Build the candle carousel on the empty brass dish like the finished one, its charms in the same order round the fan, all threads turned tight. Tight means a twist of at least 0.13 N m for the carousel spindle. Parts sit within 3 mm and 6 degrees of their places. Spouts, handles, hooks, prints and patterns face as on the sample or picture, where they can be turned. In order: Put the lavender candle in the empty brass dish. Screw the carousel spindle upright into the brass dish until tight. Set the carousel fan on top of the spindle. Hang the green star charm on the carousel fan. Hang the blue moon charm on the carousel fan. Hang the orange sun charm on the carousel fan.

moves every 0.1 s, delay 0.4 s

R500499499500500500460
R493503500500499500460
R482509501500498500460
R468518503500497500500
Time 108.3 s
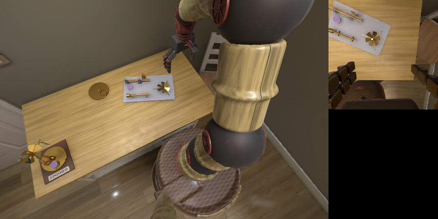C565 R519661390500600501587500550132e531532303

R456525505500496500500
R448531505500495501460
R444533505501495501460
R443533506501495501460
R443533506500494501460
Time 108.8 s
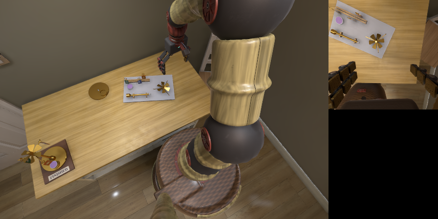C565 R509666391501600500585499553126e528534307

R442533506500494501460
R442533506501495501463
R442533506501495502500
R443533506501494502500
R447533506500494501500
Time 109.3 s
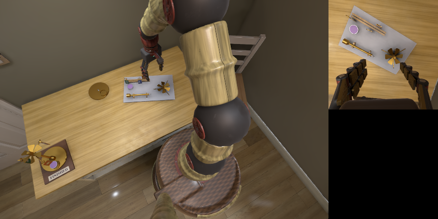C565 R481684394501600500580499560082e514543321

R451533506500495501500
R463531505501496502500
R477526503
R491516502501499502500
R498505501
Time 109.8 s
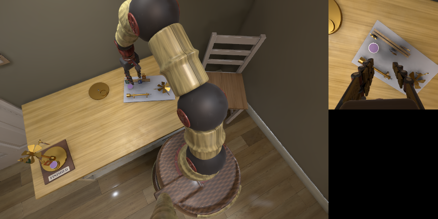C565 R452702397502600499574499568050e496558333

hold
hold
R501499499500500500500
hold
R501500500
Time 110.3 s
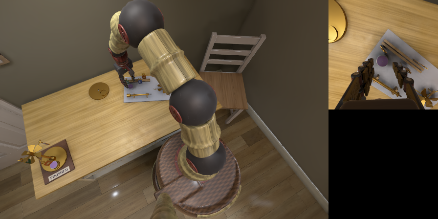C565 R443712397500600500572500570050e487567338

R501506500
R501514499
R500520499
R500520499500500500485
R501517499
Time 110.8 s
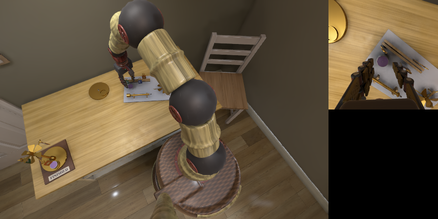C565 R443713398500600500572500570050e487567338

R501513499
R501506500
hold
hold
hold
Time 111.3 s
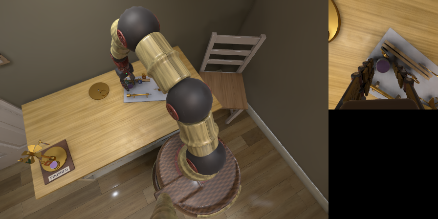C565 R442723397500600500572500570049e485573341

hold
hold
R502497499
hold
R502497499
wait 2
R498488499500499500500
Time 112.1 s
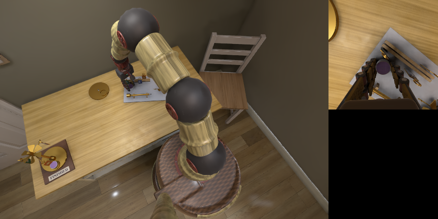C565 R442724397500600500572500570036e484575342

R492478498
R477472496500497501500
R464474493500495500500
R453477492500493500500
R447481491500492500500
R445483490499492500500
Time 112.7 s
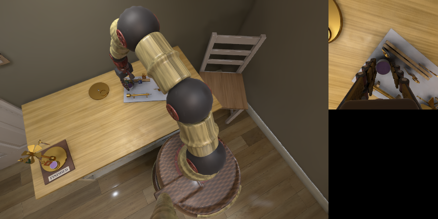C565 R441720397500600500571500570036e485572340

R445483490499492500500
R450484491500493501500
R456488492500493501500
R467493494500495501500
R478498496500497501500
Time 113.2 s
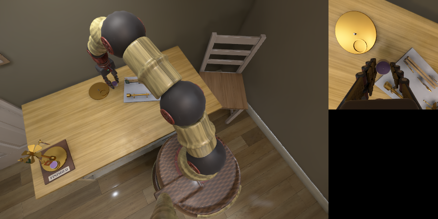C565 R417709393501600500562499578036e475573335

R490499498
R498498499500499501500
hold
hold
hold
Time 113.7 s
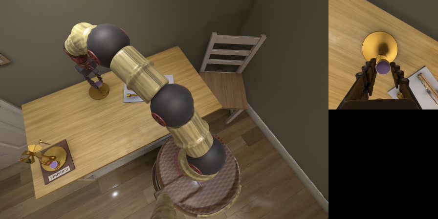C565 R396705389501600500554500584036e465579332

hold
R504510498
R507522496
R510531494
R508530495
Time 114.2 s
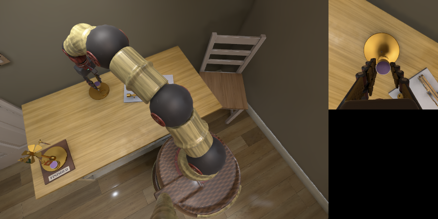C565 R395705389500600500553500585036e465579332

R506524496
R504517497
R502511499
R502508499
hold
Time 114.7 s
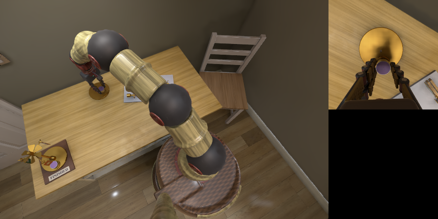C565 R398718387500600500553500585036e464584333

R501499500
hold
hold
R501500500500500500511
hold
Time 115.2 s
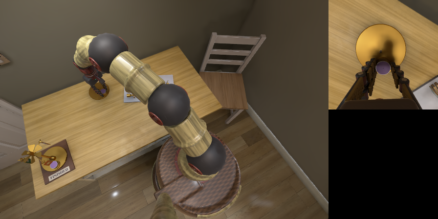C565 R398723387500600500553500585036e462587334

hold
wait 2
R501499499
R504494499
R508485498500499501500
R519478498500495501473
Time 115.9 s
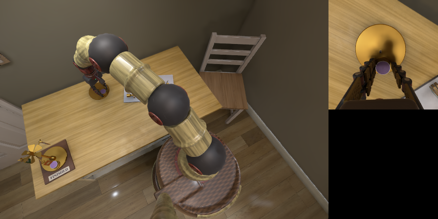C565 R398723387500600500553500585047e462587334

R535477496500490500500
R550483494500486500500
R557489494500484500500
R560493494500482500500
R560494494500482499500
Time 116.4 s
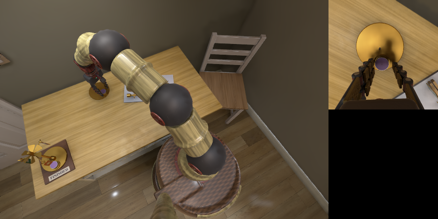C565 R402719386499600500551500586047e466582333

R560494494500482499500
R560495493500482499500
R558497494499483499500
R553500495499485499500
R541505496500487499500
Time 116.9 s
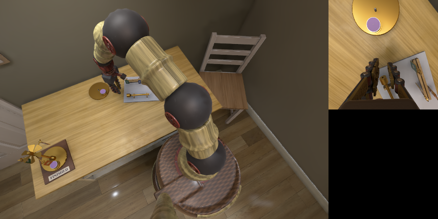C565 R429714384499600501524500597020e480567331

R527510497500491499500
R514510498500495499500
hold
hold
hold
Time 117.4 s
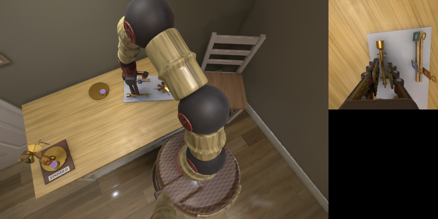C565 R456714382499600500496500600020e493560331

hold
R501506500
R501514500500500500480
R501518499
R501515500
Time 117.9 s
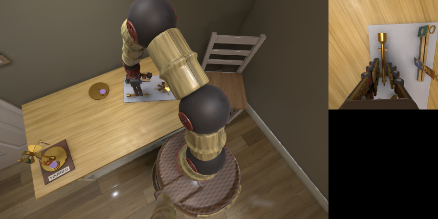C565 R459717381500600500491500600020e494561332

R501508499
hold
R501498499
hold
hold
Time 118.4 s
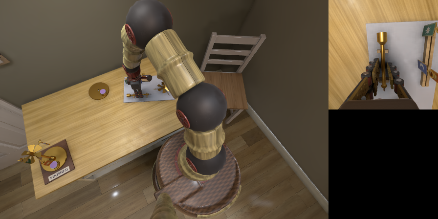C565 R459723382500600500491500600020e492565335

hold
hold
R501485500500499499500
R499472500501496496500
R493463500503487487500
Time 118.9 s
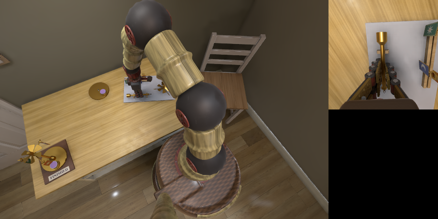C565 R459724381500600500491500600009e492566335

R485464501505478478500
R472468505508473472500
R461472506511471471500
R450475507515471473500
R443476507518471475500
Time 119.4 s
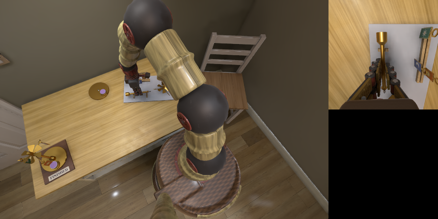C565 R458716381508600502483499599008e490561330

R439479507520471477500
R436482508522470479500
R435485508524470482500
R436488508526470485500
R441491507528470487500
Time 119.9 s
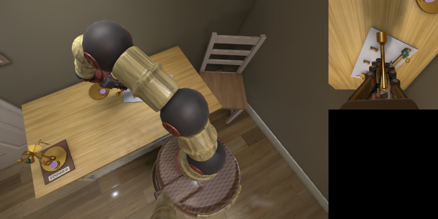C565 R437702384544582535438500579008e468569319

R448495505529470489500
R459499504529470493500
R470503502527472496500
R482508501522478498500
R491511500515485499500
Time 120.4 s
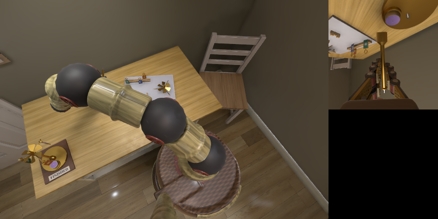C565 R405696388534542584408499538008e448587306

R497508500508492499500
R500502499
hold
hold
hold
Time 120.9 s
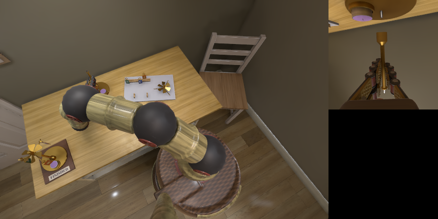C565 R390699389497502600400499497008e443606304

hold
R502505500499500501500
R503511499498500502500
R503512499
R502509499
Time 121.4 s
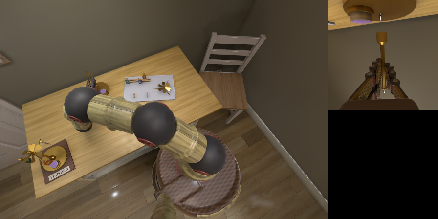C565 R390700389495499600400499495008e443608304

R501506501
R501503502
R502503501
R502506500
hold
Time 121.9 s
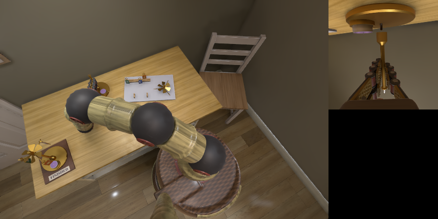C565 R391705389495501600400498495008e442611304

hold
hold
hold
R502499500
R501501500499500501527
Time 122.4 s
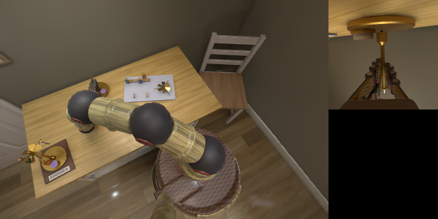C565 R390708390495501600400498495008e441614305

hold
hold
hold
hold
hold
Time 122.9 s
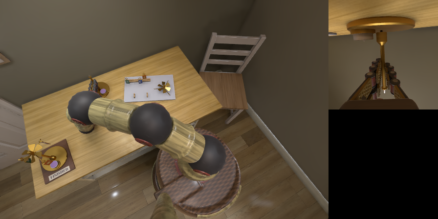C565 R390708389495500600400499495008e441615305

hold
hold
hold
hold
R501498500498500500500
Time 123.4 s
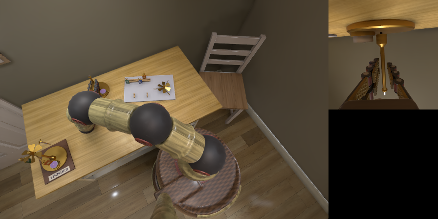C565 R390709389495501600400499495024e441615305

R501495500491500500500
R502491499483500499500
R502487499476500498500
R503487499472500498500
R501486499470500498500
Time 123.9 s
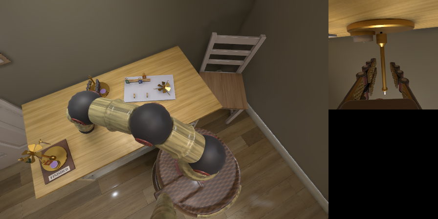C565 R390709389494502600400498495036e441614305

R501487499469500498500
R501487500469500498500
R501487501470499497500
R501487501472496495500
R500488501473494495500
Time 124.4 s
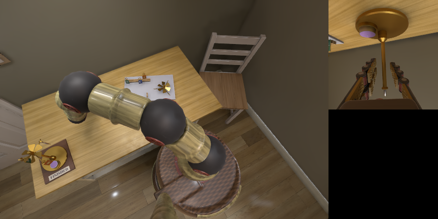C565 R390704389495541591400500495036e449588306

R501489501475492494500
R501490502477489494500
R501491501478486494500
R502491501478483494500
R501491502478480494500
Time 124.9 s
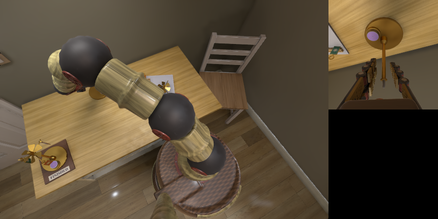C565 R390699389496580560401503489036e460569313

R501491502478478494500
R501492501480479495500
R501494500483482496500
R501495499488488497500
R502497499494494498500
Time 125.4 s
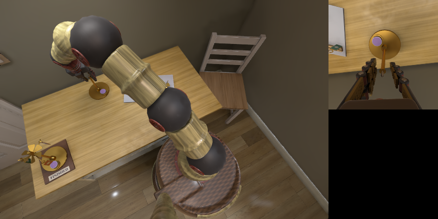C565 R389694391496597525408506462036e465566323

hold
hold
hold
hold
hold
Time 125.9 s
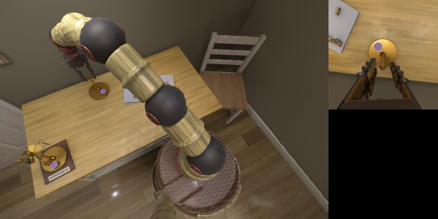C565 R389691391500600500421500439035e464574331

R502500500
hold
hold
hold
R503498499500500500464
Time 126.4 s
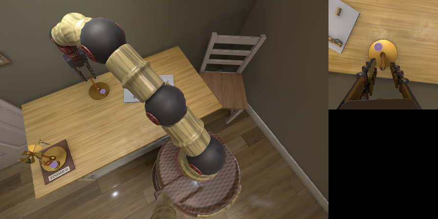C565 R389691391500600500421500439036e464574332

R504498498
hold
R503498499501503500500
R502498500501515500500
R501498500500530500500
R501498500500544500500
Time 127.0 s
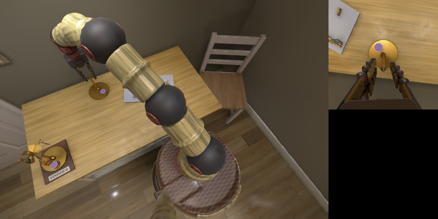C565 R390692391500600500421500439036e464574332

R502499500500553500500
R503499500500557500500
R503499501500558500500
R503499501500558499500
R504499500500557499500
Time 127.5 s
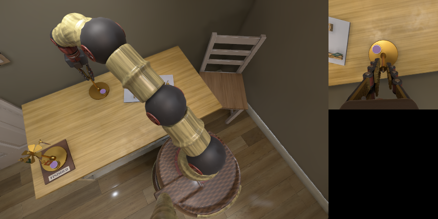C565 R390692391500600500404500472015e464574332

R504499500500557499500
R504499500500558499500
R504499500500558499500
R505499499500558499500
R505499499500558499500
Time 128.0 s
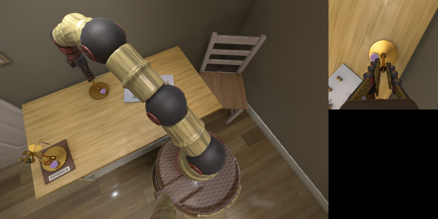C565 R390692391499600500426500567014e464574332

R504499499500557499500
R504499499500557499500
R503499499500558499500
R503499498500558500500
R502499497500558500500
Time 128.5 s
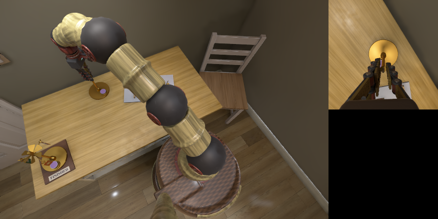C565 R390692391499600500519500598013e465573331

R502499497500557500500
R501499497500557500500
R501499497499558500500
R501499497499558500500
R501499497500558500500
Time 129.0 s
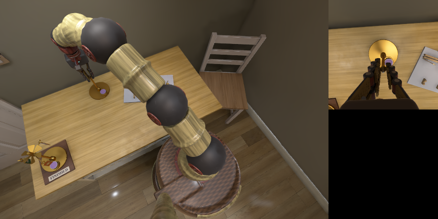C565 R390692391500600501594500535013e464574331

R500499497500557500500
R500499497500557500500
R500499498499558500500
R500499498499558500500
R499499498500556500511
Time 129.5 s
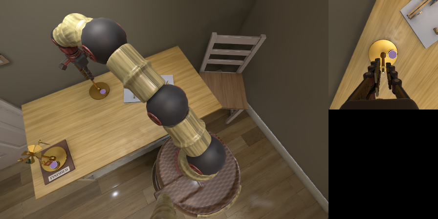C565 R390692391500600501579501438013e464574331

R499499499500550500500
R499499500500541500500
R499499500500524500500
R499499500500509500500
hold
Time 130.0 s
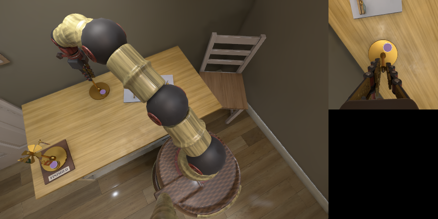C565 R390692391500600500489500401013e464574331

hold
hold
R503497499
hold
hold
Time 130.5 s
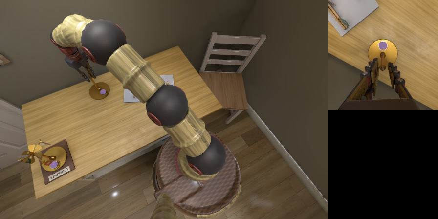C565 R390693391500600500453500412025e464575331

hold
hold
hold
R502497498
hold
hold
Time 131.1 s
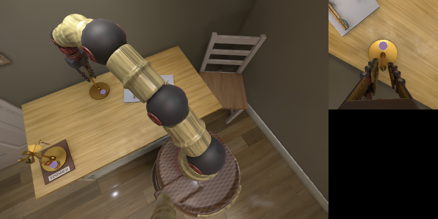C565 R390692391500600500453500412025e464575331

hold
R501498500500485501500
R501497500500469501500
R502497499500455500500
R502497499500447500500
R502498499500443501500
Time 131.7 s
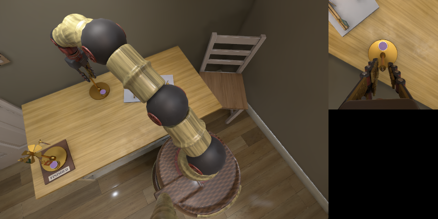C565 R390692391500600500453500412025e464574331

R501498500500442501500
R502498500500442500500
R501497500500443500500
R501498499500443501500
R501498499500442501500
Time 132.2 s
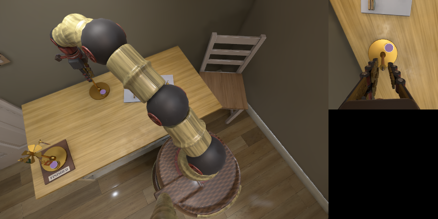C565 R390692391500600500529500404025e465574331

R502498499500442500500
R502497500500443500500
R502498500500443500500
R502498500500442501500
R501498499500442501500
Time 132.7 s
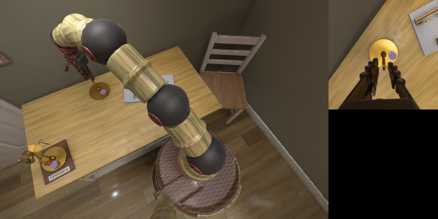C565 R390692390500600500597501475025e465574331

R501498499500443500500
R501498499500443500500
R502498500500442500500
R502498500500442500500
R502498499500442500500
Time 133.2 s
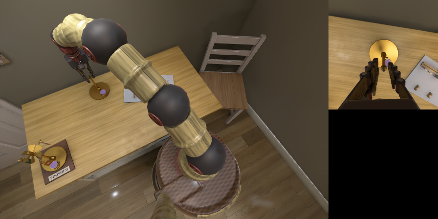C565 R390692391499600500571500570025e465574331

R501498499500443501500
R501498499500443501500
R502498500500442501500
R502498499500442500500
R502498500500443500500
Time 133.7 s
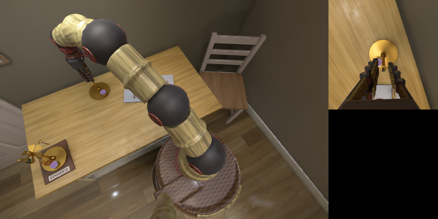C565 R390692391500600500477500597025e464574331

R501498499500443500500
R501498499500442501500
R501497499500443501475
R502497500500450501500
R502498500500460500500
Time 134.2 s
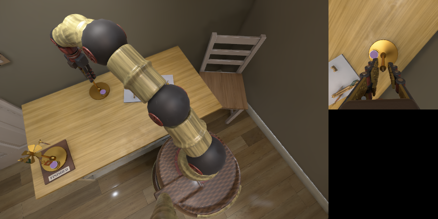C565 R390692391500600500405500530025e464574331

R502499499500476500500
hold
Re493502506
R501498499
hold
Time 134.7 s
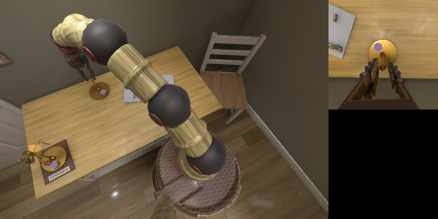C565 R390692391500600500418500443023e465574331

hold
R501498499500515500500
R501498499500532500500
R501499499500546500500
R501499499500553500500
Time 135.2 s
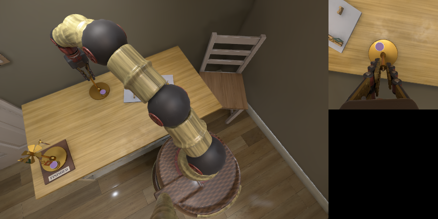C565 R390692391500600500423500437013e464574331

R501499499500557500500
R501499499500559500500
R501499499500559500500
R501499498500558499500
R501499498500558499500
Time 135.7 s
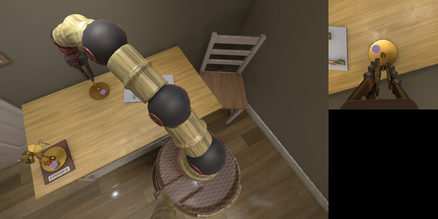C565 R390692391500600500401500488013e464575331

R501499498500559500500
R500499498500559500500
R500499498499558500500
R500499498500558500500
R500499499500559500500
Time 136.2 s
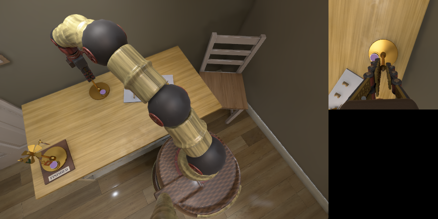C565 R390692391500600501438499579013e464575330

R500500499500559500500
R500500499500559500500
R500500499500558500500
R500500499500558500500
R500500499500558500500
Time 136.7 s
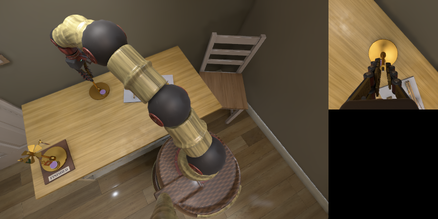C565 R390692391500600501536499593013e464575331

R500500499500559500500
R500500499500559500500
R500500499500559500500
R500500499500558500500
R500500499500558500500
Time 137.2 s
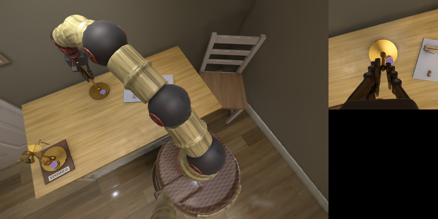C565 R390692391500600500598500518013e464575331

R500500499500559500500
R500500499500559500500
R500500499500558500500
R501500499499557500511
R501500499499551500500
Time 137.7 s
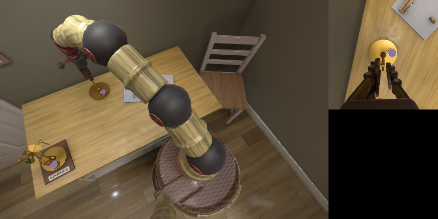C565 R390692391499600500566501425013e464575331

R501500499500542500500
R501500499500525500500
hold
hold
hold
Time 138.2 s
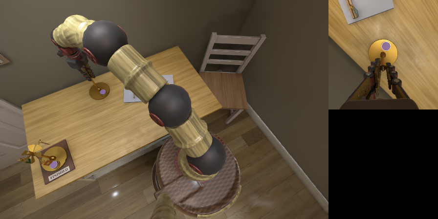C565 R390692391499600500474500404013e464575331

hold
hold
hold
R501497500500485500500
R501497500500469500500
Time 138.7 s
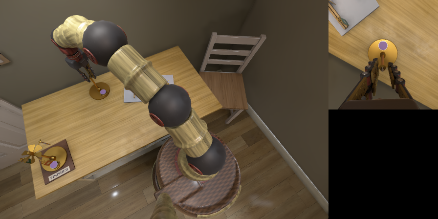C565 R390693390500600500453500412024e465575331

R501497499500455500500
R502497499500447500500
R502497499500443501500
R502498500500443501500
R502498500500443500500
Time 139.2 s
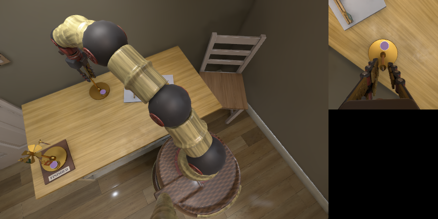C565 R390692391500600500473500404024e465575331

R501498500500442500500
R501498499500442500500
R501498499500442500500
R502498499500443500500
R502498499499443501500
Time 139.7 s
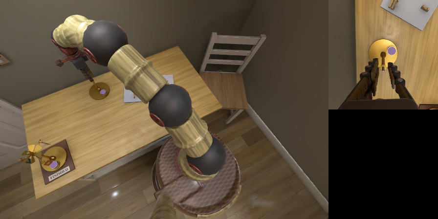C565 R390692391500600500565501424024e465575331

R502498500499443501500
R501498500500442500500
R501498500501442500500
R501498499500442501500
R502497499500443501500
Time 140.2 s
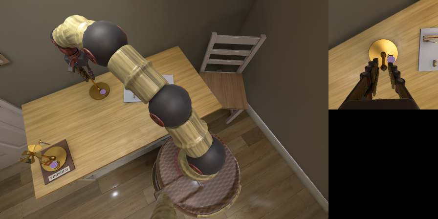C565 R390692390500600500599500516024e465575331

R502498500500443500500
R502498500500442500500
R501499499500442500500
R501498499500443501500
R501498499500443501500
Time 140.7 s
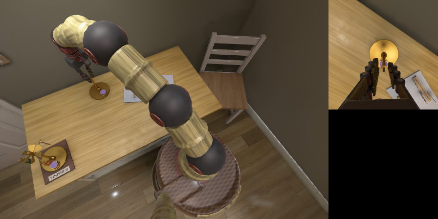C565 R390692391499600500537500593024e465575331

R502498500500442500500
R502498500500442500500
R502498499500443501500
R502498499500443501500
R502498499500442501500
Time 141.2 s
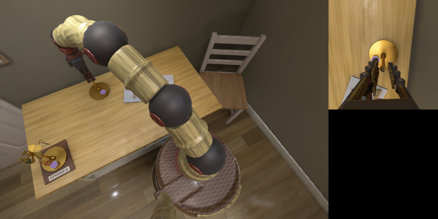C565 R390692391500600500440500580024e465575331

R501498500500443500476
R501498500500450500500
R501498499500460500500
R502498499500476501500
hold
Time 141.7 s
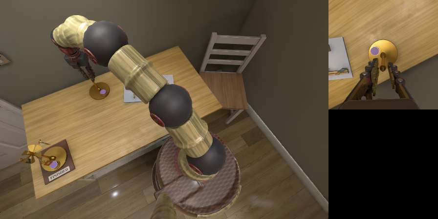C565 R390692391500600500401500490024e465575331

hold
hold
hold
R501497499500500500500
hold
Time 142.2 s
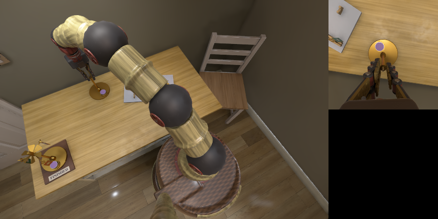C565 R390692391500600500423500436014e465576331

hold
R501498499500515500500
R501498499500532500500
R501498499500546500500
R501499499500554500500
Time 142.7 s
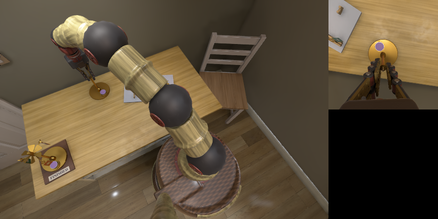C565 R390692391500600500423500436013e465576330

R501499499500558500500
R501499499500558499500
R501499498500558499500
R501499498500558500500
R501499498500559500500
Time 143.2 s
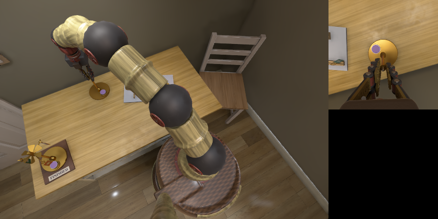C565 R390692391499600500401499489013e465576330

R500499498500559500500
R500499498500558500500
R500499498500558500500
R500499499500559500500
R500499499500559500500
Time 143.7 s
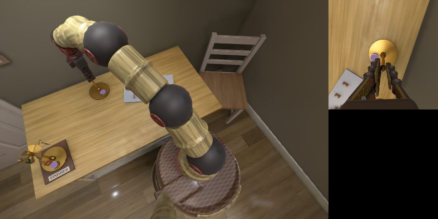C565 R390692391500600500439499579013e465576330

R500499499500558500500
R500499499500558500500
R500499499500558500500
R500499499500559500500
R500499499500559500500
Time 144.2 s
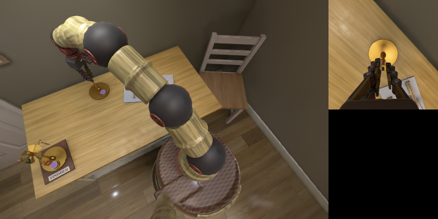C565 R390692391500600500536500593013e464576331

R500499499500559500500
R500499499500558500500
R501499499500558500500
R501499499500558500500
R501499500500559500500
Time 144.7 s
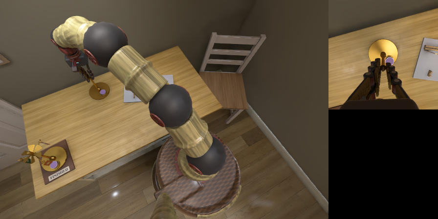C565 R390692391500600500599500517013e464576331

R500499500500559500500
R501499500500558500500
R501499499500558500500
R501499499500557500511
R501499499499551500500
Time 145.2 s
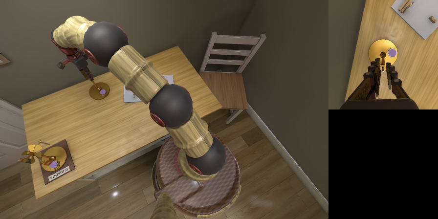C565 R390692391499600500566501425013e465576331

R501499499499542500500
R501499499500525500500
R501499499500510500500
Re493504506
hold
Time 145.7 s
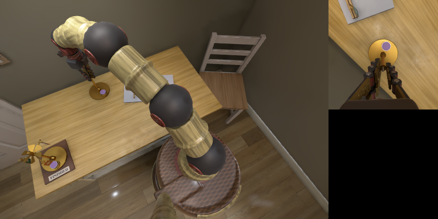C565 R390692391499600500473500404013e465576331

hold
hold
hold
hold
R502498500500485500500
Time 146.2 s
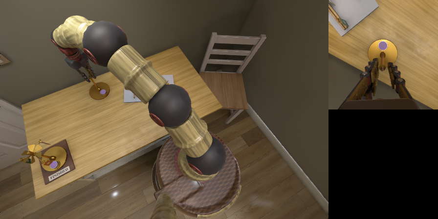C565 R390693391500600500453500412024e465576331

R502498500500468500500
R501497499500454500500
R501497499500447501500
R501497499500444501500
R502498500500443500500
R502498500500442500500
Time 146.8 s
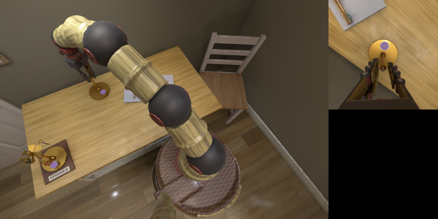C565 R390693391500600500472500404024e465576331

R502498499500442500500
R502498499500442501500
R501497499500443501500
R502498500500443500500
R502498500500442500500
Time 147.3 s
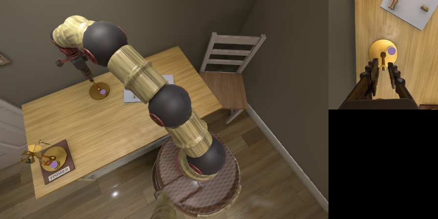C565 R390693391500600500565500424024e465576331

R501499499500442500500
R501498499500443500500
R502498499500443500500
R502498500500442500500
R501498500500442500500
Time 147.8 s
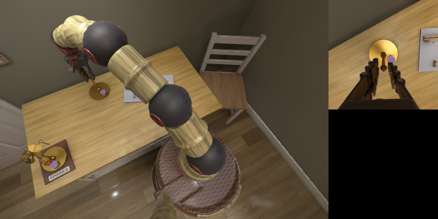C565 R390692391500600500599500516024e465575331

R501498500500442500500
R501498499499442501500
R502498499499443501500
R502498499500443501500
R502498500501442500500
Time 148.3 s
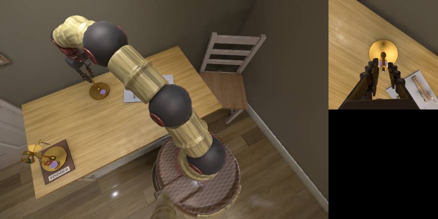C565 R390692391500600500537500593024e465576331

R502498500501442500500
R501498499500443500500
R501498499499443501500
R501498499500442501500
R502498500500442501500
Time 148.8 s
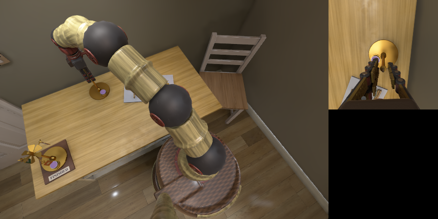C565 R390692391500600500440500580024e465576331

R502497499500444500476
R502498499500450500500
R501498499500459500500
R501498500500476501500
R501498500500491501500
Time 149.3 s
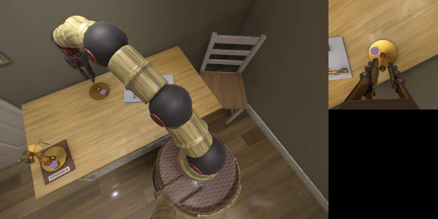C565 R390693391500600500401500489024e465576331

hold
R501498499500500500500
hold
hold
R501499499500516500500
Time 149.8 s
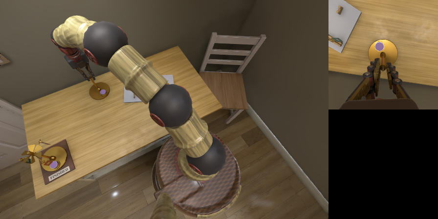C565 R390692391500600500423500436014e465576331

R501501499500532500500
R501503499500546500500
R501504498500553500500
R501504498500558500500
R501504498500559499500
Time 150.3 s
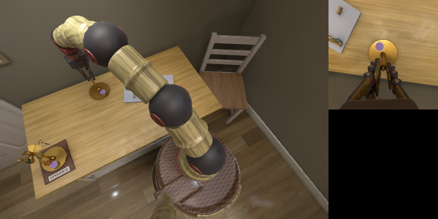C565 R390692391500600500419500442013e465576331

R501504498500559499500
R501504498500558500500
R501504498500558500500
R500504498500558500500
R500504498500559500500
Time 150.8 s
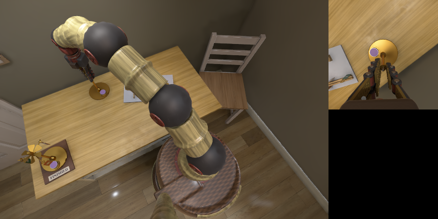C565 R389693391500600500404499529013e464576331

R500504498500559500500
R500504499500559500500
R500504499500558500500
R500504499500558500500
R500504499500559500500
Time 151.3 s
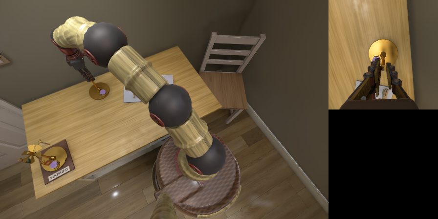C565 R389693391500600500475500597013e463577331

R500504499500559500500
R500504499500558500500
R500504499500558500500
R500505499500559500500
R500505500500559500500
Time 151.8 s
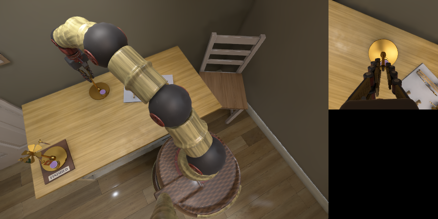C565 R389693391500600500570500571013e463577332

R500505500500558500500
R500505500500558500500
R500505500500559499500
R501505500500559499500
R501505500500558500500
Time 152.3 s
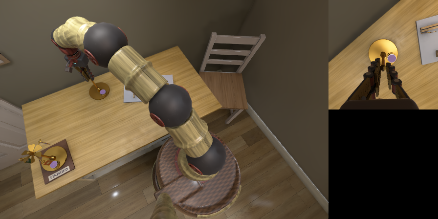C565 R389693391499600500597501476013e463577332

R501505500500558500500
R501505499500558500500
R501505499500551500500
R501505499500542500500
R501504499500525500500
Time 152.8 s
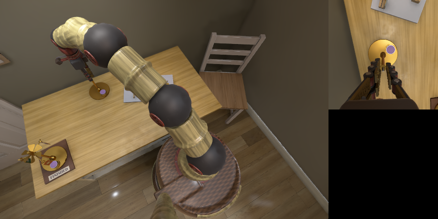C565 R389693391500600500530500405013e463577332

R501504499500510500500
hold
hold
R501501499
R502499499500500500511
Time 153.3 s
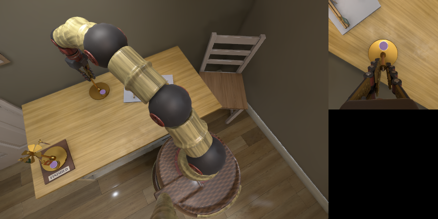C565 R389693391500600500454500411013e463577332

R502498499
hold
hold
hold
hold
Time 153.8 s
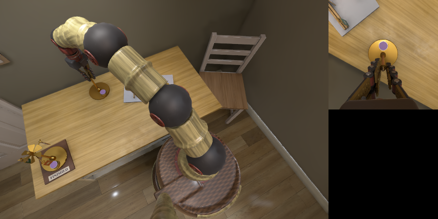C565 R390693391500600500453500412013e464577331

R502498499500498500500
R501498500500485500500
R501498500500470501500
R501498499500456501500
R502498499500447501500
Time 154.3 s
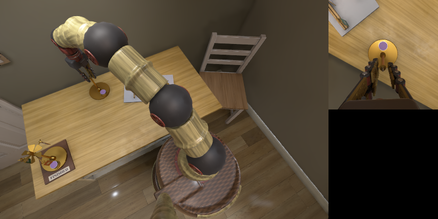C565 R390693391500600500453500412024e465576331

R502498499500443500500
R502498500500443500500
R501498500500443500500
R501498500500442501500
R502498499500442501500
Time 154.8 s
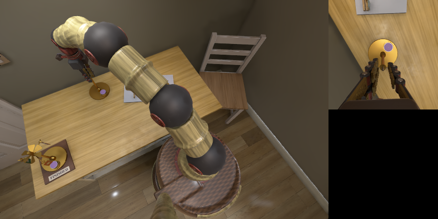C565 R390693391499600500519500402024e465576331

R502498499500442500500
R502498499500442500500
R501498500500443500500
R501498500500443500500
R501498500500442500500
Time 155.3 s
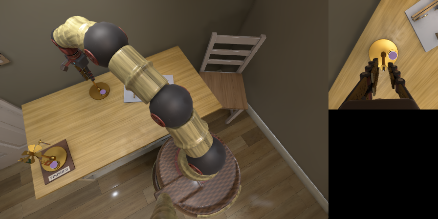C565 R390693391499600500594501465024e465576330

R502498499500442501500
R502498499500443501500
R502498499500443500500
R501498499500442500500
R501498500500442500500
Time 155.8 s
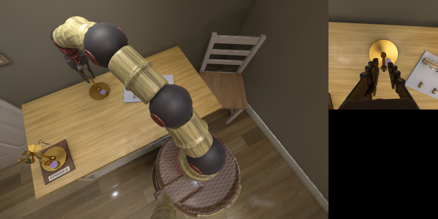C565 R390693391500600500578500563024e465576330

R502498500500443500500
R502498500500443500500
R502498499500442501500
R501498499500442501500
R501498499500442500500
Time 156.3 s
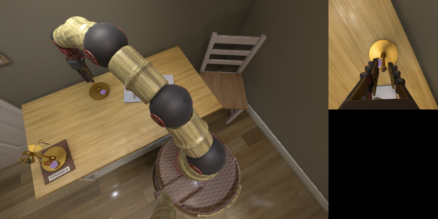C565 R390693391500600500487500599024e465576330

R501498500500443500500
R501498500500443500500
R502498499500442501500
R502498499500443501476
R502498499500450500500
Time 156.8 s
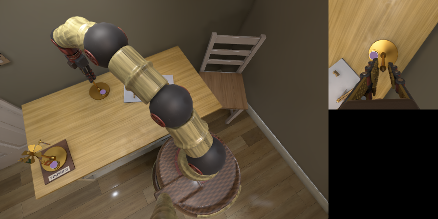C565 R390693391500600500408500540024e465576330

R502498500500460500500
R501498499500476500500
hold
hold
hold
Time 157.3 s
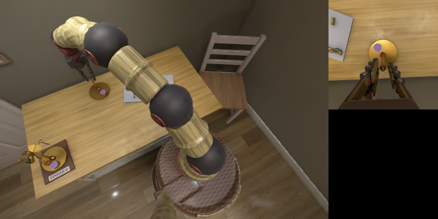C565 R390693391500600500415500448024e465576330

hold
hold
R501499499500522500500
R501501499500544500500
R501502499500554500500
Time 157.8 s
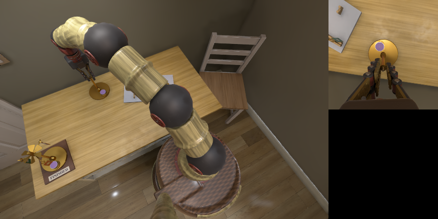C565 R390693390500600500423500436014e465576330

R501504499500555500500
R501504499500556500500
R501504499500556500500
R501504498500556500500
R501504498500556500500
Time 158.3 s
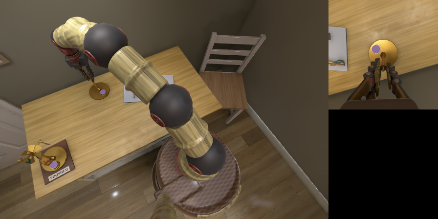C565 R390693391500600500401500489013e464577331

R501504498500556500500
R501504498500552500500
R500504498500534500500
R500504498500514500500
Re493503506
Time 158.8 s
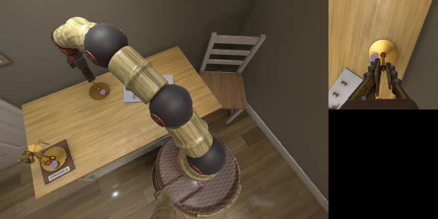C565 R389693391500600500436500576013e464577331

R500504499500501500500
hold
R500504498500504500500
R500504498500522500500
R500504498500542500500
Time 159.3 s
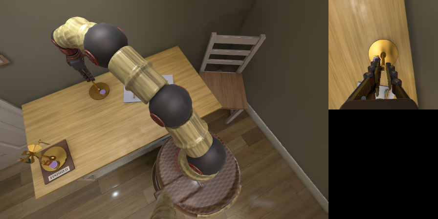C565 R389693391500600500470500595013e463577331

R500504499500553500500
R500504499500556500500
R500504499500556500500
R500504499500556500500
R500504499500556500500
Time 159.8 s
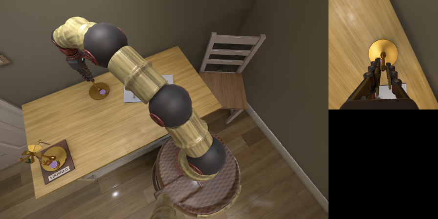C565 R389693391500600500508500600013e463577331

R500504499500556500500
R500504499500556500500
R500504499500553500500
R500504499500535500500
hold
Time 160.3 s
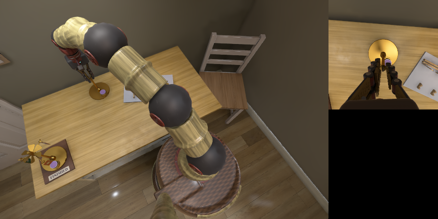C565 R389693391500600500588500548013e463577332

hold
hold
R500504500500522500500
R500504500500544500500
R500505500500555500500
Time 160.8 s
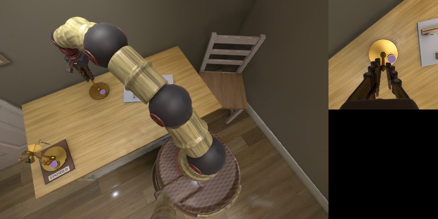C565 R389693391500600500600500491013e463577331

R500505500500556500500
R501505500500557500500
R501505500500557500500
R501504499500557500500
R501504499500557500500
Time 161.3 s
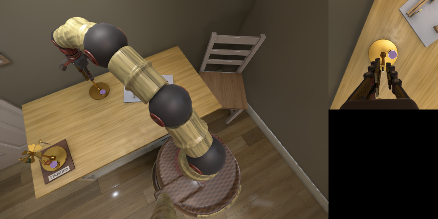C565 R389693391500600500578500438013e463577332

R501504499500557500500
R501503499500554500500
R501503499500535500500
R501503499500515500500
hold
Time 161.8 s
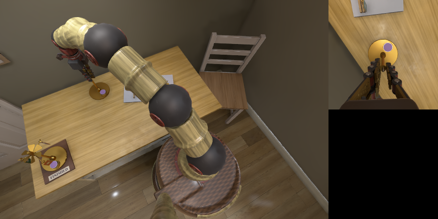C565 R389693391500600500492500400013e463577331

hold
R501499500
R501497500500502500512
R501496499
hold
hold
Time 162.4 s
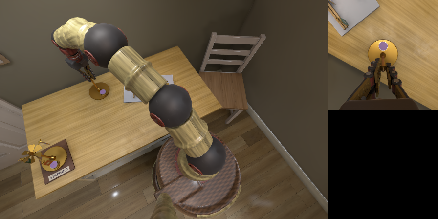C565 R389694391500600500454500411013e464577331

hold
hold
R502498500500497500500
R502498500500480500500
R502498500500463501500
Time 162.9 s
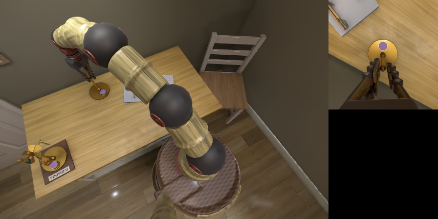C565 R390693390500600500452500412021e465576331

R502499499500453501500
R502498499500451500500
R501498499500451500500
R501498500500452501500
R502498500500452501500
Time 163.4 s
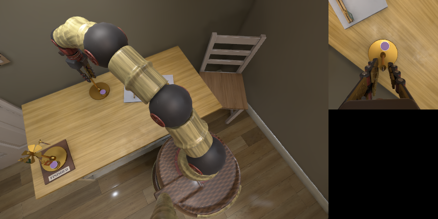C565 R390693391500600500477500403025e465576331

R502498500500451500500
R501498499500451500500
R501498499500451500475
R502498499500451500500
R502498500500454500500
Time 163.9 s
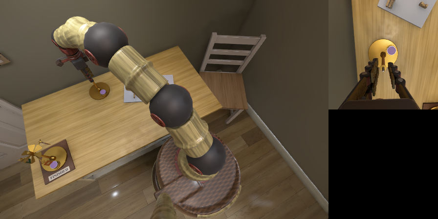C565 R390693391499600500559500419025e465576331

R502498500500471501500
R501498500500489501500
R501498499500498500500
hold
hold
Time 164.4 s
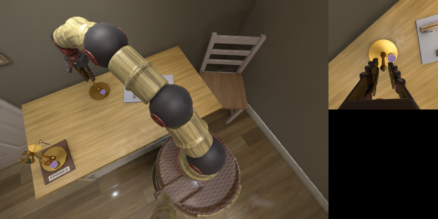C565 R390693391500600500600500493025e465576331

hold
R500501499500523500500
R500504499500541500500
R500504499500534501500
R500504499500515501500
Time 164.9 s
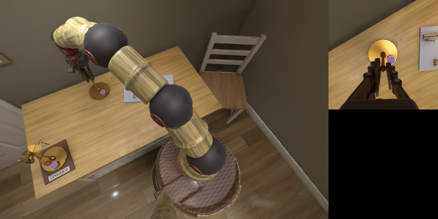C565 R390693391500600500600500503014e465577330

hold
hold
R500500499
R500498499500502500515
R500497499
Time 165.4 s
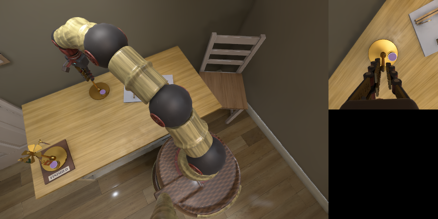C565 R389693391500600500594501465013e464577331

Re494501505
R501497500
hold
hold
R503496499
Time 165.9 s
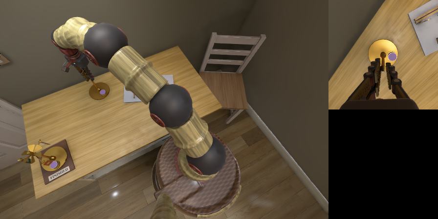C565 R390693391500600500593500464014e464577331

R502489499
R504478499500502500505
R512464500500504500500
R524457500500506500500
R542469501500508500500
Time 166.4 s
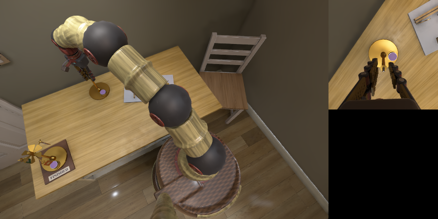C565 R390693391500600500593500463028e465576331

R557489502500510500500
R565508502499510500500
R564514503499509500500
R563517502499509499500
R563516502500509499500
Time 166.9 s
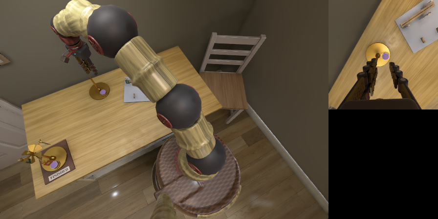C565 R402678391499600501589501454033e473564328

R564516502500508499500
R564516502500508499500
R564516502500509499500
R563516502500509499500
R563516502500509499500
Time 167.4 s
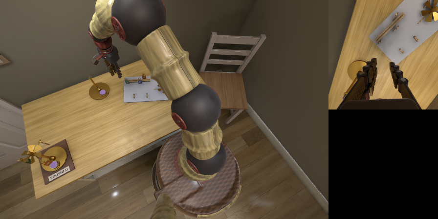C565 R434686393499600500580501440033e489555327

R563517502500509499500
R563516503501509499500
R562517502501508499500
R557518502500508500500
R550519502500507500500
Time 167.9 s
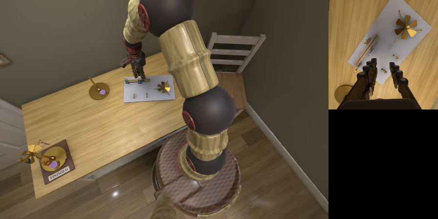C565 R466695395499600500570500428033e502551330

R535519502500505499500
R520518500500503499500
R508511500
hold
R500498499e495497507
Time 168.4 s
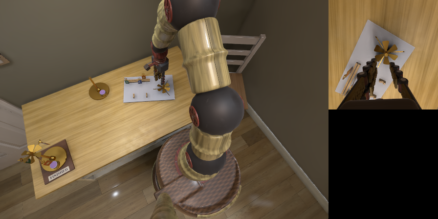C565 R495705397499600500559501419033e515552334

hold
hold
hold
hold
hold
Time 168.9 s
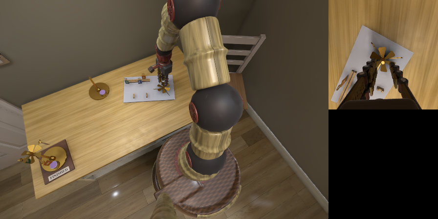C565 R498710397499600500557500418033e516555338

hold
R499499499
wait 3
R501509499
R501520500500499499500
R501525499
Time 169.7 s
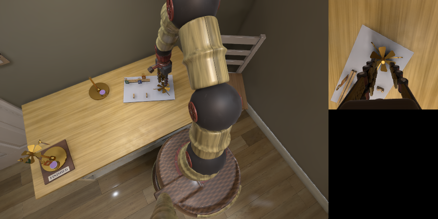C565 R498710397499600500557500418033e516555338

R500521500501499500500
R501512499
hold
hold
R500498498500500500467
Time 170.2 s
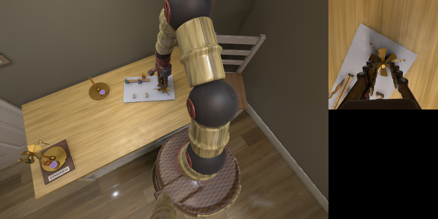C565 R498718397500600499558499419033e515559342

R500499499
hold
hold
hold
hold
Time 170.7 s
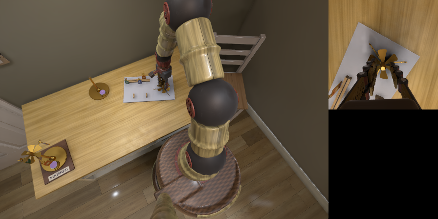C565 R498720397500600500559500419033e514561344

hold
hold
hold
hold
hold
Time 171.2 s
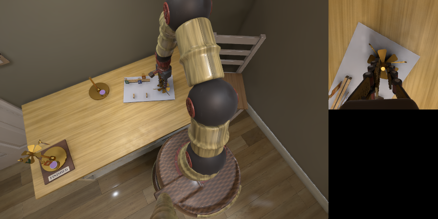C565 R498720397500600500559500419014e514561344

hold
hold
hold
R499486499500499500500
R497472499500498500500
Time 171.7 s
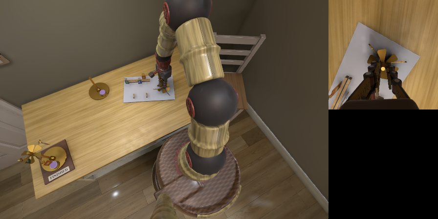C565 R498720397500600500559500419013e514561344

R487459501500495500500
R475455501500492500500
R458459504500490500500
R447467506499489500500
R440476506499489500500
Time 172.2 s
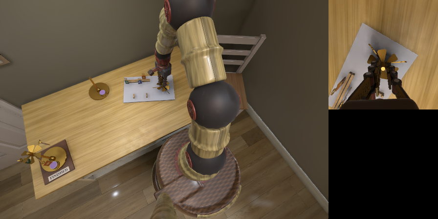C565 R497713397500600500560500420013e515558340

R439479507500489501500
R439480506500489501500
R440479506500489501500
R439480506500488501500
R439480506500488501500
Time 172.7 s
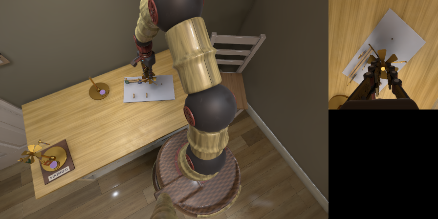C565 R472696399501600500574499432013e507552333

R439480506500489501500
R440480506500489501500
R440480502500489501500
R440480497500488501500
R441480489500488501500
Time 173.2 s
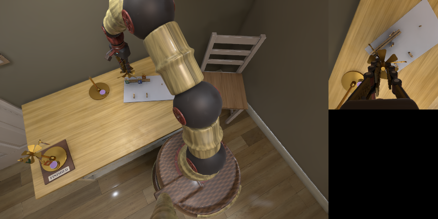C565 R441686402501600500586499449013e493555332

R443481482500489501500
R448482478500490501500
R455486477500490501500
R467494482500492501500
R479500488500495501500
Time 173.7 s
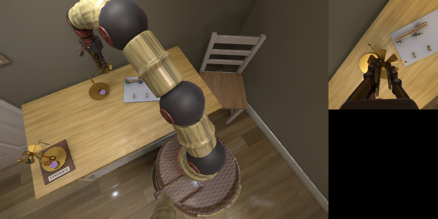C565 R409677400501600500595499468013e479563332

R491501494
hold
hold
hold
hold
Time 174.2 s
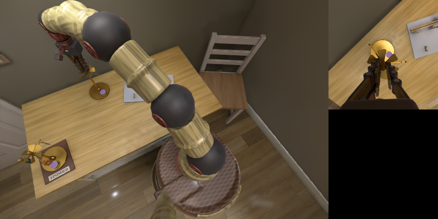C565 R391674391501600500598499481013e469568328

R501499499
hold
R502499499
hold
hold
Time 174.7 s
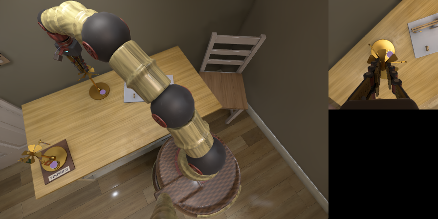C565 R390674391500600500598500481013e468568328

hold
R502504500
R503511500500499501500
R503513500
R502508500
R501504499
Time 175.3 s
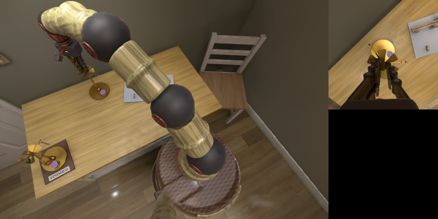C565 R390674391500600500598500481013e468568328

R502504499
hold
hold
hold
R501501500
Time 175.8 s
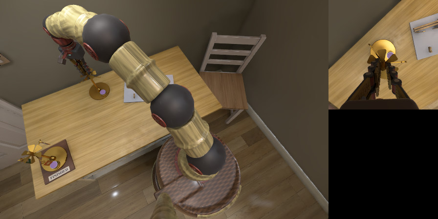C565 R391680391500600500598500482013e468570329

R501504500
R502507500
R502505500
R502503500
hold
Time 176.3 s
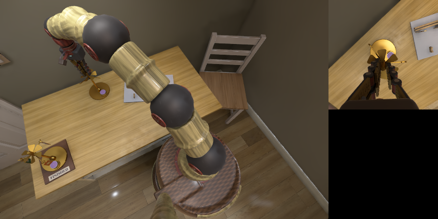C565 R390682391500600500598500482013e467571329

hold
R502500500
R502499500501500500516
hold
hold
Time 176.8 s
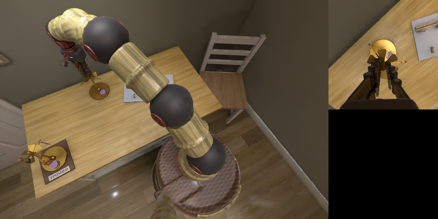C565 R390683391500600500598500482013e466572330

R502499500500500500500
hold
hold
hold
hold
R502496499
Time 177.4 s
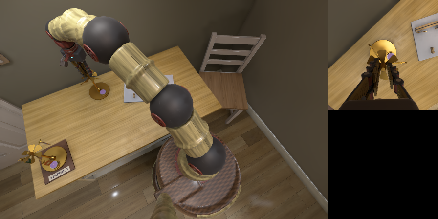C565 R391684391500600500598500482023e467572330

R504487500
R510479502500500500506
R528485507
R546502511
R556518513
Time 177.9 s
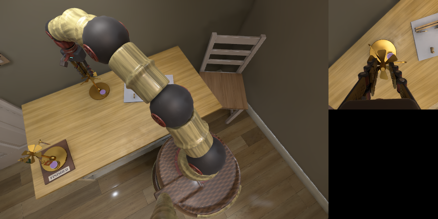C565 R391683391500600500598500482029e467571329

R558531514
R555534514500499500500
R553534513
R550533512
R544531510
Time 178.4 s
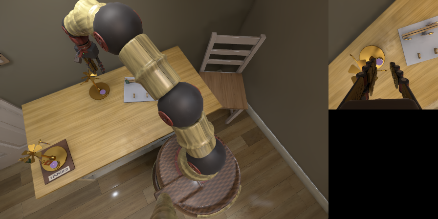C565 R409684396500600500598500481035e475564331

R531527507
R518522504
R507512501
R502503500
R501498499
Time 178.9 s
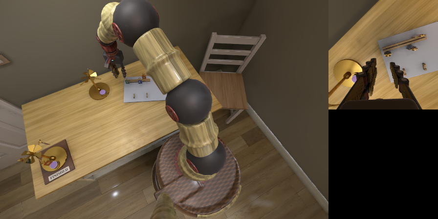C565 R433702403499600500598501482035e484566337

hold
hold
hold
R501498500
hold
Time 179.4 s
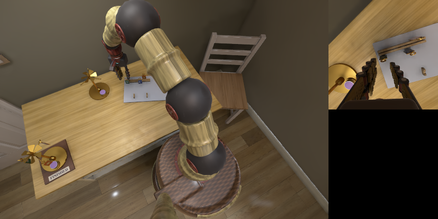C565 R436707404500600500598500483035e485568340

R501497500
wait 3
R503508505500504500500
R504517510500507500500
R504524509500506500500
R502523505500503500500
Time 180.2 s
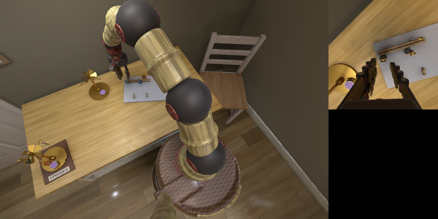C565 R436706404500600500598500483035e485568340

R502522500
R502519499
R501510499
hold
R501498500
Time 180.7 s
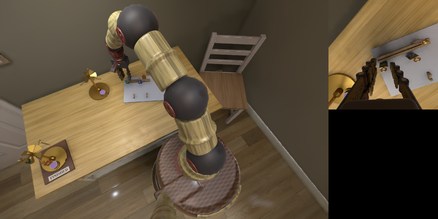C565 R437715407500600500597500475035e483575344

R502498500500500501488
hold
hold
Re495501504
R501498499
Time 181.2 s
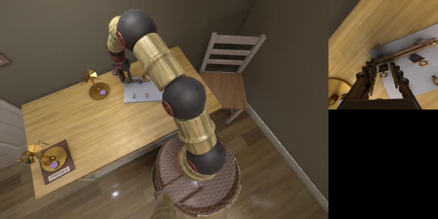C565 R437721407500600500597500475035e482578345

hold
hold
hold
hold
hold
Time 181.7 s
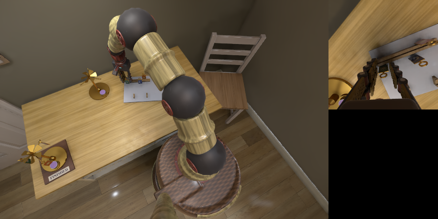C565 R437721407500600500597500475028e482578346

R500487497501498500500
R497476492501494500500
R490469478500484500500
R484472463499474500500
R478478452500465500500
R476483447500460500500
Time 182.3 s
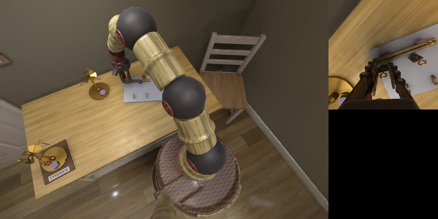C565 R437718406500600500597500477025e483576345

R475486445499458500500
R474487445499458500500
R474488445499458500500
R474487446499458500500
R470486452499455500500
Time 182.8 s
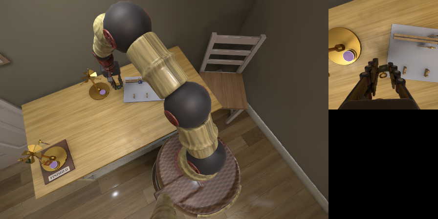C565 R426707385500600501595500531025e480565332

R465487461499453500500
R457488481499451501500
R453489501499451501500
R450491520499454500500
R450492530499457500500
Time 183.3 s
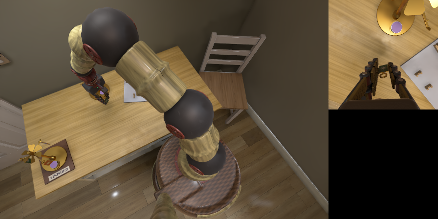C565 R412701359500600501546499589025e475558317

R455493533499460501500
R462494531500465502500
R475495525500474502500
R486497519501483501500
R495498511501491501500
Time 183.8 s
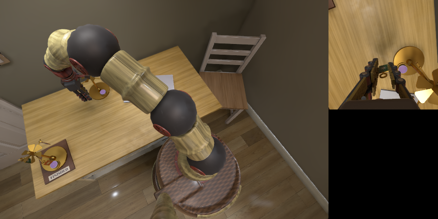C565 R387697364501600500466501594025e464567317

hold
hold
hold
R505501504500501501500
R509503508
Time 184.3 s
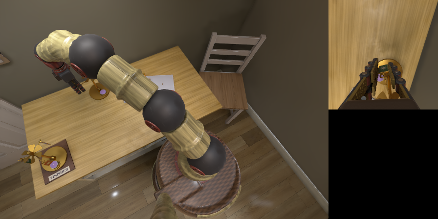C565 R377696374501600500435501576025e457578323

R510504510
R508503508
R505504504
R503504501
R502502500
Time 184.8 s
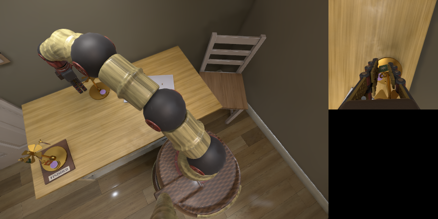C565 R379698376500600500436500577025e458578324

hold
hold
hold
hold
R501498499500500500511
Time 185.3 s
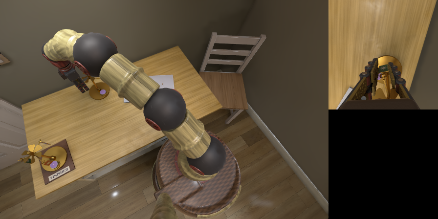C565 R380700378499600500436500577025e458580326

hold
hold
hold
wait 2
R502496499500501500500
R501486498500505500500
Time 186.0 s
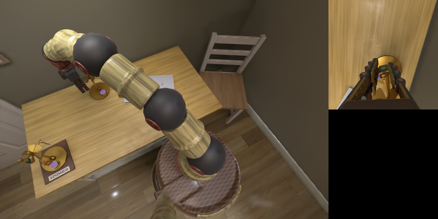C565 R380700378500600500436500577026e458580326

R500472497500509500500
R499454496500515500500
R502444496500521500500
R515446501500530500500
R532458507500538500500
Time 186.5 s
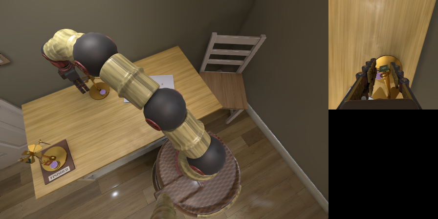C565 R380699377500600500438500579036e458579325

R548483514500541500500
R556505518500539499500
R560520519499537499500
R559522520499536499500
R560522519500535500500
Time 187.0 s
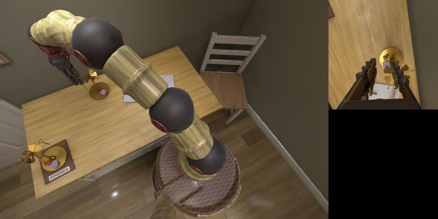C565 R385675378499600500478499598036e467565322

R560521519500535499500
R560521519500535499500
R559522520500535499500
R559523519501534499500
R558522519501534499500
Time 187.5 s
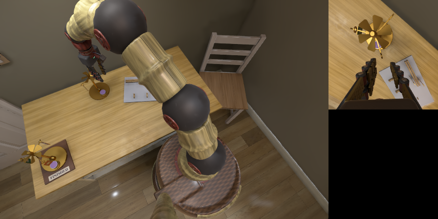C565 R414683388499600500544501590036e480558326

R554523517500532500500
R548523515500529500500
R534522511500521499500
R519519506501513499500
R507512502
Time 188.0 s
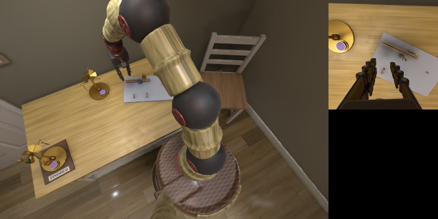C565 R443696399500600500588500547036e492558333

hold
R501497499500500500500
R501497499
hold
hold
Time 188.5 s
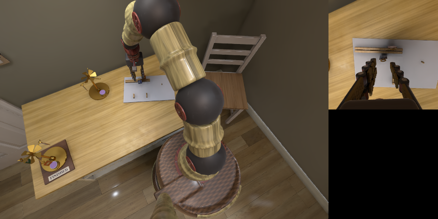C565 R458707404499600500599501516036e496562339

hold
R501507505501504500500
R500517510501507500500
R501524509500506500500
R501524504500503500500
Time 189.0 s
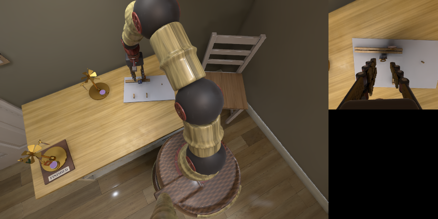C565 R458707404500600500599500515036e496562340

R501522500
R501518499
R501511499
hold
hold
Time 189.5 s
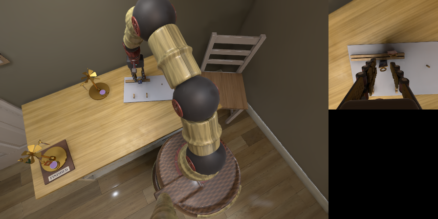C565 R458716407500600500600500508036e494569344

R501498499500500500487
hold
hold
hold
hold
hold
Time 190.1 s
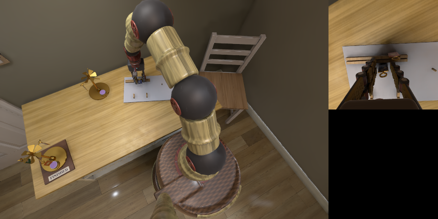C565 R458721407500600500600500508036e493572347

hold
hold
hold
hold
R499486500
R494474501
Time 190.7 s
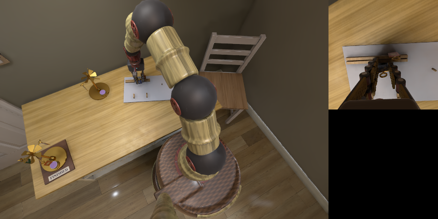C565 R458721407500600500600500508025e493572347

R480462503500499500500
R467461504500498500500
R453462507500498500500
R447466508499497500500
R444468509500497500500
R444468509500497501500
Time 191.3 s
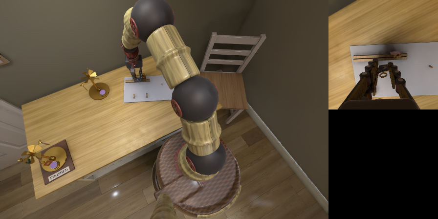C565 R454713407500600500600500508025e493568343

R445468508500497501500
R445468508500497501500
R444470507500496501500
R444473505500497501500
R445479500500497501500
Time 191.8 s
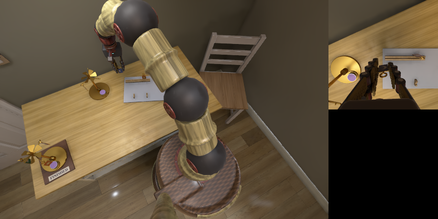C565 R427696411501600500599499513025e483569341

R448487495500497501500
R456500490501497501500
R467512489
R481522491500499501500
R493527496
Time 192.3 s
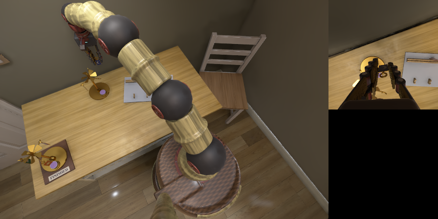C565 R398682414500600500598500519025e469581341

R501527499
R503523499
R502512499
hold
hold
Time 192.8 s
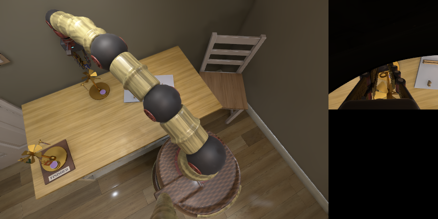C565 R383689410500600500598500522025e460594342

R502498499
hold
hold
R503498499
hold
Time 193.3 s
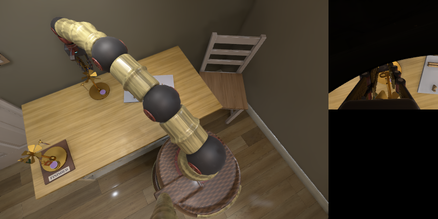C565 R382696410500600500598500522025e459597342

hold
hold
hold
R505500494
R508503489500499500500
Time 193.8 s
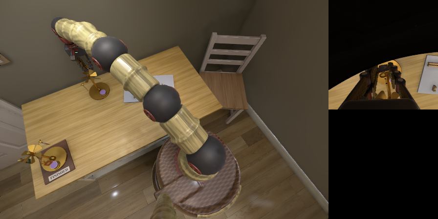C565 R383696410500600500598500522025e459596342

R509503487
R507503490
R504504494
R503505497
R502503499
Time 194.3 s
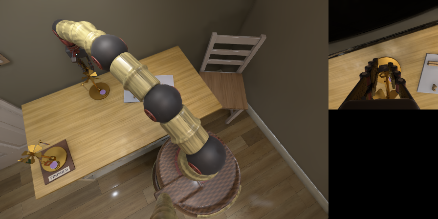C565 R384697407500600500597500523025e460594341

hold
hold
hold
hold
R501498500500500500511
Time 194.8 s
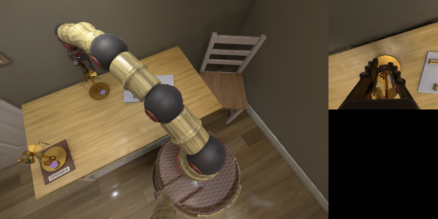C565 R385700405500600500597500523025e460592340

hold
hold
R502497499
hold
hold
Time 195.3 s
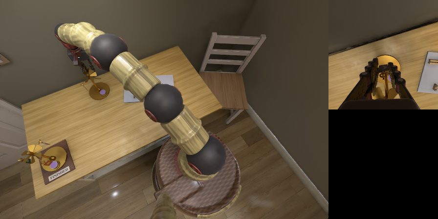C565 R385700406500600500597500523025e460592340

R502497499
R501487501
R502473504500501500500
R510460510501502500500
R522457515500502500500
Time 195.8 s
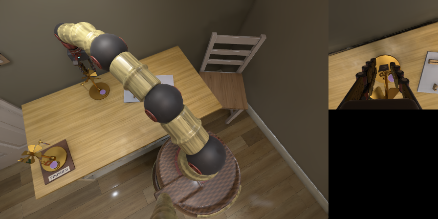C565 R385700406500600500597500523036e460592340

R540471519500503500500
R553490521500503500500
R561507521500503500500
R561512519500503500500
R562515513500504499500
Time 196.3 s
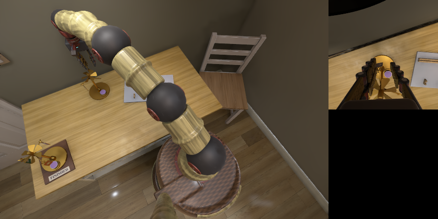C565 R391684411500600500598500520036e464586340

R562515507500504499500
R563514500500503500500
R563515494500503500500
R563514488500503499500
R561515485500503499500
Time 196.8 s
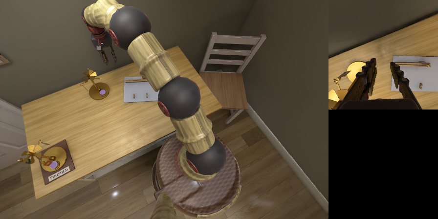C565 R420690420500600500599500514036e479575344

R556517485500503499500
R550518486500503499500
R535519491
R520517495500501500500
R508510497
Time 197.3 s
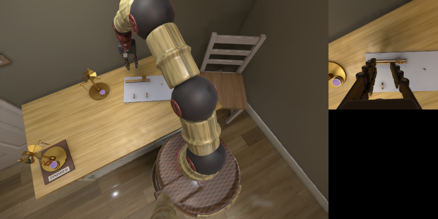C565 R452698416499600500600501509036e494566343

R503502498
Re495500508
R501498499
hold
hold
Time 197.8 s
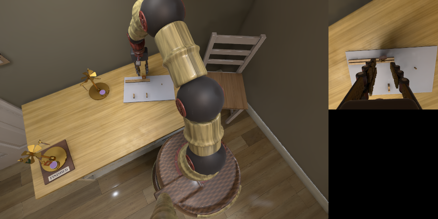C565 R464707413500600500600500506036e500565344

hold
hold
R500498499
hold
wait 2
R501508506500501500500
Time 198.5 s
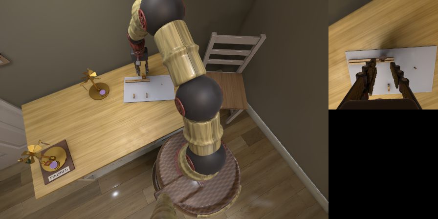C565 R464707413500600500600500506036e499564344

R501517511
R501524510499501500500
R500523505
R501522500
R501518498
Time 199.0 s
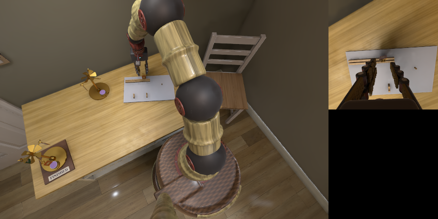C565 R464707414500600501600500506036e499565346

R501511498
hold
R501498500
R501498499500500500487
hold
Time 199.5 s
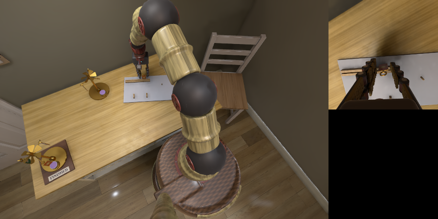C565 R464720417500600499600500505036e497574351

hold
R501498500
hold
hold
hold
hold
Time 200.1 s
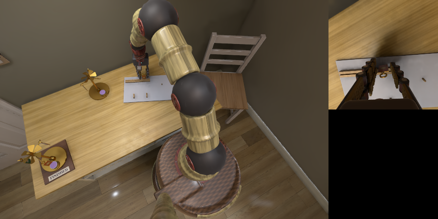C565 R464721417500600500600500505035e497575352

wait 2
R498486497500503500500
R493474494500509500500
R480466488501522500500
R468469479500535500500
R458473474500545500500
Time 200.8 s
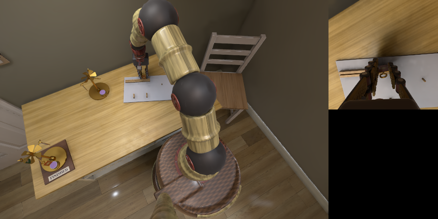C565 R464721417500600500600500505025e497575352

R454478471500551499500
R452481470500554499500
R452482470500554500500
R453481471500554501500
R454482471500553501500
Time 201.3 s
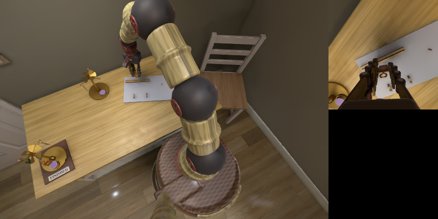C565 R451707409500600500592500460025e493566343

R457483474500548501500
R462487478499541500500
R469491485499530500500
R477496491500520501500
R488498495500510501500
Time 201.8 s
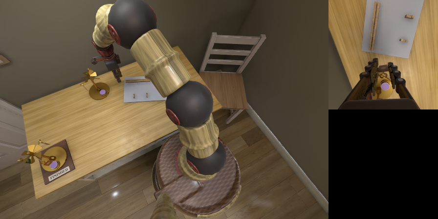C565 R427698394501600501521501402025e482563332

R497498498
hold
hold
hold
hold
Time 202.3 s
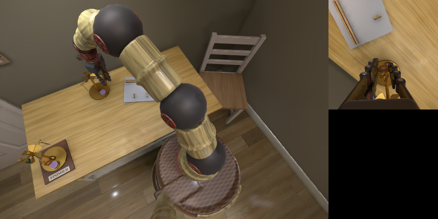C565 R412695387501600500473500404025e476564328

R495500501500502500500
R489501501500503501500
R488503501
R491504501
R496504501
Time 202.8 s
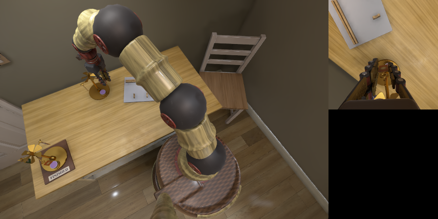C565 R412695387500600500472500404025e476564328

R499504500
R501503499
hold
hold
R502498500
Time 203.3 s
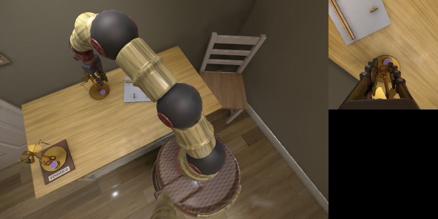C565 R407698387500600500470500405025e473568329

hold
hold
hold
R502498500
hold
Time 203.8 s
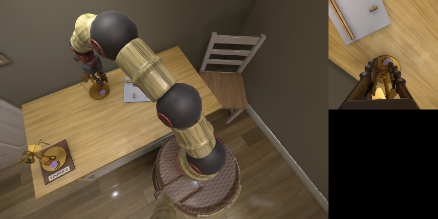C565 R407699388500600500470500405025e472568330

hold
hold
R502498499500500500511
hold
hold
R501498500
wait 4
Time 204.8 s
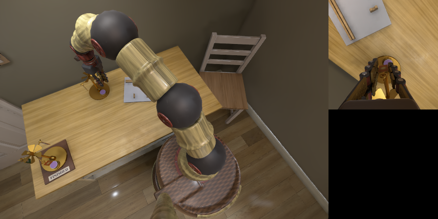C565 R407699388500600500470500405026e472568330

R503491499
R505478498
R506461498500500500540
R504446498500499500540
R499438498500499500540
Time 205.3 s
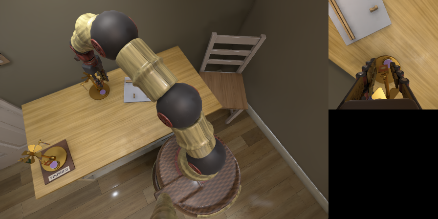C565 R407699388500600500470500405036e472568330

R493437499500499500540
R491447499500499499540
R492460499500499499540
R495475499499499500540
R499488500499500500540
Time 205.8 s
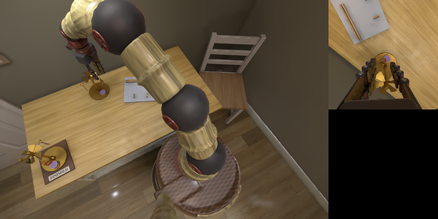C565 R407676387499600500471500404036e478558325

R502496500500500500540
R502498500500500500540
R501498499500500500540
R501498499500500500540
R501498499500500500535
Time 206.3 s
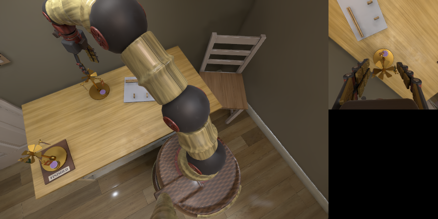C565 R404661387500600500472500404075e480554322

hold
hold
hold
hold
hold
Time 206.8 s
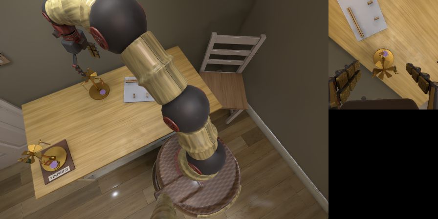C565 R404661387500600500472500404119e479554322

hold
hold
hold
hold
hold
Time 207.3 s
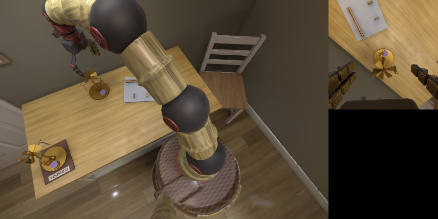C565 R404661387500600500472500404132e479554322

hold
hold
hold
hold
hold
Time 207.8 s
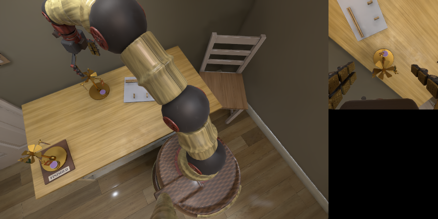C565 R404661387500600500472500404132e479554322

done
